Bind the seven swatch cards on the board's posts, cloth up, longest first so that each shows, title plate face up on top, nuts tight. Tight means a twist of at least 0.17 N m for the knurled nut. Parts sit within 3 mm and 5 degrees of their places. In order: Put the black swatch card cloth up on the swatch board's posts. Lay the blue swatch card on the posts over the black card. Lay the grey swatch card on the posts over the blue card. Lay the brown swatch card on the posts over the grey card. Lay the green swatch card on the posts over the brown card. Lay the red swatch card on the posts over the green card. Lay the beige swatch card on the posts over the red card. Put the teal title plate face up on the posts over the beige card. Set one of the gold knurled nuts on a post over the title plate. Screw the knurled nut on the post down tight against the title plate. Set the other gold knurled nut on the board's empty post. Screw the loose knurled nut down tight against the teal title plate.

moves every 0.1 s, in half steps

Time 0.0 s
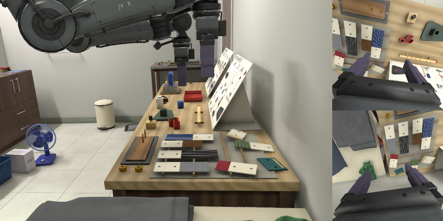C515 R524528424500600500511500599094e444496388 L514549508500600500511500599094e424503500

hold
B503497496
B511488486
B520476474
B528466463
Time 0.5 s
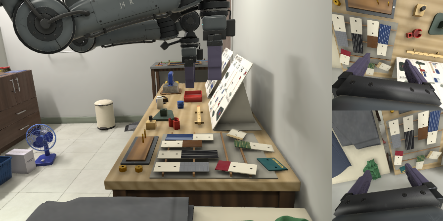C515 R528528410500600500516500599094e446496381 L522549495500600500516500599094e430503493

B534459456
B536457453
B534459455
B529465462
B522474472
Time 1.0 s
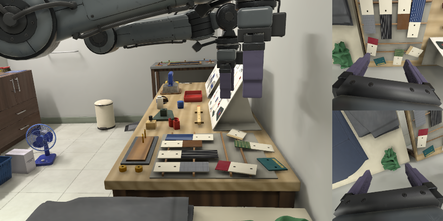C515 R536528366500600500532500595094e450496351 L545549450500600500532500595094e454503465

B512486484
hold
hold
hold
hold
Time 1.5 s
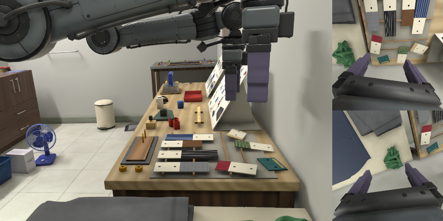C515 R537528362500600500534500594094e450496347 L546549447500600500534500594094e457503460

hold
hold
hold
L500502502
L500508506504498498500
L498518512508496494500
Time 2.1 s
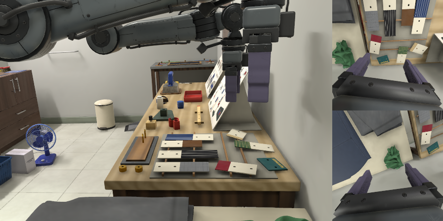C515 R537528362500600500534500594094e450496347 L546551447501600502533498594094e457503461

L496528516510494492500e486498534
L492538518512492488500e482496542
L488546518510492486500
L478552516506492488500
L464558512504492488500e476484568
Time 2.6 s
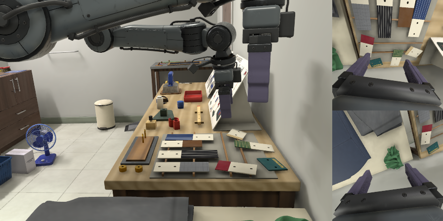C515 R537528362500600500534500594094e450496347 L542563452512599512525486596094e452501474

L450564508500492490500e476480574
L434568508494492494500e476476572
L418568504490492500500e476474566
L406564506488492506500e480472562
L400556508488492510500e482472556
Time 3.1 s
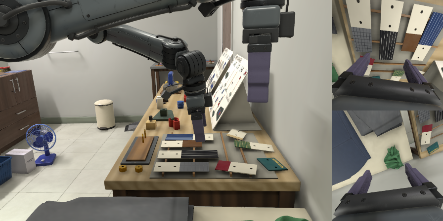C515 R537528362500600500534500594094e450496347 L521581454512599507517491598094e446494494

L402546510488492514500e486472548
L410536512490492516500e490476538
L426526512492494514500e492482528
L448516510496496510500e494488520
L474508504498498506500e498494510
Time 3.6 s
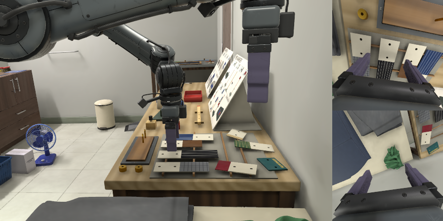C515 R536528362500600500534500594094e450496347 L501588457501600501511499599094e443488504

L492502500
hold
hold
L502500500500500500476
hold
hold
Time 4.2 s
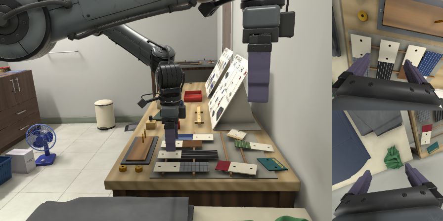C515 R537528362500600500534500594094e450496347 L500589457500600500511500599094e443488505

hold
hold
hold
L500502500
L500518500
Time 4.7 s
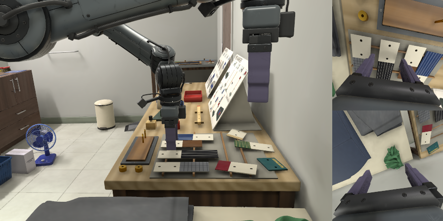C515 R537528362500600500534500594094e450496347 L500589457500600500511500599070e443488504

L500540500
L500544500500498498500
L500534500
L498520502
hold
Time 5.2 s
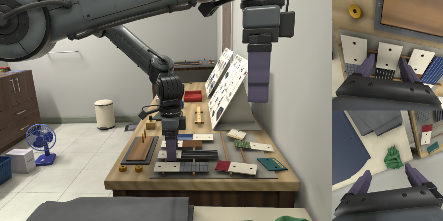C515 R537528362500600500534500594094e450496346 L500598457500600500510500599070e447490503

hold
L500500500500500500476
hold
hold
hold
hold
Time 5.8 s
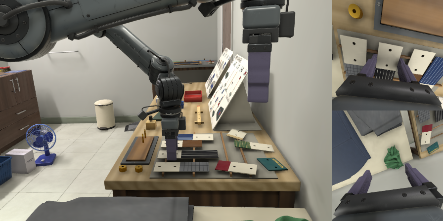C515 R537528362500600500534500594094e450496347 L500598457501600500510500599057e447490503

hold
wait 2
L500470500
L498442502500504500500
L486436518500524502500
L474444534500546502500
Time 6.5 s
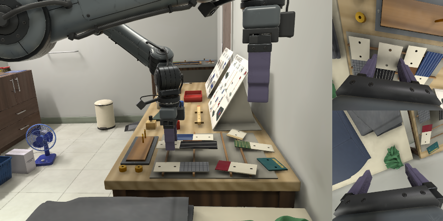C515 R537528362500600500534500594094e450496347 L499588458500600500518500598057e443487507

L462468552500566500500
L454490560500580500500
L452500562500584500500
L452502560500584500500
L450502560500584500500
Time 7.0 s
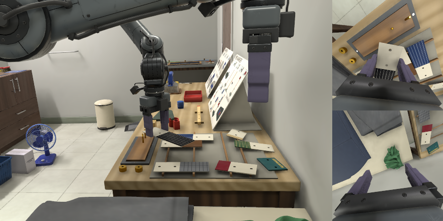C515 R537528362500600500534500594094e450496347 L487584474500600500579500561057e451469527

L450500560500584500500
L454500560500582500500
L458502556500574500500
L470516538500552500500
L482528520500530500500
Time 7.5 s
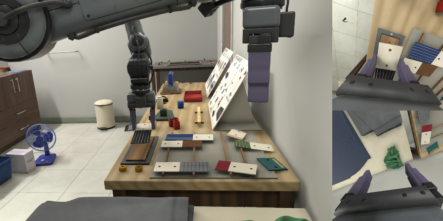C515 R537528362500600500534500594094e450496347 L475586489500600500600500496057e460456535

L492522506500512500500
hold
L502500500500500500500
hold
L500500500498500500500
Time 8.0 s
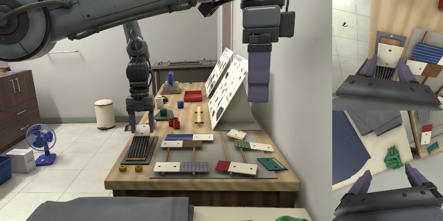C515 R537528362500600500534500594094e450496347 L474589489500600500599500490057e460457535

L500498498486500500500
L500494496472498502500
L502496500468498502500
L502498502472500502500
L500498500482500502500
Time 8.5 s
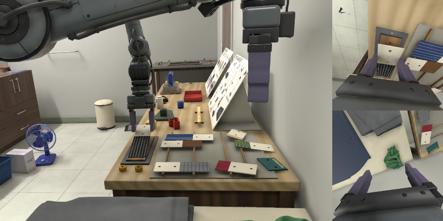C515 R537528362500600500534500594094e450496347 L475588489499598478600499491057e462453537

hold
hold
L500498498486502502500
L500494498472504504500
L500494500470506504500
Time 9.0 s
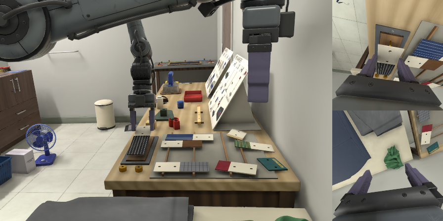C515 R537528362500600500534500594094e450496347 L474588489497595468599500490057e463452537

L498496502474504504500
L498498502484502504500
hold
hold
hold
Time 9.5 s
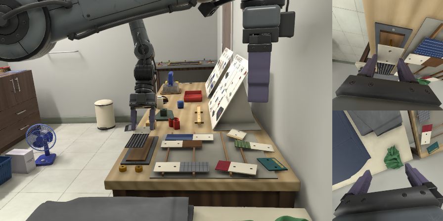C515 R537528362500600500534500594094e450496347 L474587489493589454599501487057e463452537

hold
L502502498500498500500
L502506498500496500500
L500510498
L500510500500498498500
L500500500500500500500
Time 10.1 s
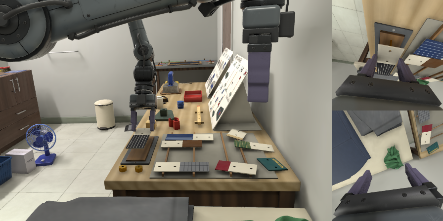C515 R537528362500600500534500594094e450496347 L474588489495588454599500489057e462453537

hold
hold
hold
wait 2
L500496502
L500492500
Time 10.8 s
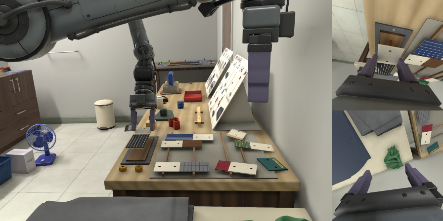C515 R537528362500600500534500594094e450496347 L474587489494589454599501489057e463453537

L500494500
hold
L500500500500498500500
hold
hold
L498500500
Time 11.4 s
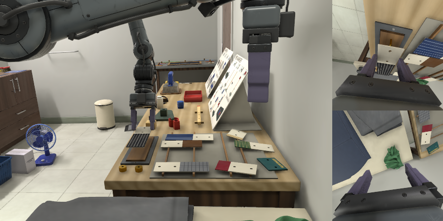C515 R537528362500600500534500594094e450496347 L475587489495589454599501490057e463452537

L498502502
L498506502
L500508500
L500510498
L500510500
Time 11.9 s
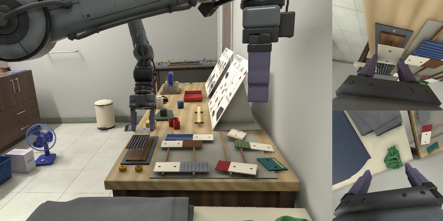C515 R537528362500600500534500594094e450496347 L474588489495589454599501490057e462453536

L500512498
L500510498
L500510498
L500512498
L500512498
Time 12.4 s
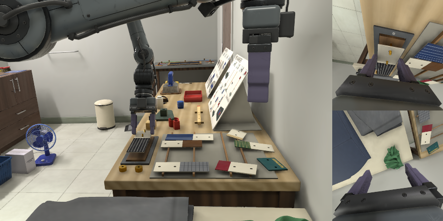C515 R537528362500600500534500594094e450496347 L474591489495589454599501490057e461457535

L500510498
L500510498
L500510498
L500510498
L500512498
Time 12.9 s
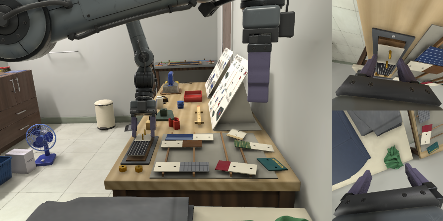C515 R537528362500600500534500594094e450496347 L474594489495589454599501490057e461459534

L500512498
L500510498
L500510498
hold
hold
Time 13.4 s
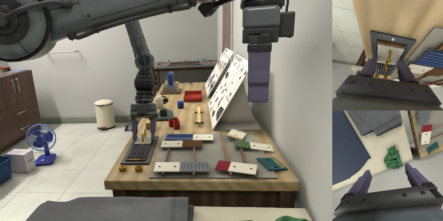C515 R537528362500600500534500594094e450496346 L475596489495589454599500490057e460461532

L498502498500500500513
hold
hold
hold
hold
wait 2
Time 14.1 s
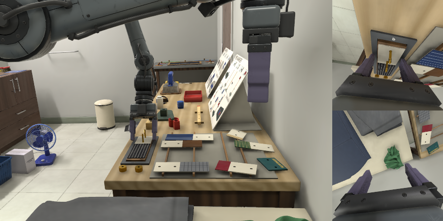C515 R537528362500600500534500594094e450496346 L474597489495589454599500490070e460462532

L500500502
hold
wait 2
L500486504518500498500
L502470508536502496500
L508454514552504494500
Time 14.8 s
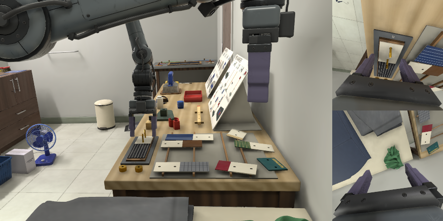C515 R537528362500600500534500594094e450496347 L474592490496596471599501489070e461457535

L518444514562510490500
L548456508546536490500
L580478502524564492500
L604492498510578496500
L602498496502582500500
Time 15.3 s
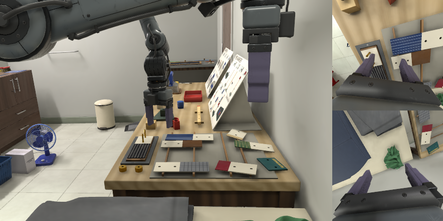C515 R537528362500600500534500594094e450496346 L493584491500600501582500442070e471454535

L602500496500582500500
L602502496500582500500
L602502494500582502500
L602500494500580502500
L596500494500576500500
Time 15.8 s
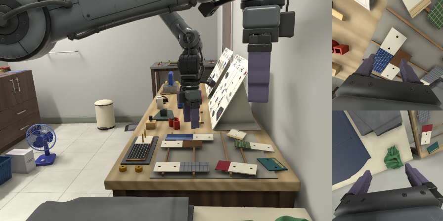C515 R537528362500600500534500594094e450496346 L522585490500600500517500401070e483460529

L586502496500568500500
L558514498500548500500
L532526498500526500500
L510524500500512500500
hold
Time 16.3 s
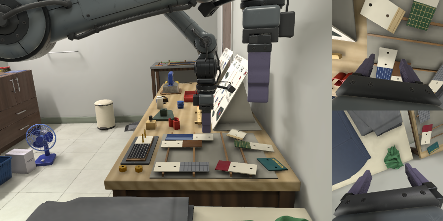C515 R537528362500600500534500594094e450496346 L532589490499600500485500401070e490466522

hold
hold
L500522500
L500544500
L498546498
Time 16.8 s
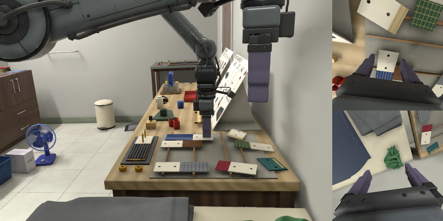C515 R537528362500600500534500594094e450496347 L533594490500600500485500401070e490469519

L500534500
L502516502
hold
L500500500
L500500500502500500476
hold
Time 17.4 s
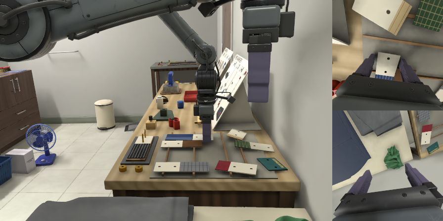C515 R537528362500600500534500594094e450496347 L533598490500600501485501401070e490472516

hold
hold
hold
hold
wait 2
L500474500
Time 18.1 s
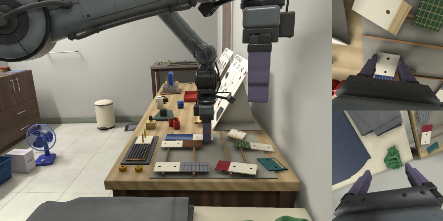C515 R537528362500600500534500594094e450496347 L533598490500600501485501401058e490472516

L500448500
L500442502
L498450500
L498470500
hold
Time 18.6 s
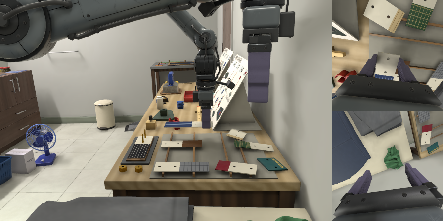C515 R537528362500600500534500594094e450496347 L532585490500600501485501401058e490464524

hold
hold
L484500502500484500500
L462500504498468500500
L438500506498452498500
L420500508500438500500
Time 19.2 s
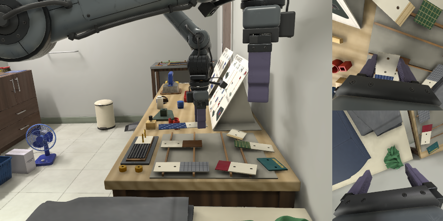C515 R537528362500600500534500594094e450496347 L525585491500600500508500400058e486462527

L410498510500428500500e452480528
L404498510500424500500
L402500510500422500500
L404500510500422500500
L402498510500422500500
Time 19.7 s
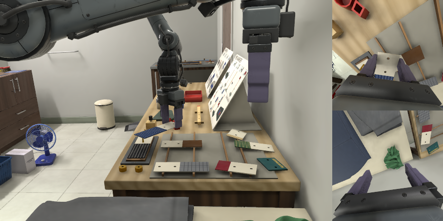C515 R537528362500600500534500594094e450496347 L499585493500600500572500431058e474455534

L402498510500422500500
L410500510500428500500
L422502508500438500500
L448514506500458498500
L472526504500478500500
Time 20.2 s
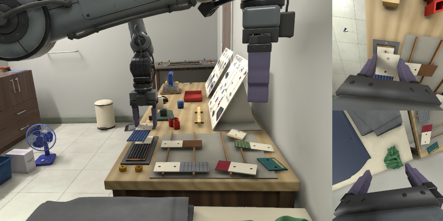C515 R537528362500600500534500594094e450496347 L477585495500600500598500482058e463452537

L488520500498490500500
hold
hold
L502500500
hold
hold
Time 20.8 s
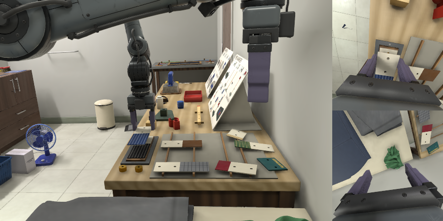C515 R537528362500600500534500594094e450496347 L475589496501600500599499489058e461454536

L500502500
L500504498
L500508498
L500510500
L500510500
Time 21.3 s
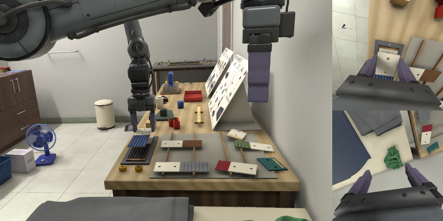C515 R537528362500600500534500594094e450496347 L475591496501600500599499489058e460455535

L500510500
L500510500
L500510500
L500510500
L500510500
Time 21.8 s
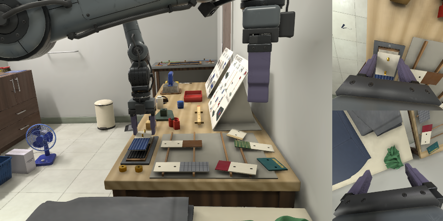C515 R537528362500600500534500594094e450496347 L475593496501600500599499489058e459458534

L500510500
L500510500
L500510500
L500510500
L500510500
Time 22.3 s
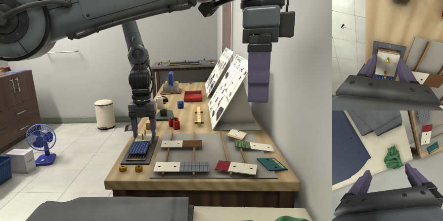C515 R537528362500600500534500594094e450496347 L475596496500600500599499489058e458460533

L500510500
L500508500
hold
L500500500
hold
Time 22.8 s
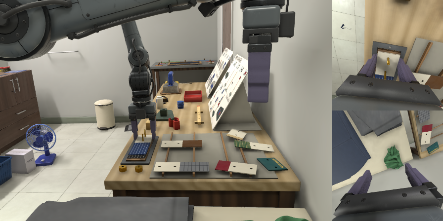C515 R537528362500600500534500594094e450496347 L475597496500600500599500489058e458462532

hold
hold
hold
hold
L500500500500500500513
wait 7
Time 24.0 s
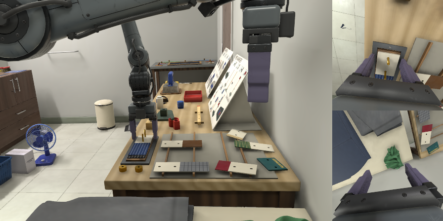C515 R537528362500600500534500594094e450496347 L475597496500600500599499489071e458462532

L500470500
L502442496500496500500
L514438470502476502500
L524452434500452502500
L534474404500432500500
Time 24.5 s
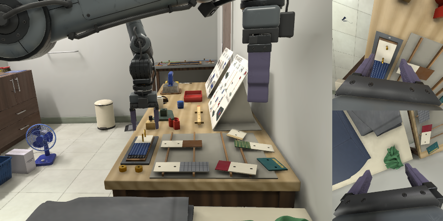C515 R537528362500600500534500594094e450496347 L478585488500600500600500508071e460456535

L540492392500418500500
L544500382500414500500
L544502384500414500500
L544502384500412500500
L542502386500414500500
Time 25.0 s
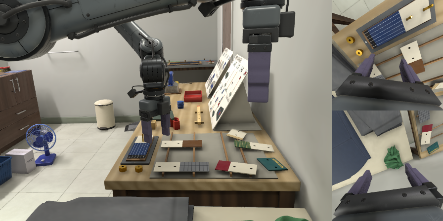C515 R537528362500600500534500594094e450496346 L490585457500600500563500578071e447480516

L542502392500420500500
L536504406500430500500
L524516436500452500500
L512526466500474500500
L506520490
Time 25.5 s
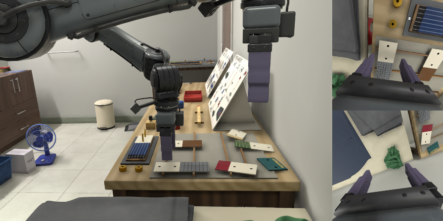C515 R537528362500600500534500594094e450496346 L498588436499600500512500599071e443494494

L502506498500498498500
L500500500
hold
L500504500
L500524500
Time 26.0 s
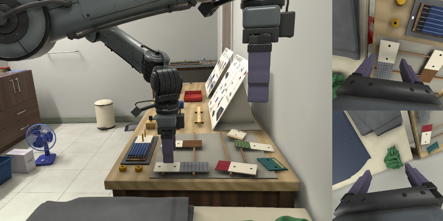C515 R537528362500600500534500594094e450496347 L498589436500600500511500599071e444494494

L500542500
L500542500
L500532500
L500518500
hold
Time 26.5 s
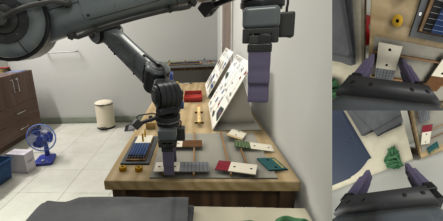C515 R537528362500600500534500594094e450496346 L498598436500600500511500599071e448495492

L500500500
L500500500500500500475
hold
hold
hold
hold
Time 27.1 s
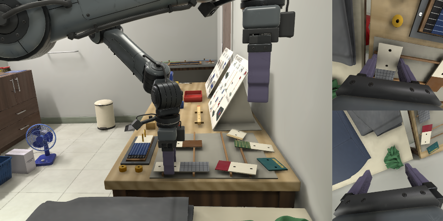C515 R537528362500600500534500594094e450496347 L498598436500600500511500599057e448495492

hold
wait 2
L500470500
L498440506500504500500
L488434530500522500500
L476444556500544500500
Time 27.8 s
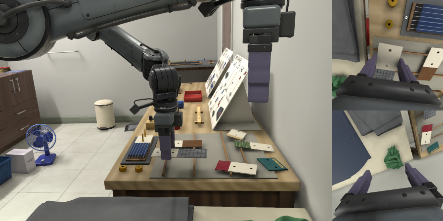C515 R537528362500600500534500594094e450496347 L497588438500600500518500598057e443492497

L464468584500566502500
L458492600500582502500e536432608
L456502606500588500500
L454502606500588500500
L452500604500586500500
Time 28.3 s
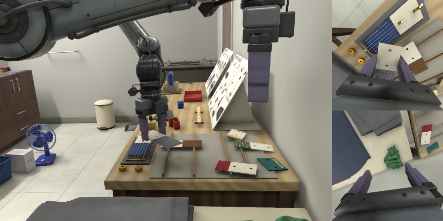C515 R537528362500600500534500594094e450496347 L484584467500600500585500552057e452473524

L454500604500584500500
L458500600500582500500
L462504588500574500500
L474518560500550500500
L486530532500526500500
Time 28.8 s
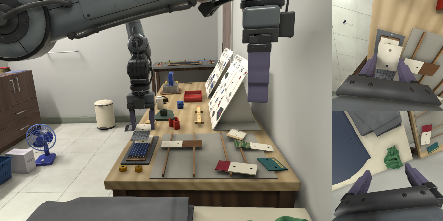C515 R537528362500600500534500594094e450496347 L475586488500600500600500494057e463455535

L494522510500510500500
hold
L500500500
L500500500500500500500
hold
L500502500
L500506500
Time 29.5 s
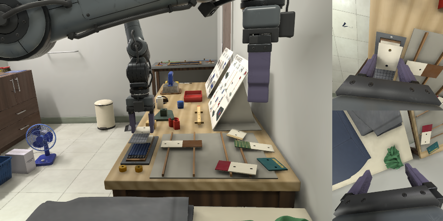C515 R537528362500600500534500594094e450496347 L474589490500600500599500489057e462457535

L500510500
L500510500
L500510500
L500510500
L500510500
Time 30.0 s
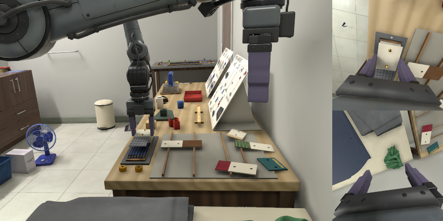C515 R537528362500600500534500594094e450496347 L474592490500600500599500490057e461459534

L500510500
L500510500
L500512500
L500512500
L500510500
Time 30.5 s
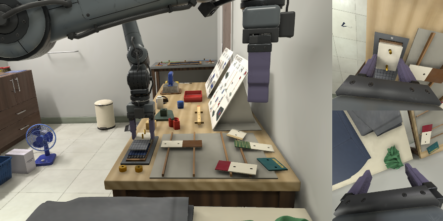C515 R537528362500600500534500594094e450496347 L474595490500600500599500490057e460462532

L500510500
L500510500
hold
hold
L502502500500500500513
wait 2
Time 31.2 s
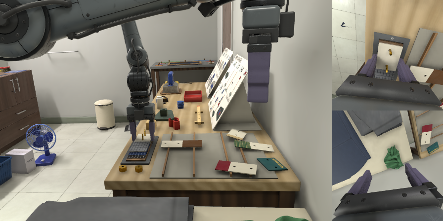C515 R537528362500600500534500594094e450496347 L474597490500600500599500489057e460463531

hold
hold
hold
hold
hold
L500472500
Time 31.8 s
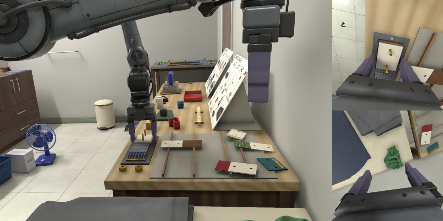C515 R537528362500600500534500594094e450496347 L475597490500600500599500490070e460463531

L502444498500496500500
L516440496502474500500
L530452488500450502500
L542472480500432500500
L550492480500422500500
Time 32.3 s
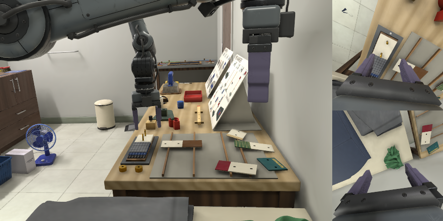C515 R537528362500600500534500594094e450496347 L479584488500600500599500516070e462456535

L550502478500418500500
L552502478500418500500
L552502478500418500500
L552500478500418500500
L550500480500418500500
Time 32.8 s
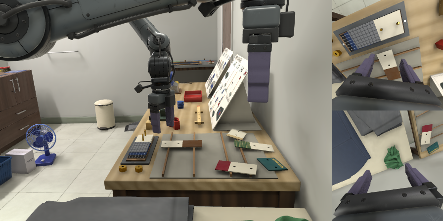C515 R537528362500600500534500594094e450496347 L495584481500600500552500586070e455467528

L546504482500424500500
L532518486500448500500
L518528492500472500500
L508520498500488500500
L502506500
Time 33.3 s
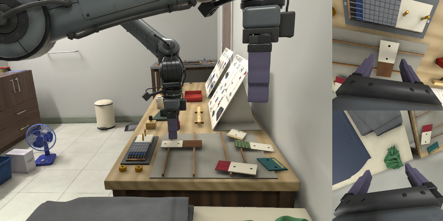C515 R537528362500600500534500594094e450496346 L503589478500600500511500599070e452477520

hold
L500500500500500500500
L500504500
L500522500
L500542498
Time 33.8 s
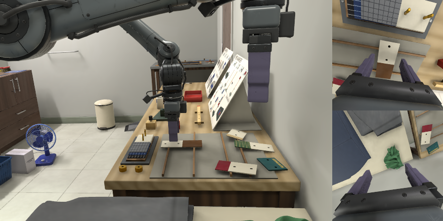C515 R537528362500600500534500594094e450496347 L503592478500600500511500599070e453478519

L500544498
L500532500
L500516502
L500506500
hold
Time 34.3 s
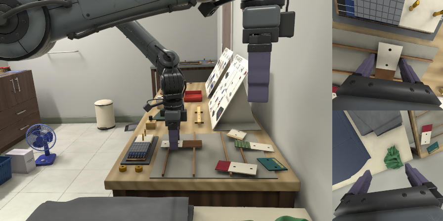C515 R537528362500600500534500594094e450496346 L503598478500600500511500599070e454481516

L500500500500500500476
hold
hold
hold
hold
hold
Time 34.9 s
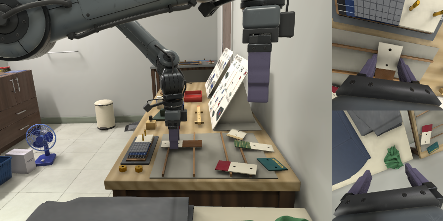C515 R537528362500600500534500594094e450496347 L503598478500600500511500599057e454481516

hold
hold
L500472500
L496444502500504500500
L486434508500524500500
L470442512500546500500
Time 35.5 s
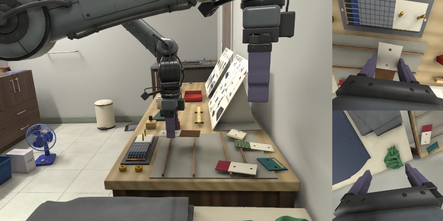C515 R537528362500600500534500594094e450496347 L501587479500600500524500597057e453475521

L458466516500566500500
L450492520500578502500
L448500520500584502500
L448500520500584500500
L446500522500582500500
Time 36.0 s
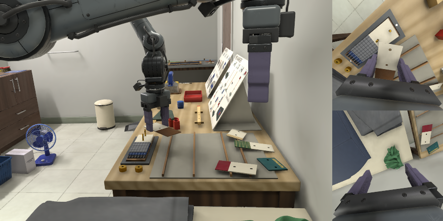C515 R537528362500600500534500594094e450496347 L487584485500600501584500554057e459461532

L446502520498582500500
L450502520498582500500
L452504520500578500500
L466516514500554500500
L482528506500530500500
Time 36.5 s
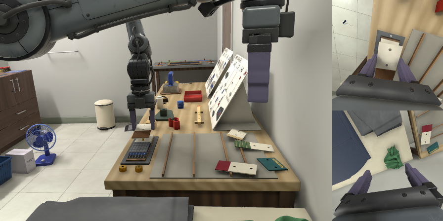C515 R537528362500600500534500594094e450496347 L475587489500600500600500493057e463455536

L492520502500514500500
hold
hold
hold
L500502498
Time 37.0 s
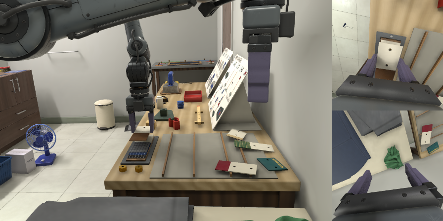C515 R537528362500600500534500594094e450496347 L474589490500600500599500489057e462457535

L500504500
L500506500
L500508500
L500508500
L500510500
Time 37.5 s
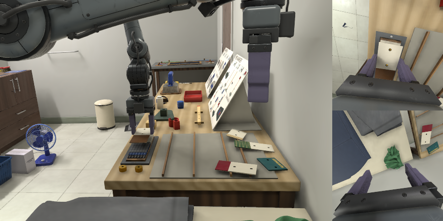C515 R537528362500600500534500594094e450496347 L474591490500600500599500489057e462458534

L500510500
L500510500
L500510500
L500510500
L500510500
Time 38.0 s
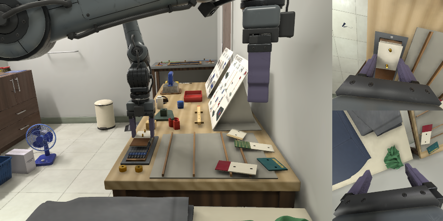C515 R537528362500600500534500594094e450496347 L474594490500600500599500489057e461460533

L500510500
L500510500
L500510500
L500508500
hold
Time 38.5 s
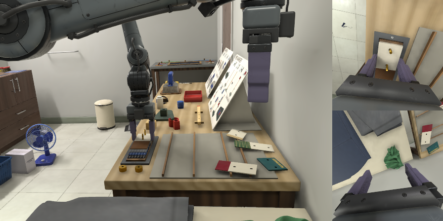C515 R537528362500600500534500594094e450496347 L474596489500600500599500489057e460462532

L502502500
hold
hold
L500500500
hold
hold
hold
L500500500500500500513
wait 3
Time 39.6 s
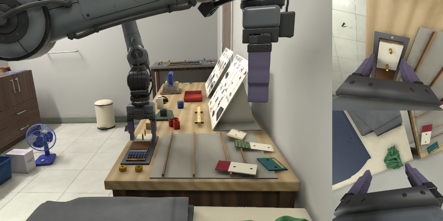C515 R537528362500600500534500594094e450496347 L474596489500600500599500489070e460462532

hold
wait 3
L502470500
L508444498500504500493
L542446494500524500500
L578462482500546500500
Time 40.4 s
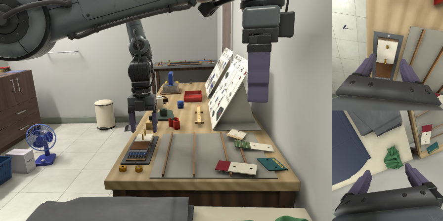C515 R537528362500600500534500594094e450496347 L476588489500600500599500485070e465456535

L608480472500560498500
L620494470500568500500
L622502470500570500500
L624502472500570500500
L622502472500570500500
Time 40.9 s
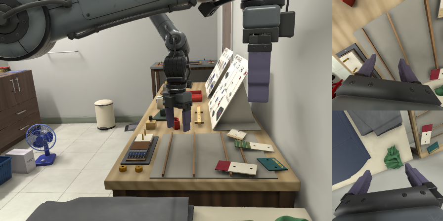C515 R537528362500600500534500594094e450496346 L510585481501600500568500426063e479463528

L624502470498570500500
L622502470500570500500
L620502472500570500500
L616502472500568500500
L606500476500562500500
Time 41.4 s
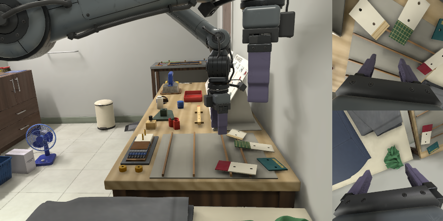C515 R537528362500600500534500594094e450496346 L541586474500600499513499401063e497472513

L582500480500548500500
L556500488500532500500
L526500494500516500500
L508500500
hold
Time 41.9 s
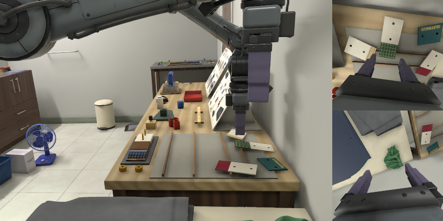C515 R537528362500600500534500594094e450496346 L557586471499600499481499402063e506473504

hold
L514520496500500498497
L528540492500500500497
L528546490498500500500
L522542494
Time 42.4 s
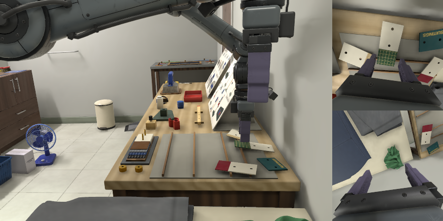C515 R537528362500600500534500594094e450496346 L562593469499600498480498402063e510476495

L510538500
L504530498
L500516500
hold
hold
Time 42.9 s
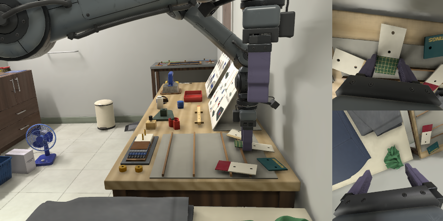C515 R537528362500600500534500594094e450496346 L563599469500600498480498402060e511478487

L500500500500500500486
hold
hold
hold
hold
hold
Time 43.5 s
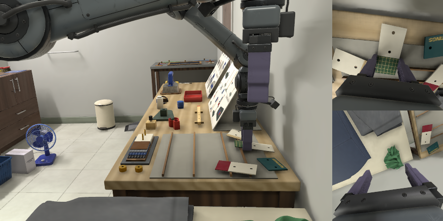C515 R537528362500600500534500594094e450496347 L563599469500600498480498402057e511478487

L500470500502500500500
L496438502502498500500
L478424508502488498500
L452428506502474498500
L414456508502456498500
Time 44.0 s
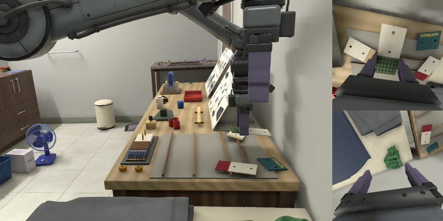C515 R537528362500600500534500594094e450496347 L558584470502600500490500400057e506473504

L388486512500440498500
L372500516500434496500e416490568
L372502516500432496500
L372502516500432496500
L374502516502432496500
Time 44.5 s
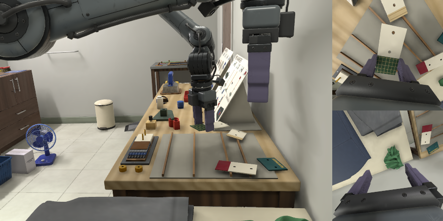C515 R537528362500600500534500594094e450496347 L525582474505600503550500413057e485468522

L374502516504432496500
L374502514504434496500
L372502516504434496500
L374502516504434498500
L380502516504436498500
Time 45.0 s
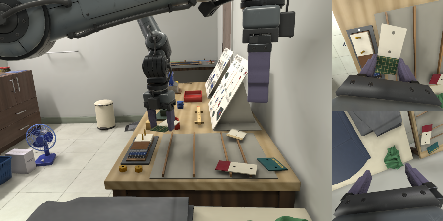C515 R537528362500600500534500594094e450496347 L489583478504599510592500461057e469463531

L394508512504444498500
L430526508502464500500
L470540504500484500500
L494530500
hold
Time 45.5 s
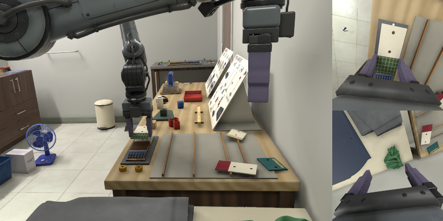C515 R537528362500600500534500594094e450496347 L473589480501599512599500490057e460465530

hold
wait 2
L500502500
L500506500
L500508500
L500508500
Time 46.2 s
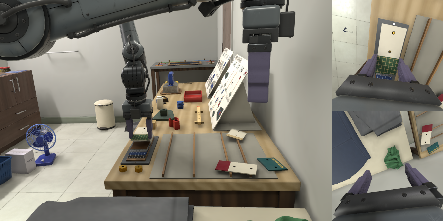C515 R537528362500600500534500594094e450496347 L473590480502599512599500489057e459466529

L500508500
L500510500
L500510500
L500510500
L500508500
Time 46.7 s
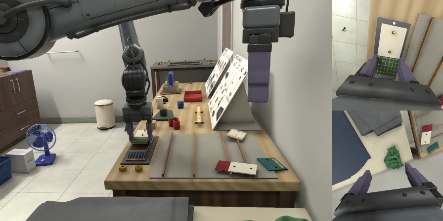C515 R537528362500600500534500594094e450496347 L473592480502599512599500489057e459468528

L500508500
L500510500
L500510500
hold
hold
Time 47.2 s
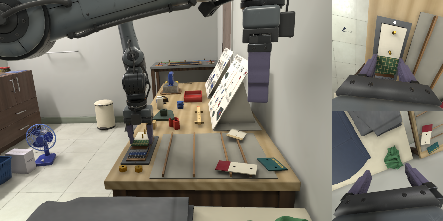C515 R537528362500600500534500594094e450496347 L473595480501599512599500489057e459469527

L500500500500500500513
hold
hold
hold
hold
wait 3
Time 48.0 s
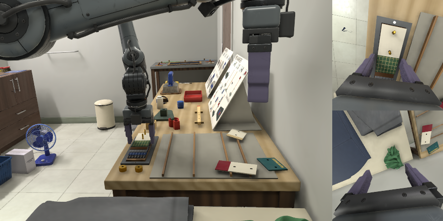C515 R537528362500600500534500594094e450496347 L473595480501599512599500489070e459469527

L500476498492500500500
L506452492484504502500
L532450478486522504500
L560462456488542504500
L582478438492558502500
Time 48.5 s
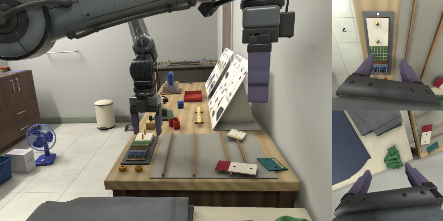C515 R537528362500600500534500594094e450496347 L482585473500600501594500467070e465463531

L594492434498568500500
L598500432500570500500
L598502432500570502500
L600502434500570502500
L598500434500570500500
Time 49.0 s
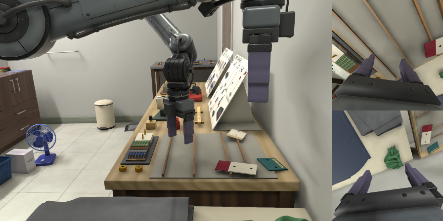C515 R537528362500600500534500594094e450496346 L510585454500600500553500415070e480476518

L598500434500570500500
L596500432500570500500
L598500432500570500500
L596500434500568500500
L590500438500564500500
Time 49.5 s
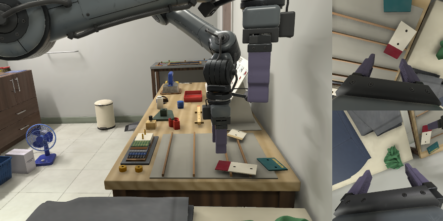C515 R537528362500600500534500594094e450496346 L537585436500600500489500401070e500482497

L578502446500558500500
L554514464500540500500
L528526482500520500500
L508520494500508498500
L502506498500502498500
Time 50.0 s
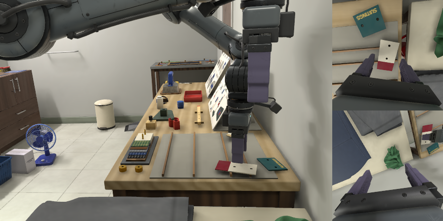C515 R537528362500600500534500594094e450496346 L547589429500600500463500407070e510482483

hold
hold
L500524500
L500544500
L498544498
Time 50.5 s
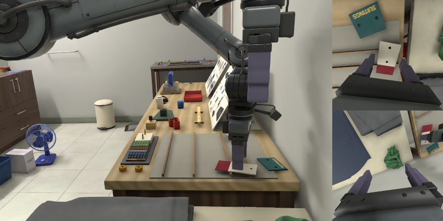C515 R537528362500600500534500594094e450496347 L547595429500600500463500407070e509483480

L500534500
L500518500
hold
hold
L500502502500500500476
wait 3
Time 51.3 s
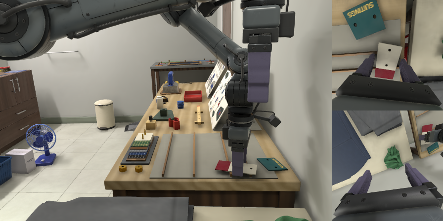C515 R537528362500600500534500594094e450496347 L547598429500600500463501407070e509484477

hold
hold
hold
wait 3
L498472498
L494442502498496500500
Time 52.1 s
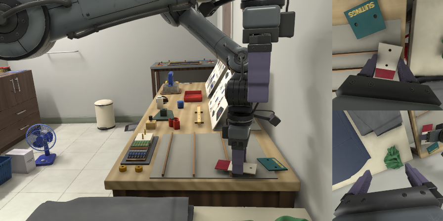C515 R537528362500600500534500594094e450496347 L547597429500600501463501407057e509483479

L476436524500480500500e480492566
L448446544500462502500
L422470564500446502500
L410490578500434500500
L402500584500428500500
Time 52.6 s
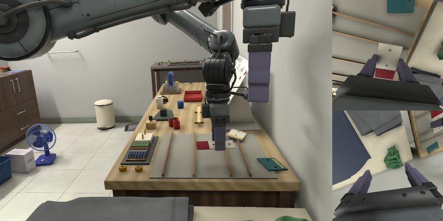C515 R537528362500600500534500594094e450496347 L531584442501600500502500400057e497481501

L400502584500428502500
L404502582500430500500
L404500582500430500500
L404500582500430500500
L404502582500430500500
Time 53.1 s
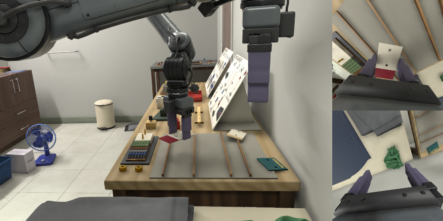C515 R537528362500600500534500594094e450496347 L504584465500600500565500424057e478470523

L404502580498430500500
L404500580500430500500
L408500578500434500500
L418504570500440500500
L444516548500458500500
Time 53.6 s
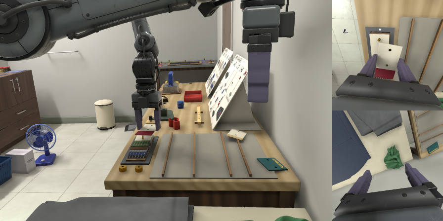C515 R537528362500600500534500594094e450496347 L479585486500600500598500479057e467455535

L470526526500478500500
L486520510500490500500
hold
hold
hold
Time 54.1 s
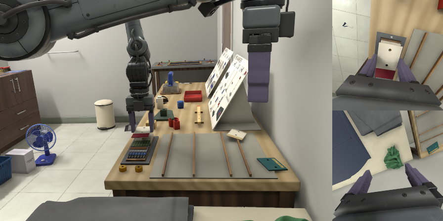C515 R537528362500600500534500594094e450496347 L474589490500600500599500490057e464456535

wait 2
L500502500
L502504500
L502506498
L500508500
L498510500
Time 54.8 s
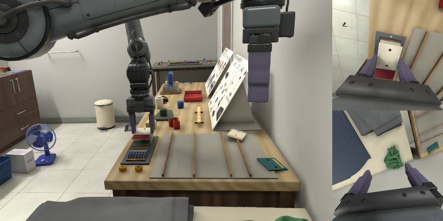C515 R537528362500600500534500594094e450496347 L475590490500600500599500490057e464457534

L500510500
L500510500
L500510500
L500510500
L502508500
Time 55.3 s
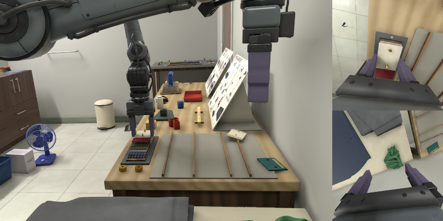C515 R537528362500600500534500594094e450496347 L474593490500600500599500490057e463459533

L502508500
L500510500
L498508500
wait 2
L500500500500500500513
hold
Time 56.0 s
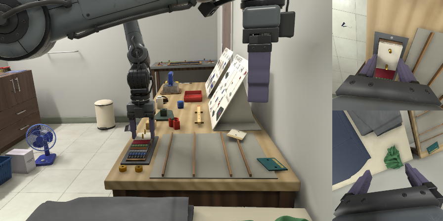C515 R537528362500600500534500594094e450496347 L475595490500600500599500490057e462461532

hold
hold
hold
hold
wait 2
L502472500
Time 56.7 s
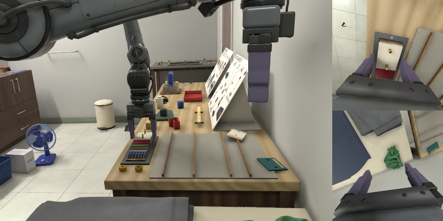C515 R537528362500600500534500594094e450496347 L475594490500600500599500490070e462461532

L510444500500502500500
L548450498500506504500
L590470492500510506500
L616486488502514508500
L622496490502516510500
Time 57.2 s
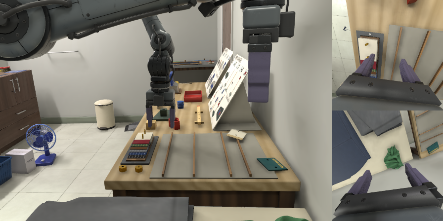C515 R537528362500600500534500594094e450496346 L495584488495600501598505481070e472457534

L624500488502514508500
L624500488502514508500
L622500488502516510500
L624500490504516508500
L622500490504514508500
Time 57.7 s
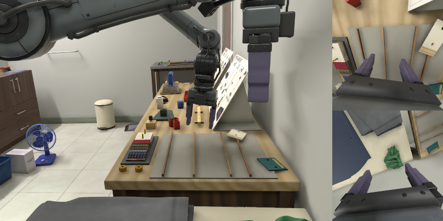C515 R537528362500600500534500594094e450496346 L526584486489599504594512468070e487470520

L622500488504514508500
L618500488504516508500
L612502490504514506500
L582514494502510504500
L548526498502506502500
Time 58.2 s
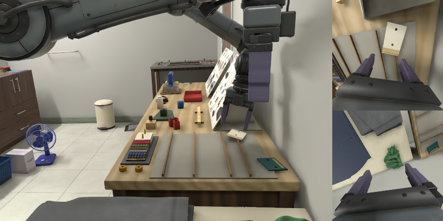C515 R537528362500600500534500594094e450496346 L557586483482598508588520456070e510475495

L518522502
L506508502
hold
hold
L496524506
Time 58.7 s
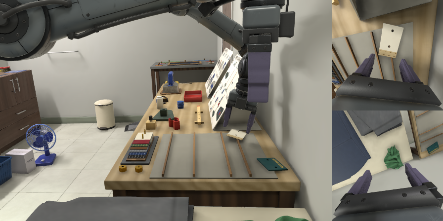C515 R537528362500600500534500594094e450496347 L558589483482598509588520456070e513476490

L492544510500500498500
L490544508500502498500
L494534506
L500518502
hold
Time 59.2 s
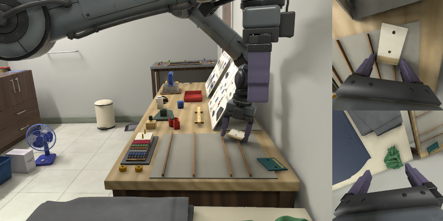C515 R537528362500600500534500594094e450496346 L556598484483598508587519455070e514478482

L500500502
L498500502500500500476
hold
hold
hold
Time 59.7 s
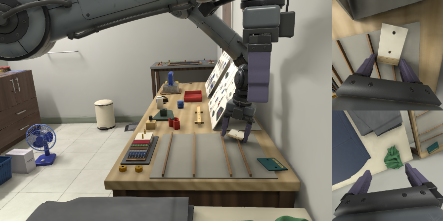C515 R537528362500600500534500594094e450496347 L556598485483598508587519455068e514478482

hold
hold
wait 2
L504482500498500494500
L504464500494500486500
L494454502492498484500
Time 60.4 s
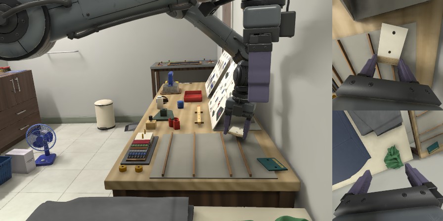C515 R537528362500600500534500594094e450496347 L557594485488599507588514455057e509477493

L480450496490496484500
L468448494490496482500
L438464496494492488500
L404484494498488494500
L386498492500486498500
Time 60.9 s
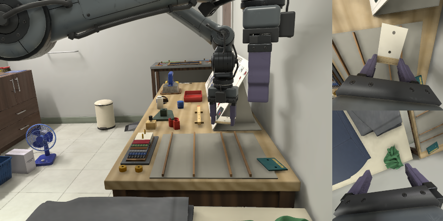C515 R537528362500600500534500594094e450496347 L543583483501600501592500461057e492470517

L382502494502484500500
L384502496502484500500
L382502494502486500500
L382502494502486500500e452480530
L384502494504486500500
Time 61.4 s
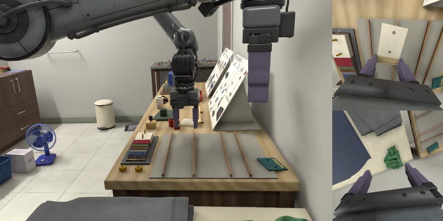C515 R537528362500600500534500594094e450496347 L514583482501600503596500473057e478464528

L384500496504486500500
L384500496502484498500
L386502494502484498500
L392506494502486500500
L422518496502492500500
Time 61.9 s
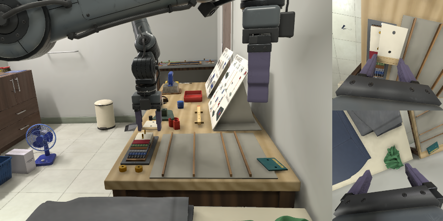C515 R537528362500600500534500594094e450496347 L479584480501600507599500489057e467460533

L460534498500496500500
L488528498
L498510498
hold
L500500500
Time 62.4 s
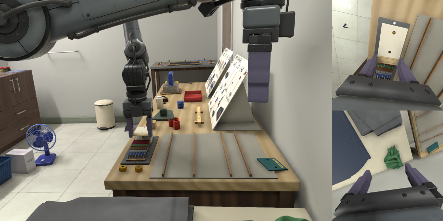C515 R537528362500600500534500594094e450496347 L473589480500600507600500490057e464463531

hold
L500502500
L500504502
L500506500
L502508500
L502510500
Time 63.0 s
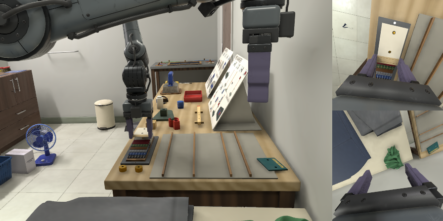C515 R537528362500600500534500594094e450496347 L473590480500600507600500490057e464464530

L500510500
L498508500
L500508500
L500508500
L500508500
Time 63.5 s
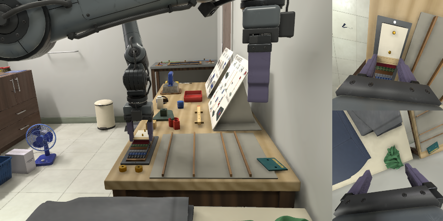C515 R537528362500600500534500594094e450496347 L474593480501600507600500490057e463466529

L500506500
hold
hold
L500500500500500500513
hold
hold
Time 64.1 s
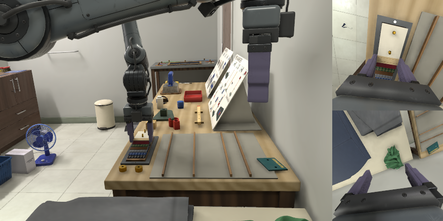C515 R537528362500600500534500594094e450496347 L474594480501600507600500490065e463466529

hold
hold
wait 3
L500474498496498500500
L508450492490494500516
L544454482490478500500
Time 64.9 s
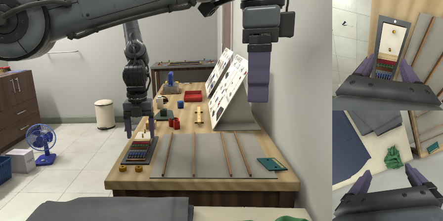C515 R537528362500600500534500594094e450496347 L473590479500600504600500492070e464462532

L578472462494458500500
L600488450498446500500
L608498448500442500500
L610500450500442498500
L610500448500440498500
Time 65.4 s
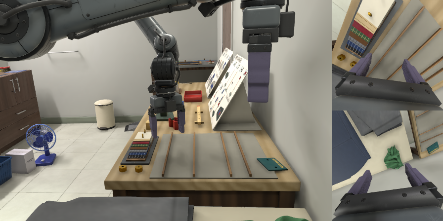C515 R537528362500600500534500594094e450496346 L501584467501600500592499540086e467473524

L610500450500440500500
L610500448500440500500
L610502448502440500500
L608502448502440500500
L610500450502442498500
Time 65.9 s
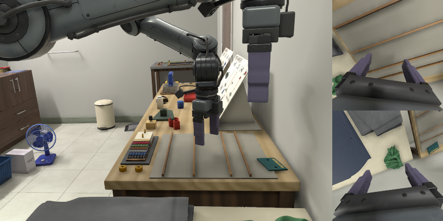C515 R537528362500600500534500594094e450496346 L531585453500600501554499584086e476490500

L610500450502442498500
L610500450502440500500
L608500450502440500500
L602500452502444498500
L590506458502450498500
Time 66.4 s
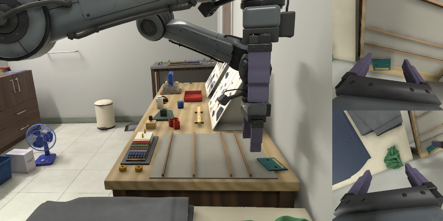C515 R537528362500600500534500594094e450496346 L561585439499600503501497600086e494493474

L560522474500468498500
L528536490500486498500
L506528500
L502510502
hold
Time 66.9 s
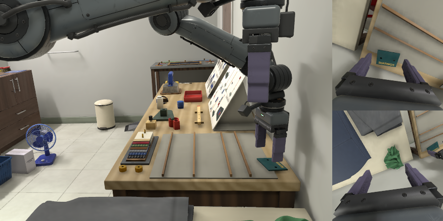C515 R537528362500600500534500594094e450496346 L569590435499600503485497599086e503490466

hold
hold
hold
L500524502
L500546502
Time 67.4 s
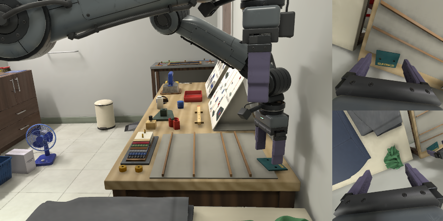C515 R537528362500600500534500594094e450496347 L569594435499600503485497599086e503490465

L500544500
L500532500
L500518502
hold
hold
L500502502502498500476
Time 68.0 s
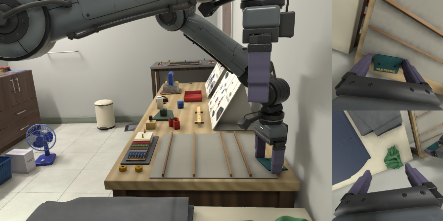C515 R537528362500600500534500594094e450496346 L569600435499600502486498599086e507487460

hold
hold
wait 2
L498502500
hold
hold
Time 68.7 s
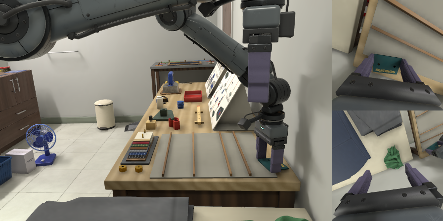C515 R537528362500600500534500594094e450496347 L569600435499600503485497599073e508487459

L498474500500500500500
L496446500498502500500
L484428510496516500500
L470428520496532498500
L448454536498556498500
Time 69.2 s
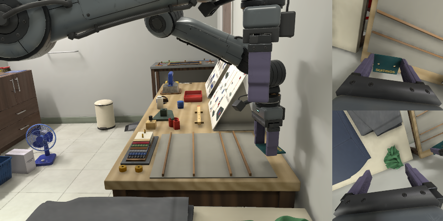C515 R537528362500600500534500594094e450496347 L566586437501600501497499600073e498492472

L430484546500576500500e462498582
L422498550500584500500
L422500550500584500500
L420502550500584502500
L420502548498584502500
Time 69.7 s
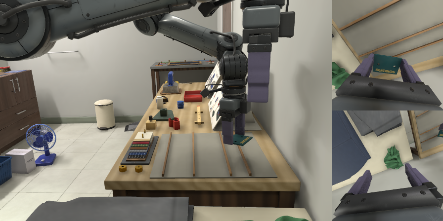C515 R537528362500600500534500594094e450496347 L546584450502600500567499574073e487489496

L422500548498584500500
L422500548498584500500
L422502548498584500500
L422502548498584500500
L422500548498582500500
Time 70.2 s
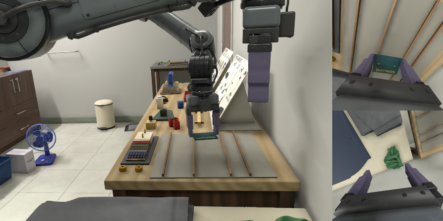C515 R537528362500600500534500594094e450496347 L526584462501600497600499509073e482476517

L422500548498582500500
L422500548498584502500
L422500548498584502500
L424500548498584502500
L422502550498582502500
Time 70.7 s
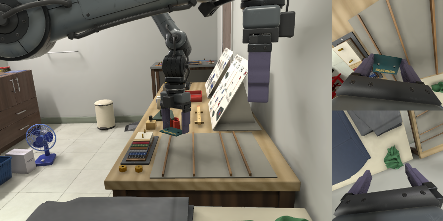C515 R537528362500600500534500594094e450496347 L502584477497600496570500429073e481461529

L422502550498582502500
L422500548498584502500
L426500546500580500500
L434502542500572500500
L454518530500550502500
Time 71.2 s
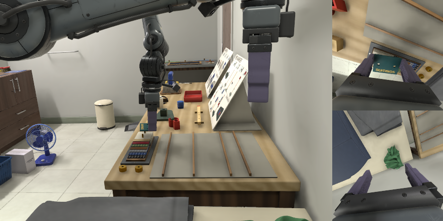C515 R537528362500600500534500594094e450496347 L481584490493600500502500400073e480452534

L476530516500526502500
L490522504500510500500
hold
hold
L500500500
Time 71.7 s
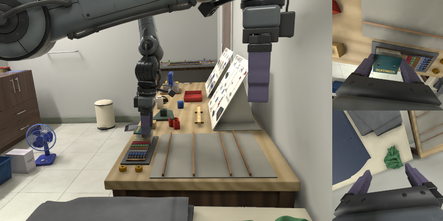C515 R537528362500600500534500594094e450496347 L478589492493600500490500401073e479454533

hold
L500504500
L500506500
L500508500
L500510502500502500500
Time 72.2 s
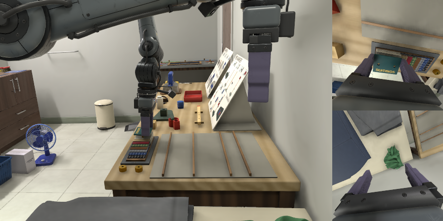C515 R537528362500600500534500594094e450496347 L478590492493600500490500401073e478455533

L500512500
L500510500
L500510500
L500510500
L500506500
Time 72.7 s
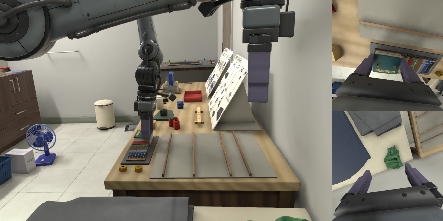C515 R537528362500600500534500594094e450496347 L478592492493600500489499401073e478457532

hold
hold
L500500498500500500500
hold
hold
L500500500
L500500500500500500513
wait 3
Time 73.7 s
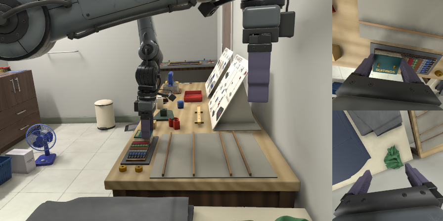C515 R537528362500600500534500594094e450496347 L478592492493600500489499401074e478457532

hold
hold
hold
hold
L502474498502498494500
L502452490502490488460
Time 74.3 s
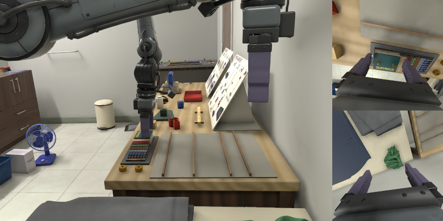C515 R537528362500600500534500594094e450496347 L479588491496600500491500400086e478455533

L498462462502464490460
L496482428500438494460
L492494406500422498460
L490498402500416500471
L492502402500416500500
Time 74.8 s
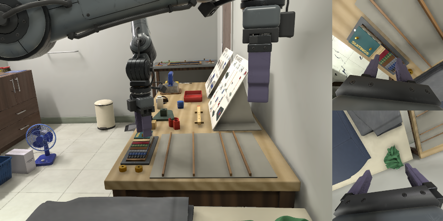C515 R537528362500600500534500594094e450496347 L477585470500600500553500415046e473461531

L492502402500416500500
L490502402502414500500
L490502404502416500500
L492508410500422500500
L494516424500434500500
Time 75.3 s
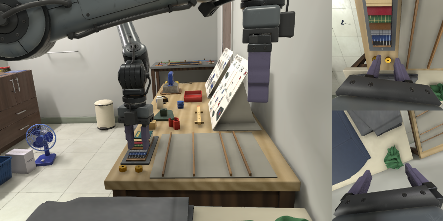C515 R537528362500600500534500594094e450496347 L475586444500600500597501477037e459480518

L496532456500460498500
L498542484500484498500
L502530498
hold
L498500500
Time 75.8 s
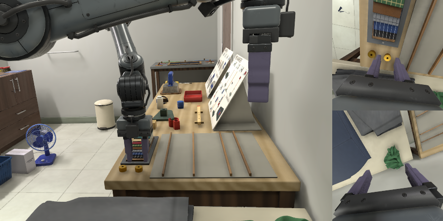C515 R537528362500600500534500594094e450496347 L474593440500600501599500490037e456485510

hold
hold
hold
L500520498
L502538496
L502540494
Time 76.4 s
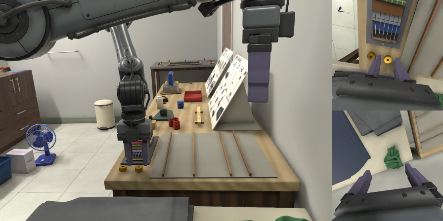C515 R537528362500600500534500594094e450496347 L474597439500600501599500489037e456487508

L500530498
L500516500
hold
L502500500
L500500500500500500472
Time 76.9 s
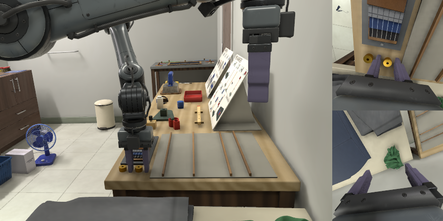C515 R537528362500600500534500594094e450496347 L474601439500600500599500489037e457488506

hold
hold
hold
hold
hold
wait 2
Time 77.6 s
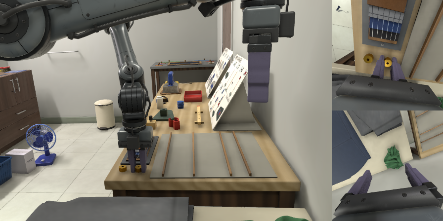C515 R537528362500600500534500594094e450496347 L474601439500600501599500489021e457488506

L500472500
L500444502
L502428520
L500428542
L500454578e490442564
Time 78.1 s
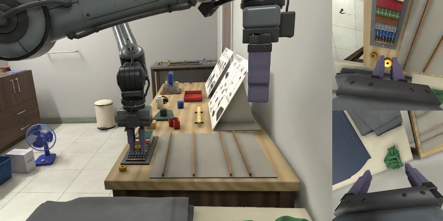C515 R537528362500600500534500594094e450496347 L474585445500600500599500489021e455481515

L500482606
L498496618
L500500620
L500500618
L500502610
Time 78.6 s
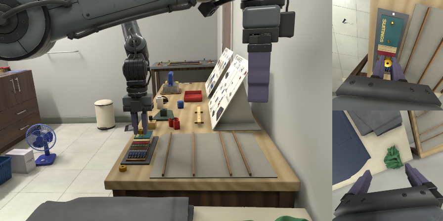C515 R537528362500600500534500594094e450496347 L474585478500600500599500489021e459462532

L500516578
L500526544
L500518516
L500506504
hold
hold
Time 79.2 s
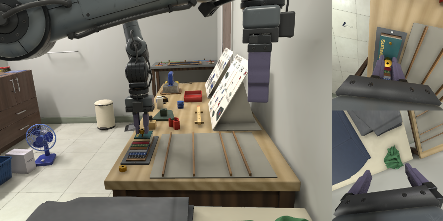C515 R537528362500600500534500594094e450496347 L474588487500600500599500489021e460458534

hold
L500502500
L500504500
L498506500
L498508500
L500508500
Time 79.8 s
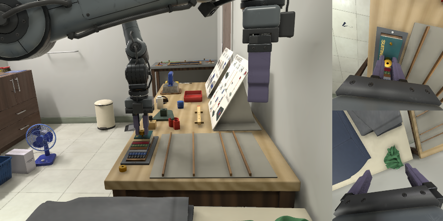C515 R537528362500600500534500594094e450496347 L474590487500600501599500489021e460459533

L500508500
L500508500
L500506500
L500500500
hold
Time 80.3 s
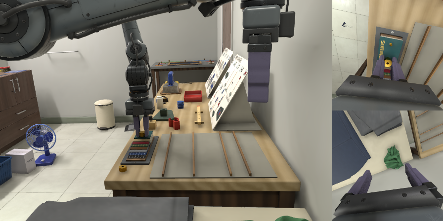C515 R537528362500600500534500594094e450496347 L474591487500600501599500489021e459460533

hold
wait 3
L498500500498548500500
L498500500498594500500
L500500500500610500500
L500500500500612500500
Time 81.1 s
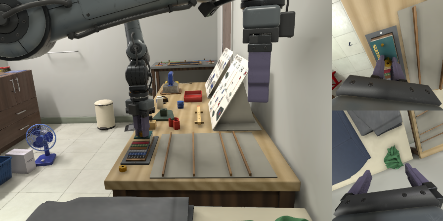C515 R537528362500600500534500594094e450496346 L474591487500600500578500437021e465459533

L500500500500610500500
L498500500500610500500
L498500500500612500500
L498500500500612500500
L498500500500612500500
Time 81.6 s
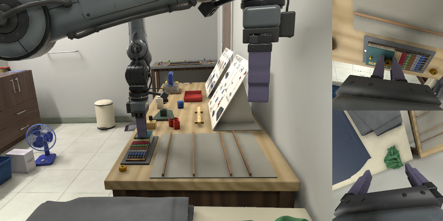C515 R537528362500600500534500594094e450496346 L474591486500600500483500402021e473458533

L498500500500612500500
L498500502500612500500
L500500502500612500500
L500500502500612500500
L500500502500604502510
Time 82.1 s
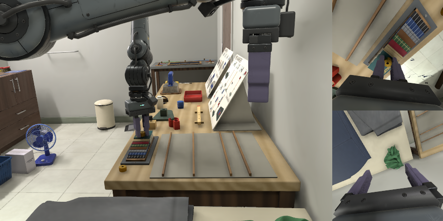C515 R537528362500600500534500594094e450496346 L474591486500600500405500468021e479458532

L500500502500564500509
L500500500500522500500
hold
L502500498500490500500
L500500498500452500500
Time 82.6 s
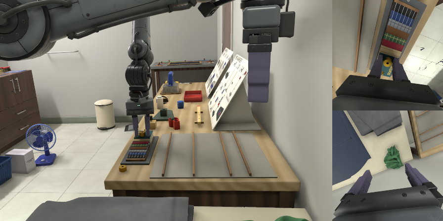C515 R537528362500600500534500594094e450496347 L474591487500600500400500494030e480458531

L498500500500410500500
L498500500500392500500
L500500500500388500500
L502500500500388500500
L500500500500390500500
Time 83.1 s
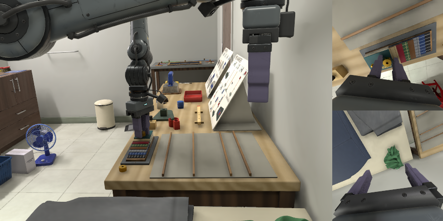C515 R537528362500600500534500594094e450496347 L474591487500600500449500414030e476458532

L500500500500390500500e472504504
L500500500500388500500
L500500500500388500500
L500500500500390500500
L500500500500390502500
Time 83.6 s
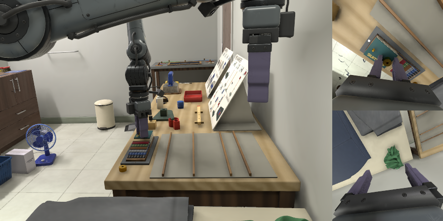C515 R537528362500600500534500594094e450496347 L474591487500600499550499414030e468459533

L500500500500388502500
L502500500502388500500
L500500500502390500500
L500500500500390500500
L500500500500388500500e446508494
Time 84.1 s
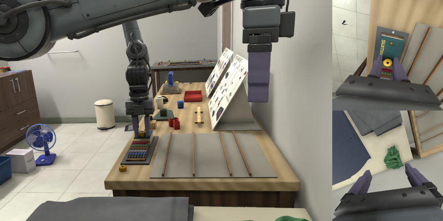C515 R537528362500600500534500594094e450496347 L474591487500600500600500502030e459460533

L500500500500388500500
L498502500500390500500
L500500500500390500500
L500500500500390500500
L500500500500390500500
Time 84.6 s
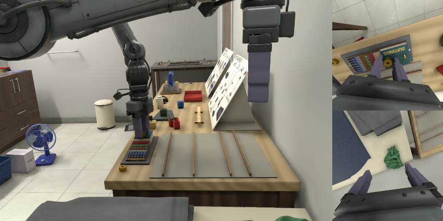C515 R537528362500600500534500594094e450496347 L474591487500600500546500589030e441464529

L500500498500390502500
L500500500500388502500
L500500500500388500500
L500500500502390500500
L500502500502390500480
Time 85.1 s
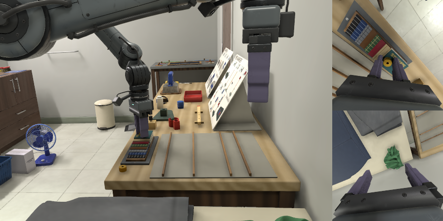C515 R537528362500600500534500594094e450496347 L474591487500600500444500583030e420470514

L502502500500390500500e442528418
L500500500500398500500
L500500500502438500500
L500500498500480500500
L500500500500498500500
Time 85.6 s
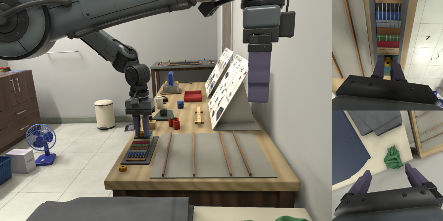C515 R537528362500600500534500594094e450496347 L474591487500600499403500526021e410476497

hold
hold
hold
L500500500500548500500
L500500500500596500500e546474584
L500500500500612500500
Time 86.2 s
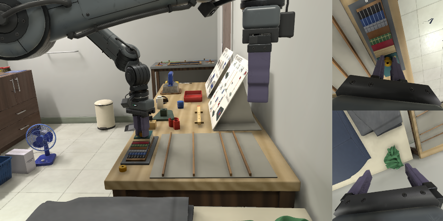C515 R537528362500600500534500594094e450496347 L474591487500600500419500558021e415473506

L500500500500610500500
L500500500500610500500
L500502498500612500500e578472566
L500502498500610500500
L500502498500610500500
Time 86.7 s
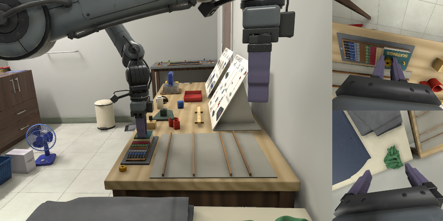C515 R537528362500600500534500594094e450496347 L474591487500600500523500597021e435466525

L500502498500610500500
L500500498500610500500
L500500500500610500500
L500502500498612500500
L500502500500612500500
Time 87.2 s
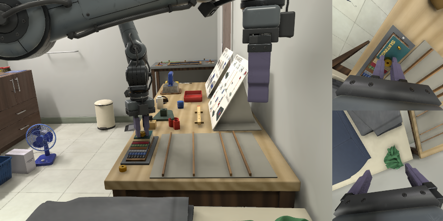C515 R537528362500600500534500594094e450496346 L474591487500600500593500537021e454461532

L500502500500610500500
L500500500500610500500
L500500500500610500500
L500500500500610500500
L500502500500612500500
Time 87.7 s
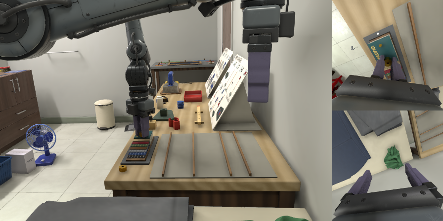C515 R537528362500600500534500594094e450496346 L474591487500600500570500429021e466459533

L500502500500612500500
L500502500500612500500
L500500500500610500500
L500500500500610500500
L500500500500612500500
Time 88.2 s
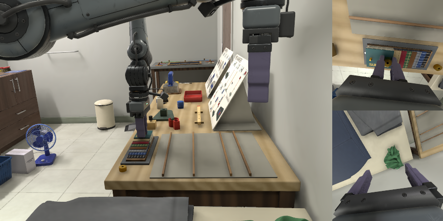C515 R537528362500600500534500594094e450496346 L474591487500600500482500402021e474458532

L500502500500612500500
L500502500500610500500
L500502500500610500500
L500500500500612500500
L500500500500604500510
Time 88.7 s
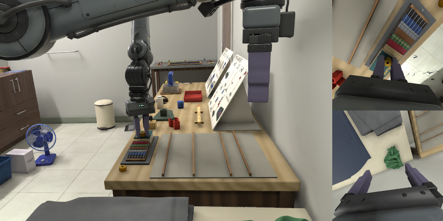C515 R537528362500600500534500594094e450496346 L474591487500600500405500469021e479458531

L500500500500564500509
L500500500500522500500
hold
hold
hold
L500500498498492500500
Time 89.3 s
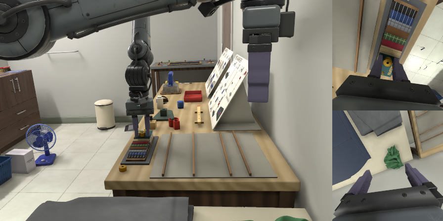C515 R537528362500600500534500594094e450496347 L474591487500600500400500497030e480458531

L500500498498452500500
L500500500500410500500
L498502500500392500500
L500500500500390500500
L500500500500388500500
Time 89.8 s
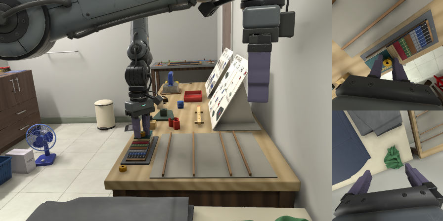C515 R537528362500600500534500594094e450496347 L474591487500600500431500427030e477458532

L500500500500388500500
L500500500500388500500e472504504
L500500500500390500500
L498500500500390502500
L502500500500390500500
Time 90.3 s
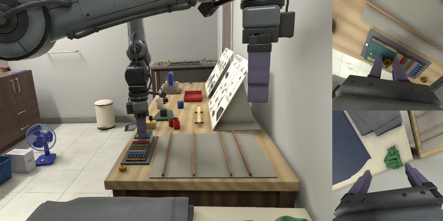C515 R537528362500600500534500594094e450496347 L474591486500600500531500405030e470459533

L502500500500388500500
L498500500500388500500
L500500500500390500500
L500500500500390500500
L500500500500388502500
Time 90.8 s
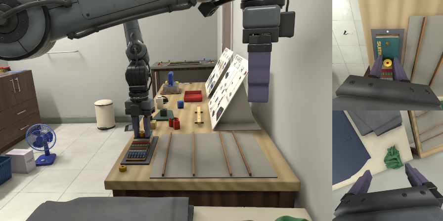C515 R537528362500600500534500594094e450496347 L474591487500600500598500481030e462460533

L500500500500388502500
L500500500502390500500e444512492
L500500500502390500500
L498500500500390500500
L502500500500390500500
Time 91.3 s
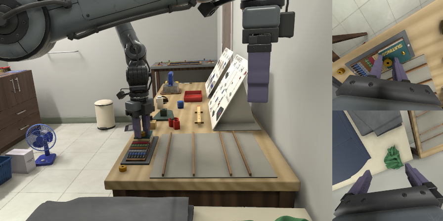C515 R537528362500600500534500594094e450496347 L474591487500600500564500577030e446463530

L500502500500388500500
L500502500500388500500
L500500500500390500500
L500500500500390500500
L500500500500390500500
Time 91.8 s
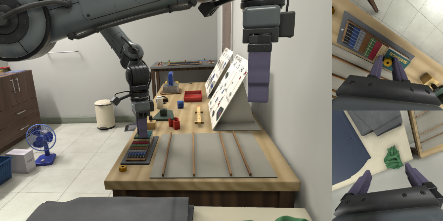C515 R537528362500600500534500594094e450496347 L474591487500600500473500596030e425469519

L500500498502390500480
L500500500502390500500e438528418
L500500500500398500500
L500500500500436500500
hold
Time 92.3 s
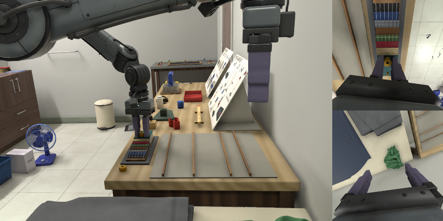C515 R537528362500600500534500594094e450496347 L474591486500600500404500527021e410476498

hold
hold
hold
L500502500500548500500
L502502500500594498500e548472584
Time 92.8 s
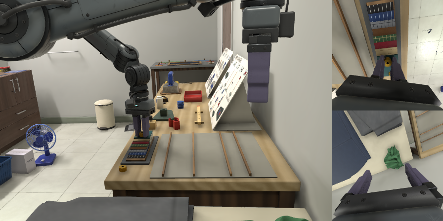C515 R537528362500600500534500594094e450496346 L474591486500600500413500550021e412475502

L502502500500610498500
L502502500500612500500
L502502500500612500500
L502502500500612500500
L502502500500612500500
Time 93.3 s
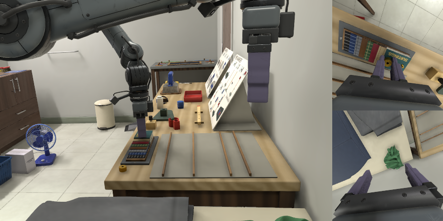C515 R537528362500600500534500594094e450496346 L474591487500600500501500600021e431467523

L502502500500612500500e584478546
L502502498500612500500
L502502498500612500500
L500500498500612500500
L500500498500612500500
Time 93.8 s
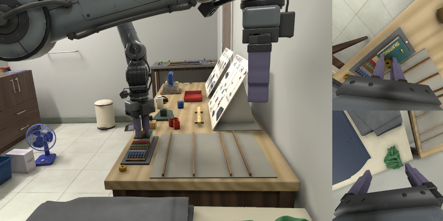C515 R537528362500600500534500594094e450496346 L474591487500600500583500556021e451462532

L500500498500612500500
L500500498500610500500
L500500500500610500500
L500500500500612500500
L500500500500612500500
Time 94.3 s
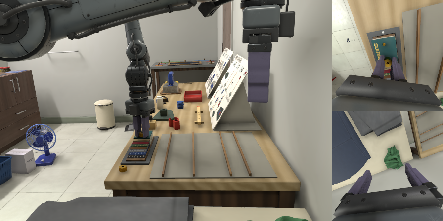C515 R537528362500600500534500594094e450496346 L474591487500600500584500445020e465460533

L500500500500612500500
L500500500500612500500
L500500500500610500500
L500500500500610500500
L500500500500612500500
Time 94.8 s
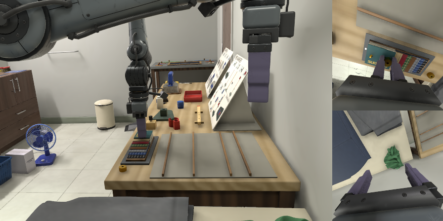C515 R537528362500600500534500594094e450496346 L474591487500600500492500400020e473459533

L500500500500612500500
L500500500500610500500
L500500500500610500500
L500500500500612500500
L500500500500612500500
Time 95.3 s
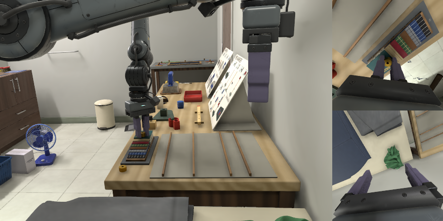C515 R537528362500600500534500594094e450496346 L474592487500600500409500459020e478458532

L500500500500602500510
L500500500500564500500
L500500500500522500500
hold
L500500500500492500500
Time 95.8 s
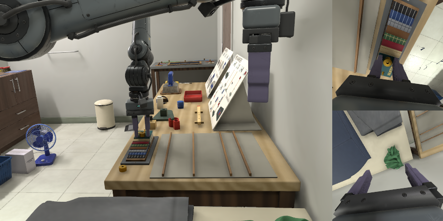C515 R537528362500600500534500594094e450496346 L474592487500600500400500496030e481458531

L500500498500452500500
L500500498500410500500
L498500500500392500500
L500500500500388500500
L500500500500388500500
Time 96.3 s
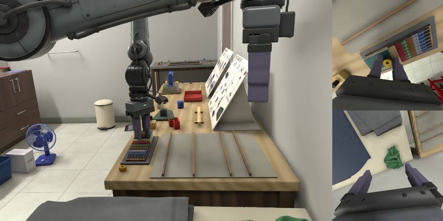C515 R537528362500600500534500594094e450496347 L474592486500600500440500420030e477458532

L500500500500390500500
L500500502500390500500
L500500500500388500500
L500502500500388500500e468504502
L500502500500390500500
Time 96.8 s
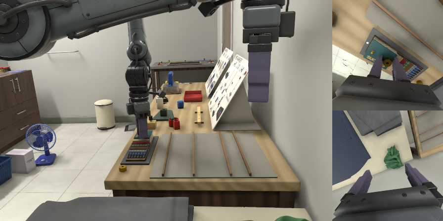C515 R537528362500600500534500594094e450496347 L474592487500600500541500409030e471459533

L500500500500390500500
L502500500500388500500
L500500500500388500500
L500500500500390500500
L500500500500390500500
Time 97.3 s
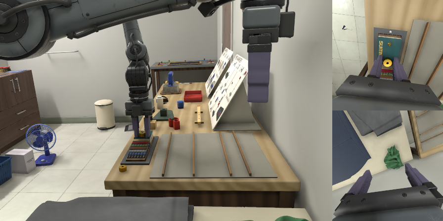C515 R537528362500600500534500594094e450496347 L474592487500600500600500492030e462460533

L500500500500390502500
L500500500500388502500
L500500500502388500500
L498500500502390500500
L500500500500390500500
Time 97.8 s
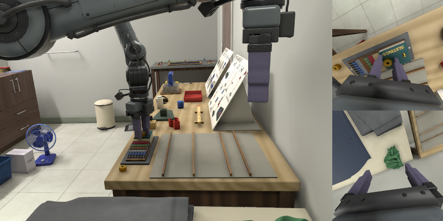C515 R537528362500600500534500594094e450496347 L474592486500600500555500583030e448463530

L500500500500390500500
L500500500500390500500
L500500500500390500500
L500500500500388500500
L500502500500388500500
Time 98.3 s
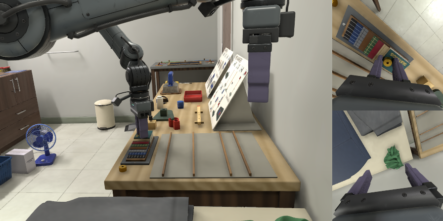C515 R537528362500600500534500594094e450496347 L474591487500600500453500588030e427468520

L500502500500390500480
L500500500502390500500
L500500500502398500500
L500500498500438500500
L500500500500480500500
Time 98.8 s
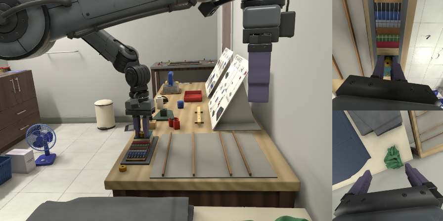C515 R537528362500600500534500594094e450496347 L474592486500600500404500527021e411475500

hold
hold
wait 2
L502500500500548498500e524486546
L502500500500594498500
L502500500500610500500
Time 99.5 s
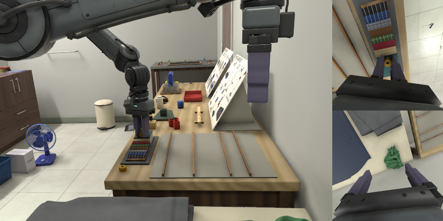C515 R536528362500600500534500594094e450496347 L474592486500600500413500550021e416473508

L500500500500612500500e572472578
L500500500500610500500
L500500500500610500500
L500500500500610500500
L500500498500610500500
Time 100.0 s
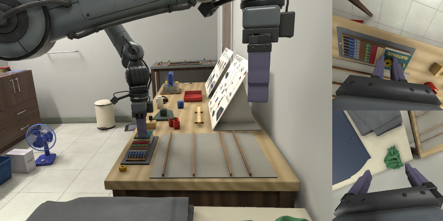C515 R537528362500600500534500594094e450496346 L474592487500600500512500599021e436465526

L500500498500612500500
L500500498500612500500
L500500498500610500500
L500500498502610500500
L500500498502610500500
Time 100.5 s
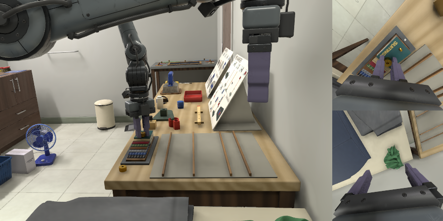C515 R537528362500600500534500594094e450496346 L474592487500600500588500547021e455461532

L500500498500610500500
L500500500500612500500
L500500500500612500500
L500500500500610500500
L500500500500610500500
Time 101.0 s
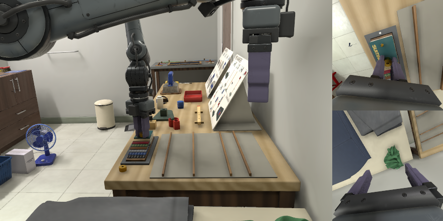C515 R537528362500600500534500594094e450496346 L474592487500600500577500437021e467459533

L498500500500612500500
L498500500500612500500
L500500500500610500500
L500500500500612500500
L500500500500612500500
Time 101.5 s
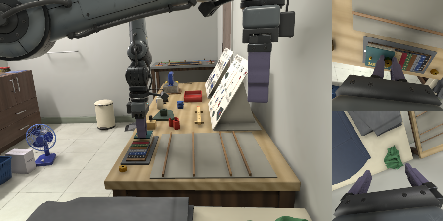C515 R537528362500600500534500594094e450496346 L474592487500600500482500402021e474459532

L500500500500610500500
L500500500500610500500
L500500500500612500500
L500500500500612500500
L500500500500604500510
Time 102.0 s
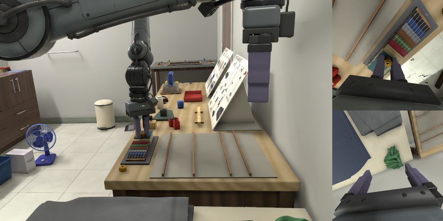C515 R537528362500600500534500594094e450496346 L474592487500600500409500459021e480458531

L500500500500564500509
hold
hold
hold
hold
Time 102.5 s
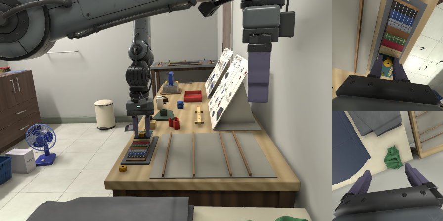C515 R537528362500600500534500594094e450496347 L474592487500600500400500497030e481458531

L500500500500492500500
L500500500500454500500
L500500500500410500500
L498500500500392500500
L500500500500390500500
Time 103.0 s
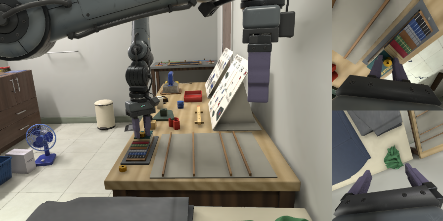C515 R537528362500600500534500594094e450496347 L474592487500600500412500452030e478458531

L500500500500388500500
L500500500500388500500
L500500500502390500500
L500500500502390500500
L500500498500388500500
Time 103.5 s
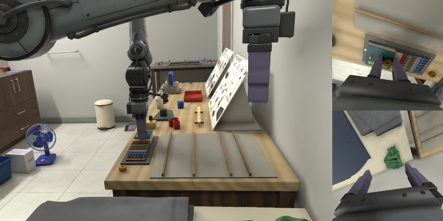C515 R537528362500600500534500594094e450496347 L474592487500600500499500400030e473459532

L500500500500388500500
L500500502500390500500
L500500500500390500500e464506502
L500500500500388500500
L500500500500388500500
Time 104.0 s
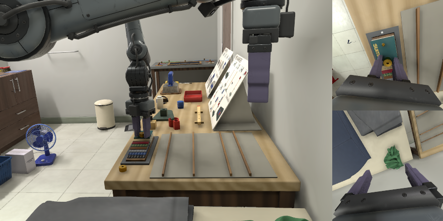C515 R537528362500600500534500594094e450496347 L474592487500600500592500461030e464460533

L502500500500390500500
L500500500502390500500
L498500500502388500500
L500500498500388500500
L500502500500390500500
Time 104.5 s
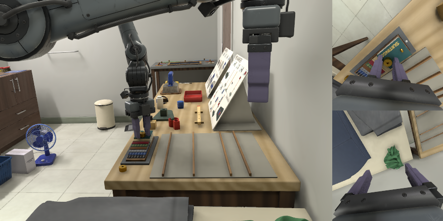C515 R537528362500600500534500594094e450496347 L474592486500600500578500562030e452462532

L500502500500390500500
L500500500500388500500
L500500500500388500500
L500500500500390500500
L500500500500390500500
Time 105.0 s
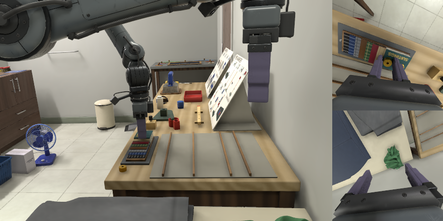C515 R537528362500600500534500594094e450496347 L474592486500600500484500599030e432467523

L500500500500390500500
L500500500500390500480
L500500500502390500500
L500502500502398500500
L500502500500438498500
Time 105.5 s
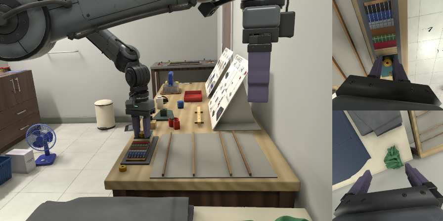C515 R537528362500600500534500594094e450496347 L474592487500600500406500535030e413475503

L500500500500480498500
hold
L500500500500500500500
hold
hold
L502500500500548500500e528486546
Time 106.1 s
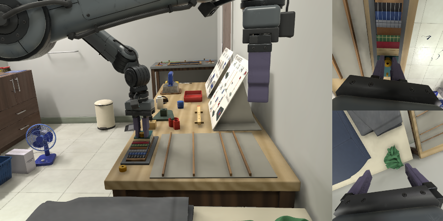C515 R537528362500600500534500594094e450496347 L474592487500600500405500531020e411475500

L502500500500596500500
L502500500500612500500
L500500500500608500500e570472574
L500500500500582500500
L500500500500552500500
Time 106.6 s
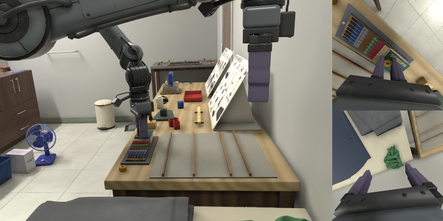C515 R537528362500600500534500594094e450496346 L474592487500600500465500594020e427468520

L500500500500538500500
L500500500500536500500
L500500500500538500500
L500500498500542500500
L500500498500568500500
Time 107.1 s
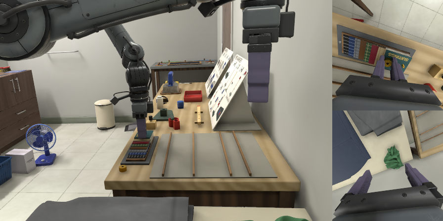C515 R537528362500600500534500594094e450496346 L474592487500600500505500600020e435466525

L500500498500596500500
L500500498500610500500
L500500498500612500500
L500500498500612500500
L500500500500606500500
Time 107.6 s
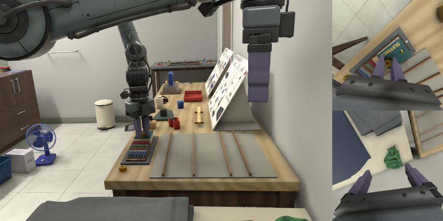C515 R537528362500600500534500594094e450496346 L474592487500600500589500546020e453462531

L500500500500580500500
L500500500500552500500
L500500500500538500500
L500500500500536500500
L500500500500536500500
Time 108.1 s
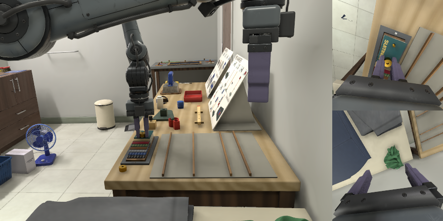C515 R537528362500600500534500594094e450496346 L474592487500600500600500503020e460461533

L500500500500542500500
L500500500500570500500
L500500500500596500500
L500500500500608500500
L500500500500612500500
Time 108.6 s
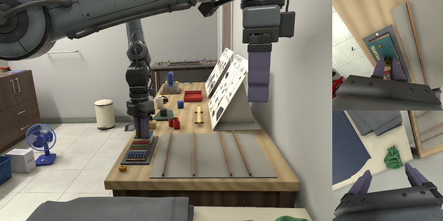C515 R537528362500600500534500594094e450496346 L474592487500600500569500427020e467460533

L498500500500612500500
L498500500500612500500
L498500500500612500500
L500500500500612500500
L500500500500612500500
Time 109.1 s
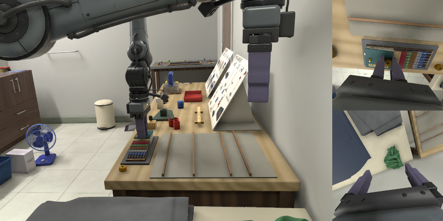C515 R537528362500600500534500594094e450496346 L474592486500600500470500405020e474459532

L500500500500608500500
L500500500500480500500
L502500500500434500500
hold
hold
hold
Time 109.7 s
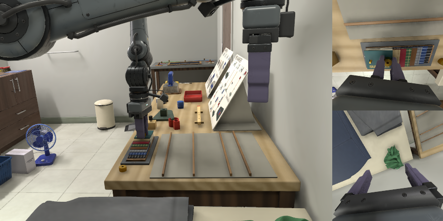C515 R537528362500600500534500594094e450496347 L474592487500600500468500405020e475459532

L500500500500544500500
L500502500500590500500
L500502500500606500500
L500500498500598500500
L500500500500562500500
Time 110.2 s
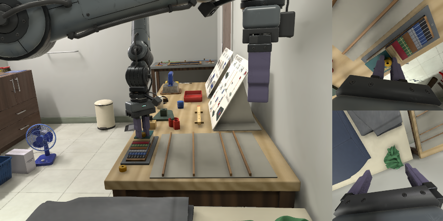C515 R537528362500600500534500594094e450496347 L474592487500600500414500449021e479458531

L500500500500492500500
hold
hold
hold
hold
L500500500500508500500
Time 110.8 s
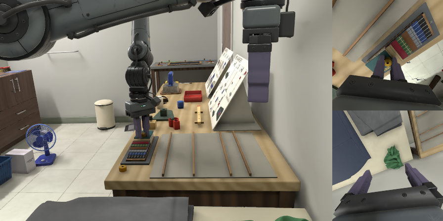C515 R537528362500600500534500594094e450496347 L474592487500600500416500446020e479458531

L500500498500516500512
L498500500500514500500
hold
hold
L500500500
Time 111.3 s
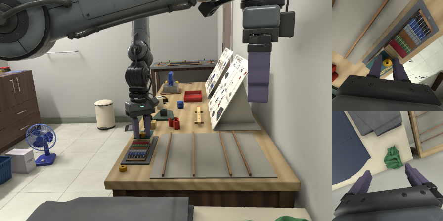C515 R537528362500600500534500594094e450496347 L474592486500600500412500453032e479458531

hold
hold
hold
L500474498500498500500
L498450492500490500506
L494460478500462500500
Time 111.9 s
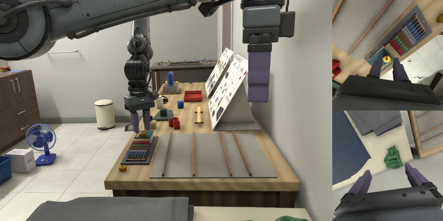C515 R537528362500600500534500594094e450496347 L474585485500600500415500447032e480454533

L490484458500432500500
L486496448500420500500
L486498448500418500500
L488500450500418500500
L486502450500416500500
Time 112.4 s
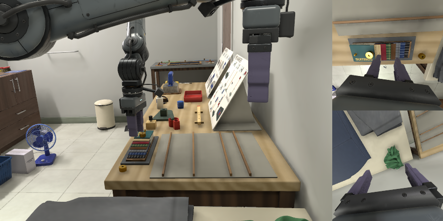C515 R537528362500600500534500594094e450496347 L470584472500600500476500403038e475460531

L486502450500416500500
L486500450500418500500
L486500448500418500500
L486500448500418500500
L486500450500418500500
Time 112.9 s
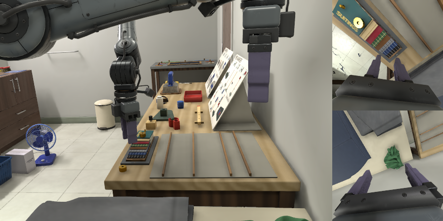C515 R537528362500600500534500594094e450496347 L466584457500600500553500415038e465469526

L488500450500418500500
L488502450500416500500e432534470
L486502450500418500500
L486508452500422500500
L490516458500432498500
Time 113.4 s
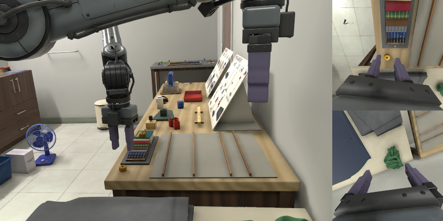C515 R537528362500600500534500594094e450496347 L463586444500600500597500476038e448478518

L494532474500458500500
L496542490500484500500
L502528498
L500508500
hold
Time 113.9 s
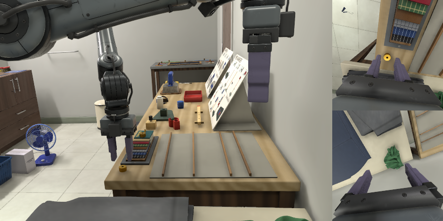C515 R537528362500600500534500594094e450496347 L462592442500600500599500489038e444483512

hold
L500520498
L498540496
L498540494
L500530498
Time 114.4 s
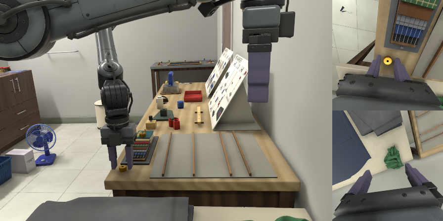C515 R537528362500600500534500594094e450496346 L462599441500600500599500489038e444485508

L500516502
hold
hold
L500500500502500500472
hold
hold
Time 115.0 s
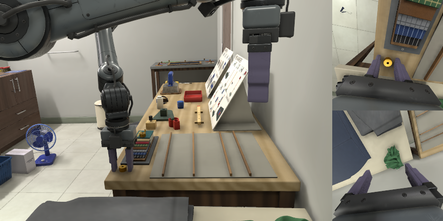C515 R537528362500600500534500594094e450496347 L462601441500600500599500489038e444486507

hold
hold
hold
hold
hold
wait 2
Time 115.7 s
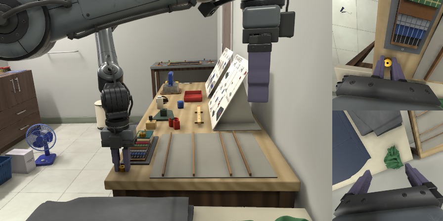C515 R537528362500600500534500594094e450496347 L462601441500600500599500489020e444486507

L500472500
L500444502
L504430518
L508428536
L516450570
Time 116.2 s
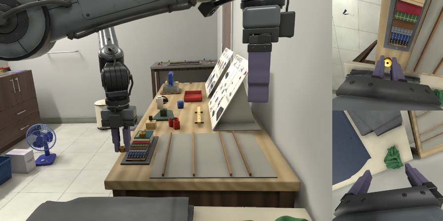C515 R537528362500600500534500594094e450496347 L463585446500600500599500489020e444479516

L524478598
L528494612
L528500616
L526502616
L526502614
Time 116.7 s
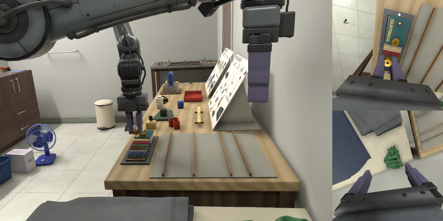C515 R537528362500600500534500594094e450496347 L470584478500600500599500489020e449462531

L528500610e530444534
L526502602
L518516574
L510526542
L502518514
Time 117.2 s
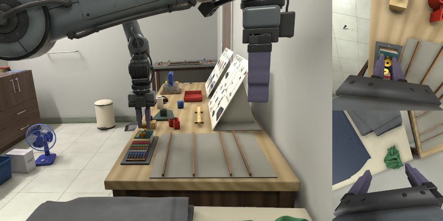C515 R537528362500600500534500594094e450496347 L475588498500600500599500489020e454454536

L500506504
hold
hold
hold
L500502498
L500504500
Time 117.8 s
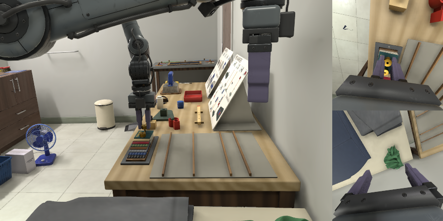C515 R537528362500600500534500594094e450496347 L475588498500600500599500489020e454454536

L500506500
L500508500
L500508500
L500508500
L500508500
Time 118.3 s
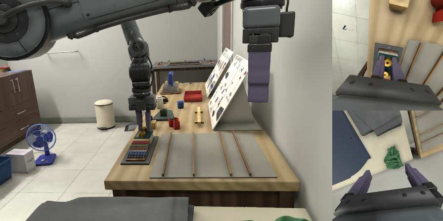C515 R537528362500600500534500594094e450496347 L475590498500600500599500489020e453456535

L500508500
L500500500
hold
hold
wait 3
L500500498500508500500
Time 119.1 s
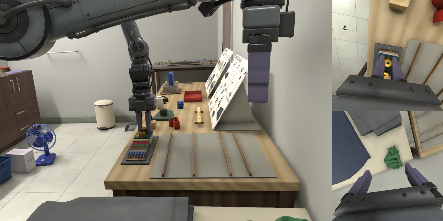C515 R537528362500600500534500594094e450496347 L475591498500600500599500488020e453456535

L500500498498546500500
L500500498498590500500
L502500498500608500500
L500500498500610500500
L500500498498610500500
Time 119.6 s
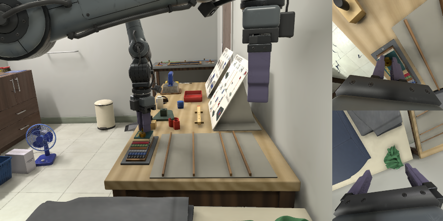C515 R537528362500600500534500594094e450496346 L475591498500600500554500416020e463455536

L500500498500612500500
L500500498500612500500
L500500500498612500500
L500500500498612500500
L500500500500610500500
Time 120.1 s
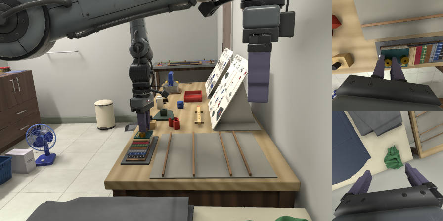C515 R537528362500600500534500594094e450496346 L475591498500600500452500412020e471453535

L500500500500610500500
L500500500498612500500
L500500500498612500500
L500500500500604500510
L500500500500564500500
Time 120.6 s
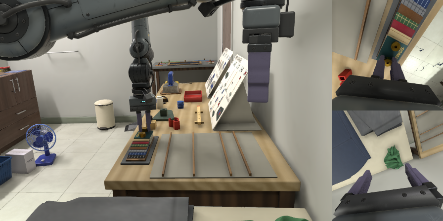C515 R537528362500600500534500594094e450496346 L475591498500600500400500492020e476453535

L500500502500522500500
L500500502500504500500
L500500500
hold
L500500500500492500500
L500500500500452500500
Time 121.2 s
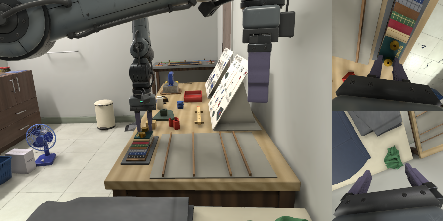C515 R537528362500600500534500594094e450496347 L476591498500600500400500494030e476453535

L500500500500410500500e480502504
L500500500500392500500
L498500500500390500500
L500500498500390500500
L500500500500388500500
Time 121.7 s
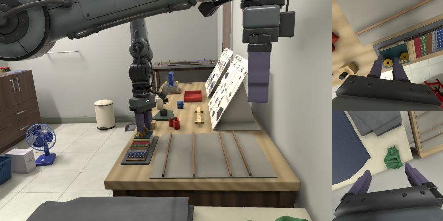C515 R537528362500600500534500594094e450496347 L475591498500600500448500414030e471453535

L500500500500388500500
L500500500500388500500
L500500500500388500500
L500500500500390500500e466506500
L500500500500390500500
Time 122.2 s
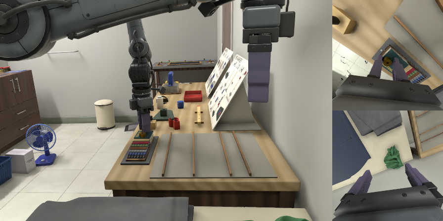C515 R537528362500600500534500594094e450496347 L476591498500600500550499414030e464454536

L500500500500388502500
L502500500500388502500
L500500500500390500500e450512492
L498502500500390500500
L498502500500390500500
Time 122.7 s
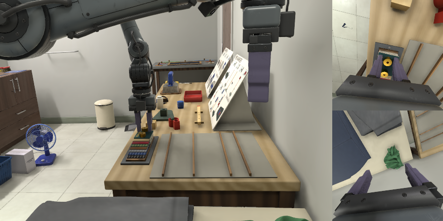C515 R537528362500600500534500594094e450496347 L475591498500600499600500503030e452457534

L502500500502390500500
L500500500500388502500
L500500500500388500500
L500500500500390500500
L500500500500390500500
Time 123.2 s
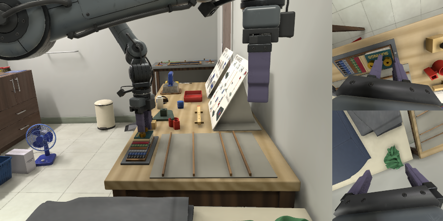C515 R537528362500600500534500594094e450496347 L475591498500600500546500589030e434462527

L502500500500388500500
L500500500500390500500
L500500498500390500500
L500500500500390500500
L502502500500390500480
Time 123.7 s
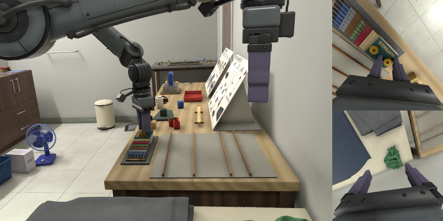C515 R537528362500600500534500594094e450496347 L475591498500600499444501583030e416471509

L500502500500390502500
L500500498500396502500
L500500500502436500500
L500500500
L500500500500498500500
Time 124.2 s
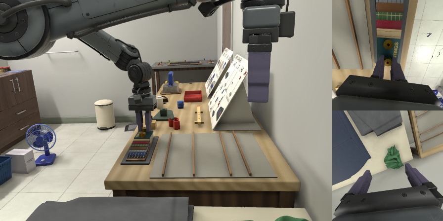C515 R537528362500600500534500594094e450496347 L475591498500600500403500526021e409479492

hold
hold
hold
L500500500500548500500e512482548
L502500500500596500500
L502500500500612500500
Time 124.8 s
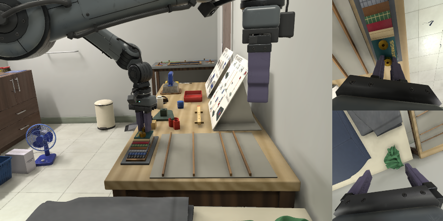C515 R537528362500600500534500594094e450496347 L475591498500600500419500558021e412475501

L500500500500612500500
L500500500500612500500
L500500500500610500500
L500500500500610500500e568466568
L500500500500612500500
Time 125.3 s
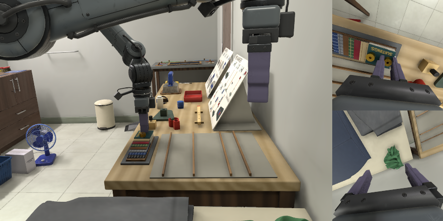C515 R537528362500600500534500594094e450496347 L475591498500600500512500599021e427465522

L500500500500612500500
L500500500500610500500
L500500498500610500500
L500500498500610500500
L500500498500610500500
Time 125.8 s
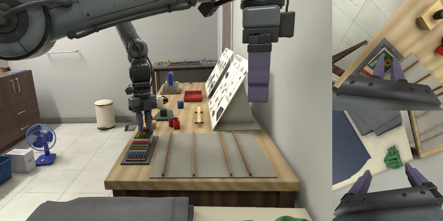C515 R537528362500600500534500594094e450496347 L476591498500600500593500537021e447458533

L500500498500610500500
L500500500500610500500
L500500500500612500500
L500500500500612500500
L500500500500610500500
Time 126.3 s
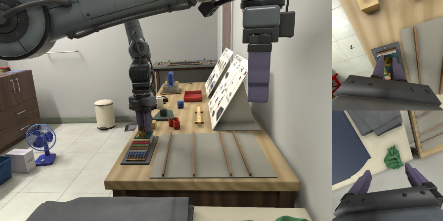C515 R537528362500600500534500594094e450496346 L476591498500600500577500436021e462455536

L500500500500610500500
L500500500500612500500
L500500500500612500500
L500500500500610500500
L500500500500610500500
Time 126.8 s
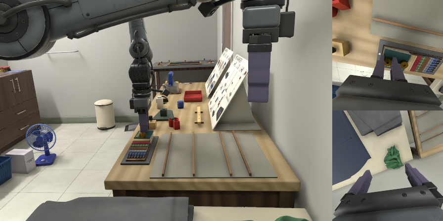C515 R537528362500600500534500594094e450496346 L476591498500600500492500400021e470454535

L500500500500612500500
L500500500500612500500
L500500500500610500500
L500500500500610500500
L500500500500604500510
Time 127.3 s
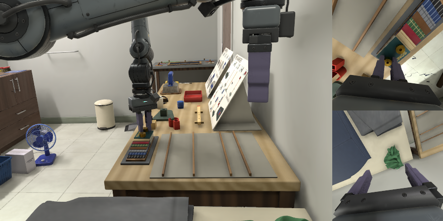C515 R537528362500600500534500594094e450496346 L476591498500600500405500469021e476453535

L500500500500564500509
L500500500500522500500
hold
L500500500500492500500
L500500500500452500500
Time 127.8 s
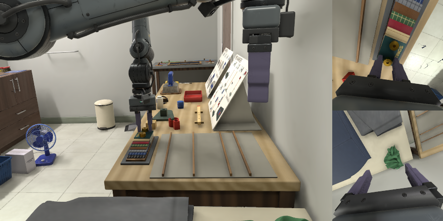C515 R537528362500600500534500594094e450496347 L476591498500600500400500495030e477453534

L500500500500410500500e480502504
L498502500500392500500
L498502500500388500500
L500500500500388500500
L500498500500390500500
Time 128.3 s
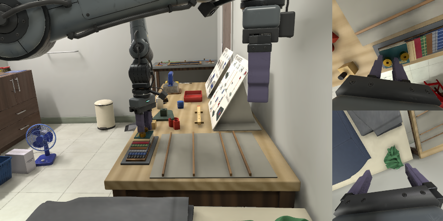C515 R537528362500600500534500594094e450496347 L475591498500600500449500414030e472454535

L500500500500390500500
L500500500500388500500
L500500500500388500500
L500500500500390500500e466506500
L500500500500390500500
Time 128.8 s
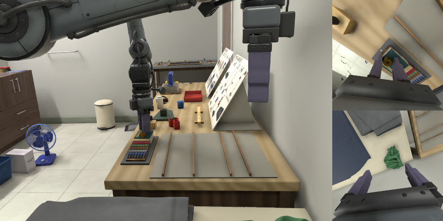C515 R537528362500600500534500594094e450496347 L476591498500600500550500413030e465454536

L500500500500388500500
L502500500500388500500
L500500500500390502500
L500500500500390502500
L500502500500388500500e440516486
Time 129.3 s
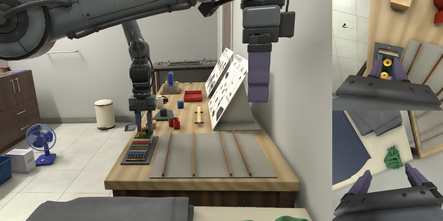C515 R537528362500600500534500594094e450496347 L476591498500600499600500502030e454457535

L500502500502388500500
L498500500500390500500
L502500500500390500500
L500500500500390500500
L500500498500390500500
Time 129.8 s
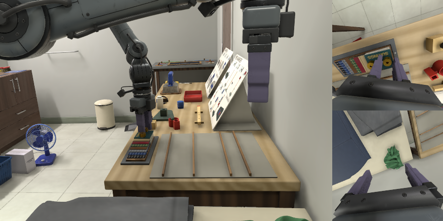C515 R537528362500600500534500594094e450496347 L476591498500600500555500583030e435462527

L498500500500390500500
L500500500500390500500
L500500498500390500500
L502500498500390500500
L502502500500390502480
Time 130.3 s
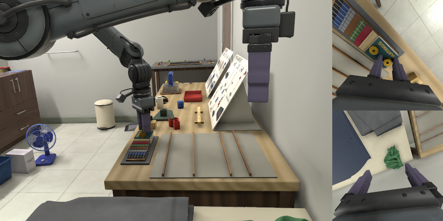C515 R537528362500600500534500594094e450496347 L475591498500600500445501583030e417471510

L500502500500388502500
L500500500500398500500
L498500500502438500500
L500500502502480500500
hold
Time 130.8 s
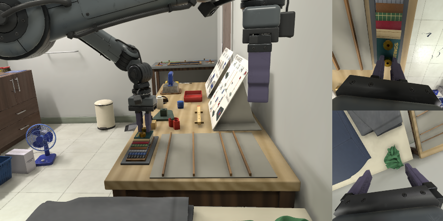C515 R537528362500600500534500594094e450496347 L475591498500600500404500527021e410478493

L500500502500500500500
hold
hold
L502500500500548500500e512482548
L502500500500596500500
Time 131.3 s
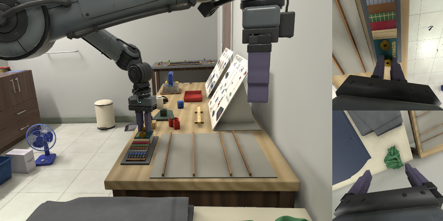C515 R536528362500600500534500594094e450496347 L475591498500600500413500550020e411477497

L502500500500610500500
L502500500500610500500
L502500500500612500500
L502500500500612500500e564462576
L502500498500612500500
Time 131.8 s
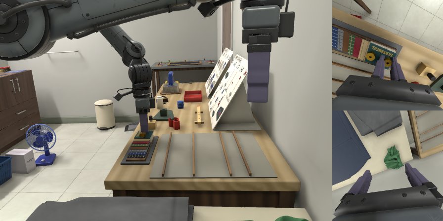C515 R537528362500600500534500594094e450496347 L475591498500600500502500600020e424467519

L502500498500610500500
L502500498500610500500
L502500496500610500500
L502500496500610500500
L502500496500612500500
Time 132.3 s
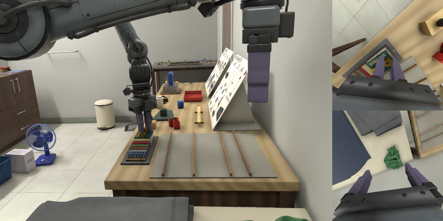C515 R537528362500600500534500594094e450496347 L475591498500600500588500547020e444459532

L500500496500612500500
L500500498500610500500
L500500498500610500500
L500500498500610500500
L498500498500612500500
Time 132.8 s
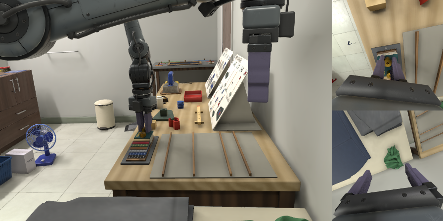C515 R537528362500600500534500594094e450496346 L476591498500600500584500445020e460456535

L498500498500612500500
L498500498500610500500
L500500498500610500500
L500500498500612500500
L500500500500612500500
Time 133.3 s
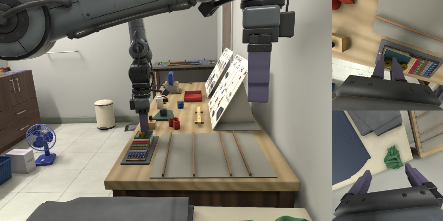C515 R537528362500600500534500594094e450496346 L476591498500600500492500400020e469454535

L500500500500610500500
L500500500500610500500
L500500500500612500500
L500500502500612500500
L500500502500610500500
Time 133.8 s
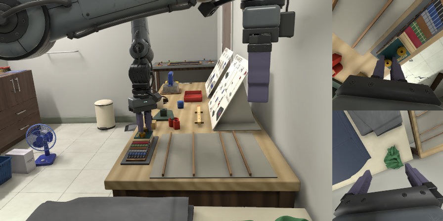C515 R537528362500600500534500594094e450496346 L475591498500600500409500459020e475453535

L500500502500602500510
L500500502500564500500
hold
L502500502500504500500
hold
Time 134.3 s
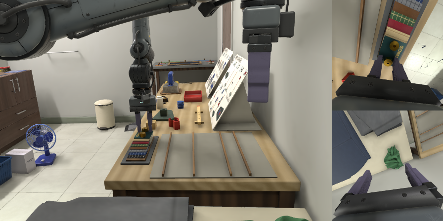C515 R537528362500600500534500594094e450496347 L476591498500600500400500497030e477453534

hold
L498500498500492500500
L498500498500452500500
L500500500500410500500e480502504
L500500500500392500500
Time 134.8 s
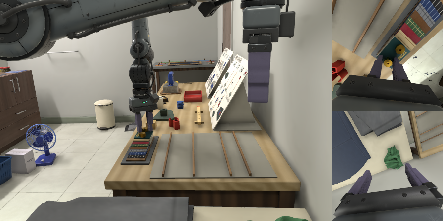C515 R537528362500600500534500594094e450496347 L476591498500600500412500453030e475453535

L498500500500388500500
L500500498500388500500
L500500500502390500500
L500500502502390500500
L500500500500388500500
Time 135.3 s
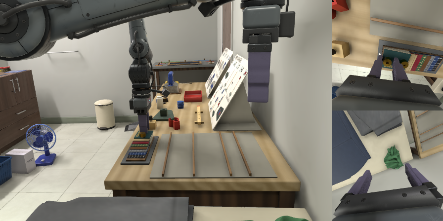C515 R537528362500600500534500594094e450496347 L475591498500600500499500400030e470454535

L500500500500388500500
L500500500500390500500e468506500
L500500500500390500500
L500500500500388500500
L502500500500388500500
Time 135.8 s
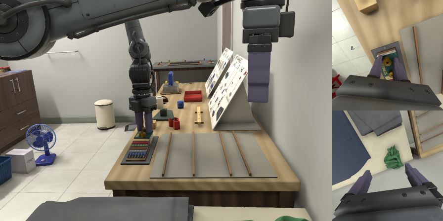C515 R537528362500600500534500594094e450496347 L476591498500600500587500451030e461455535

L500500500500390500500
L498500500500390500500
L500500500500390500500e442514488
L500500500500388500500
L498500500500388500500
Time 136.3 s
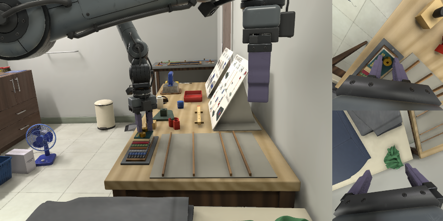C515 R537528362500600500534500594094e450496347 L475591498500600500590500544030e447458533

L500500500500390500500
L502500500500390500500
L502500498500390500500
L500502498500390500500
L500502500500390500500
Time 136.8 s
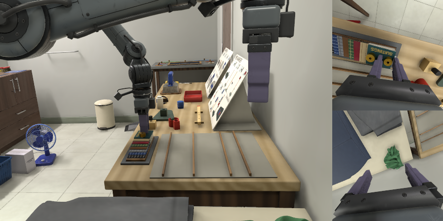C515 R537528362500600500534500594094e450496347 L476591498500600500494500600030e428465522

L500500500500390500500
L500500500500390500500
L500500500500388500480
L500500500500388500500
L500500500500398500500e470532422
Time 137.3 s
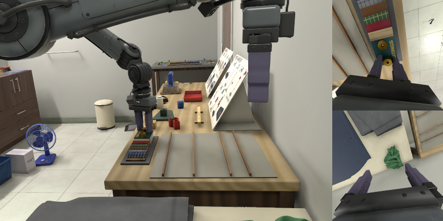C515 R537528362500600500534500594094e450496347 L475591498500600500415500552030e412475501

L500502498500438500500
L502500500500480500500
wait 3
L500500500
hold
hold
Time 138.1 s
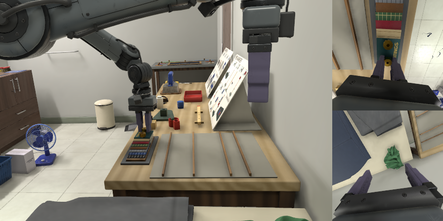C515 R537528362500600500534500594094e450496347 L475591498500600500404500527021e410477495

L502500500500548500500
L502502500502594500500
L502502500500610500500
L500502500500612500500e552462588
L502502500500612500500
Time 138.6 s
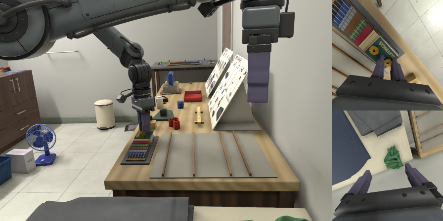C515 R536528362500600500534500594094e450496347 L475591498500600500451500587021e419470513

L502502500500610500500
L502502500500610500500
L502500500500612500500
L502500498500612500500
L502500498500610500500
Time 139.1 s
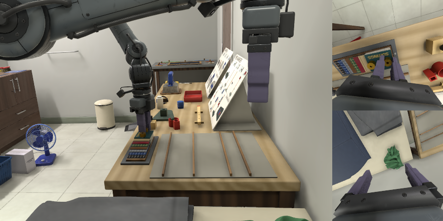C515 R537528362500600500534500594094e450496347 L475591498500600500561500579021e437462529

L500500498500610500500
L500500498500610500500
L500500498500610500500
L500502498500612500500
L500500498500612500500
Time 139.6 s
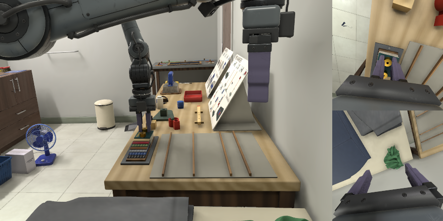C515 R537528362500600500534500594094e450496346 L476591498500600500599500484021e455457535

L500500498500610500500
L500500498500610500500
L498500500500612500500
L498500500500610500500
L498500500500610500500
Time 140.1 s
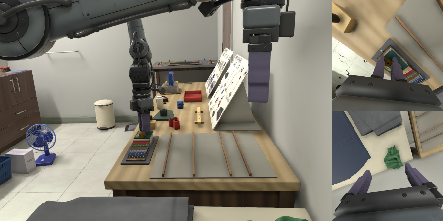C515 R537528362500600500534500594094e450496346 L476591498500600500535500406021e466455535

L500500500500612500500
L500500500500612500500
L500500500500610500500
L500500500500610500500
L500500500500612500500
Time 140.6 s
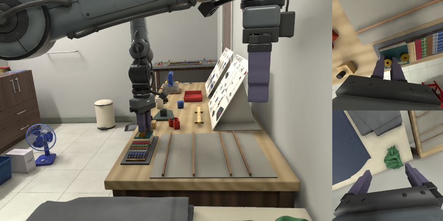C515 R537528362500600500534500594094e450496347 L475591498500600500434500425021e473454535

L500500500500612500500
L500500502500612500500
L500500502500604500510
L500500502500564500509
hold
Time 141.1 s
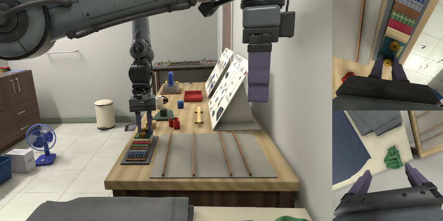C515 R537528362500600500534500594094e450496347 L475591498500600500400500496027e477453534

L500500500
L500500498500492500500
L500500500500452500500
L500500500500410500500
L500502500500392500500
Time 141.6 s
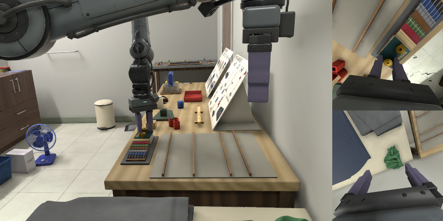C515 R537528362500600500534500594094e450496347 L476591498500600500412500452030e476453534

L500502500500390500500e476504504
L500500500500390500500
L498498500500388500500
L500500500500388500500
L500500498500390500500
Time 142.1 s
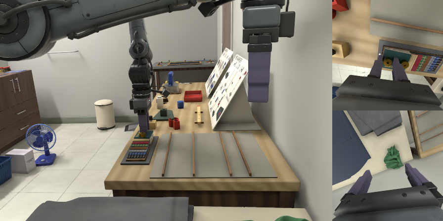C515 R537528362500600500534500594094e450496347 L475591498500600500499500400030e470454535

L500500498500390500500
L500500500500388500500
L500500502500388500500e464506500
L500500500500390500500
L500500500500390500500
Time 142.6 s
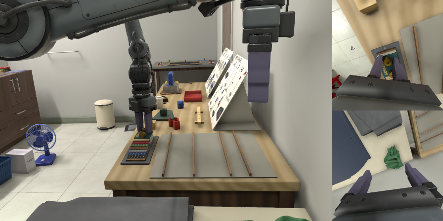C515 R537528362500600500534500594094e450496347 L475591498500600500587500451030e462455535

L502500500500388500500
L500500500500388502500
L500502500500390500500
L500502500500390500500
L498500500500388500500e432518480
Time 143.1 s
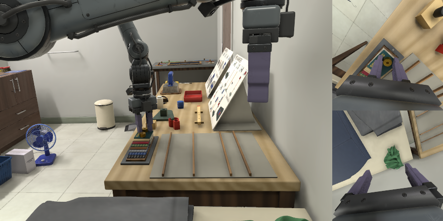C515 R537528362500600500534500594094e450496347 L475592498500600500590500543030e449458533

L500500500500388500500
L500500498500390500500
L502500500500390500500
L500500500500390500500
L500500500500390500500
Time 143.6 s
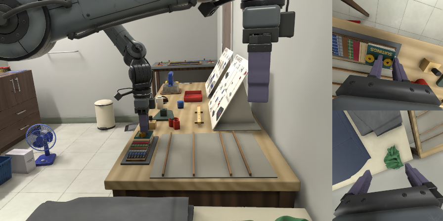C515 R537528362500600500534500594094e450496347 L476591498500600500505500600030e429465523

L500500500500390500500
L500500500500390500500
L500502498500390500480
L502502498500390500500
L500500500500396500500e468532422
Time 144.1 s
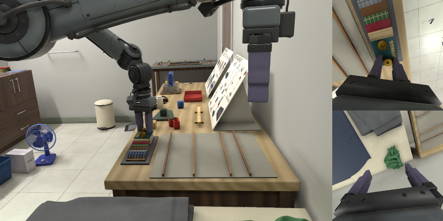C515 R537528362500600500534500594094e450496347 L476591498500600499410500544030e413475502

L500500500500436500500
L500500502502480500500
hold
hold
L500500502500500500500
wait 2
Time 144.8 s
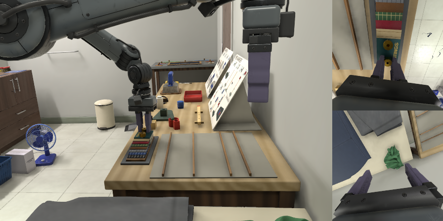C515 R537528362500600500534500594094e450496347 L475591498500600500404500526021e411477496

L502500500500548500500
L502500500500596500500
L502500500500612500500
L502500500500606500500e552466580
L502500500500580500500
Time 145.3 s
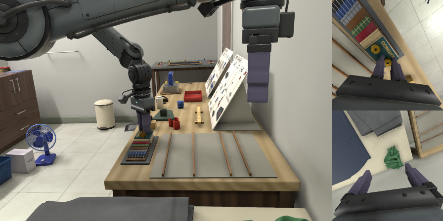C515 R536528362500600500534500594094e450496347 L475591498500600500449500586021e419470513

L502500500500552500500
L502500500500540500500
L502500498500538500500
L502500498500536500500
L500500498500542500500
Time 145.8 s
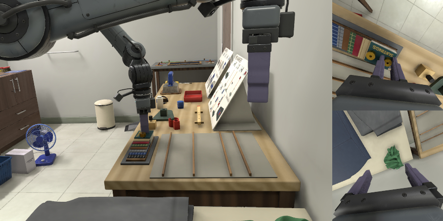C515 R537528362500600500534500594094e450496347 L475591498500600500489500599021e426466521

L502500498500568500500
L502500498500596500500
L502500498500608500500
L502500498500610500500
L500500498500612500500
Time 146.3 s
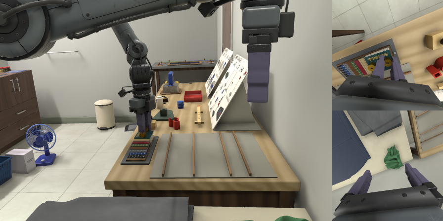C515 R537528362500600500534500594094e450496346 L475591498500600500562500579021e442460531

L500500496500612500500
L500500496500612500500
L500500498500606500500
L500500500500578500500
L500500500500550500500
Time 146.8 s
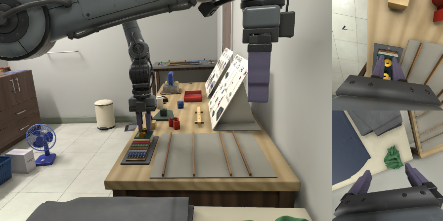C515 R537528362500600500534500594094e450496346 L476591498500600500599500483021e457456535

L500500500500540500500
L500500500500538500500
L500500500500536500500
L498500500500542500500
L498500500500568500500
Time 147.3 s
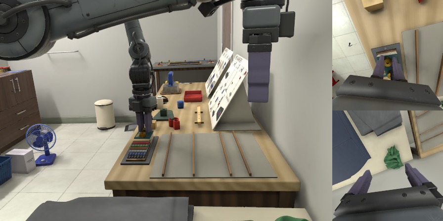C515 R537528362500600500534500594094e450496346 L476591498500600500585500447021e461456535

L500500498500596500500
L500500500500608500500
L500500500500606500500
L500500500500580500500
L500500500500552500500
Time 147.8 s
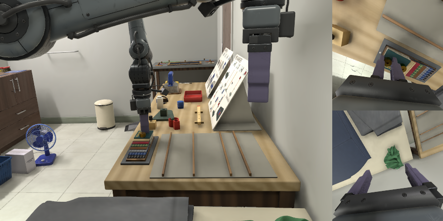C515 R537528362500600500534500594094e450496346 L476592498500600500511500401021e469454535

L500500500500540500500
L500500500500538500500
L500500500500538500500
L500500500500490500500
hold
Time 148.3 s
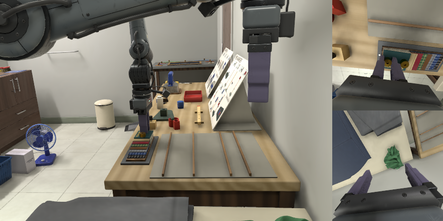C515 R537528362500600500534500594094e450496346 L476592498500600500489500401021e470454535

hold
hold
hold
L500500500500538500500
L498500500500578500500
L500500500500592500500
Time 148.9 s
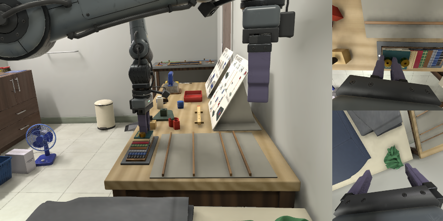C515 R537528362500600500534500594094e450496347 L475592498500600500465500406022e472454535

L500500500500488500500
hold
hold
hold
hold
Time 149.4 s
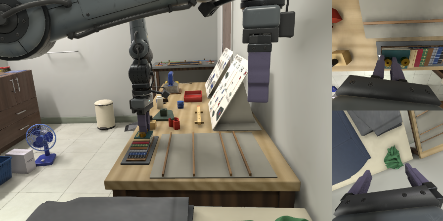C515 R537528362500600500534500594094e450496347 L475592498500600500470500405020e472454535

L500500500500528500500
L500500500500556500500
L500500500500568500500
L500500500500568500500
L500500500500568500500
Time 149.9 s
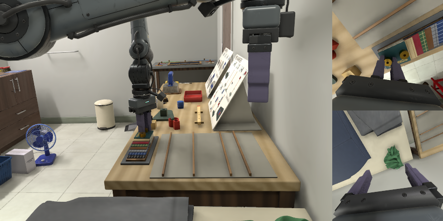C515 R537528362500600500534500594094e450496347 L475592498500600500426500433021e474454535

L500500500500564500511
L500500500500540500500
L500500500500514500500
hold
hold
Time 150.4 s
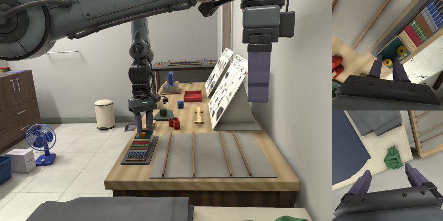C515 R537528362500600500534500594094e450496346 L476592498500600500412500453032e476454534

hold
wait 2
L500480500500500500528
L500458500
L500440502
L500430500
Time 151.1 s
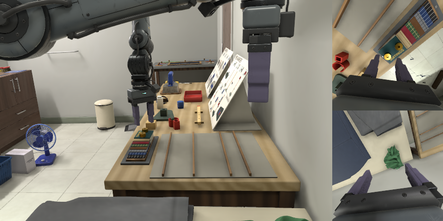C515 R537528362500600500534500594094e450496347 L475581498500600500412500453053e478447537

L500424500
L500422500
L500434500
L500454500
L500476498
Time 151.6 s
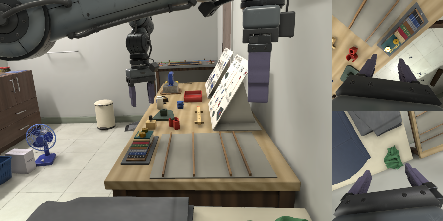C515 R537528362500600500534500594094e450496347 L476564498500600500412500453060e486430539

hold
L500500500
hold
hold
hold
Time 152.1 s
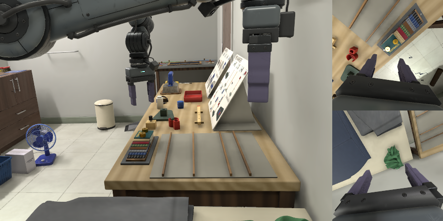C515 R537528362500600500534500594094e450496347 L476564498500600500412500453060e486429539

hold
hold
hold
hold
hold
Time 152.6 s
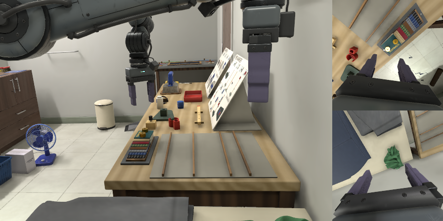C515 R537528362500600500534500594094e450496347 L476564498500600500412500453060e486429539

done
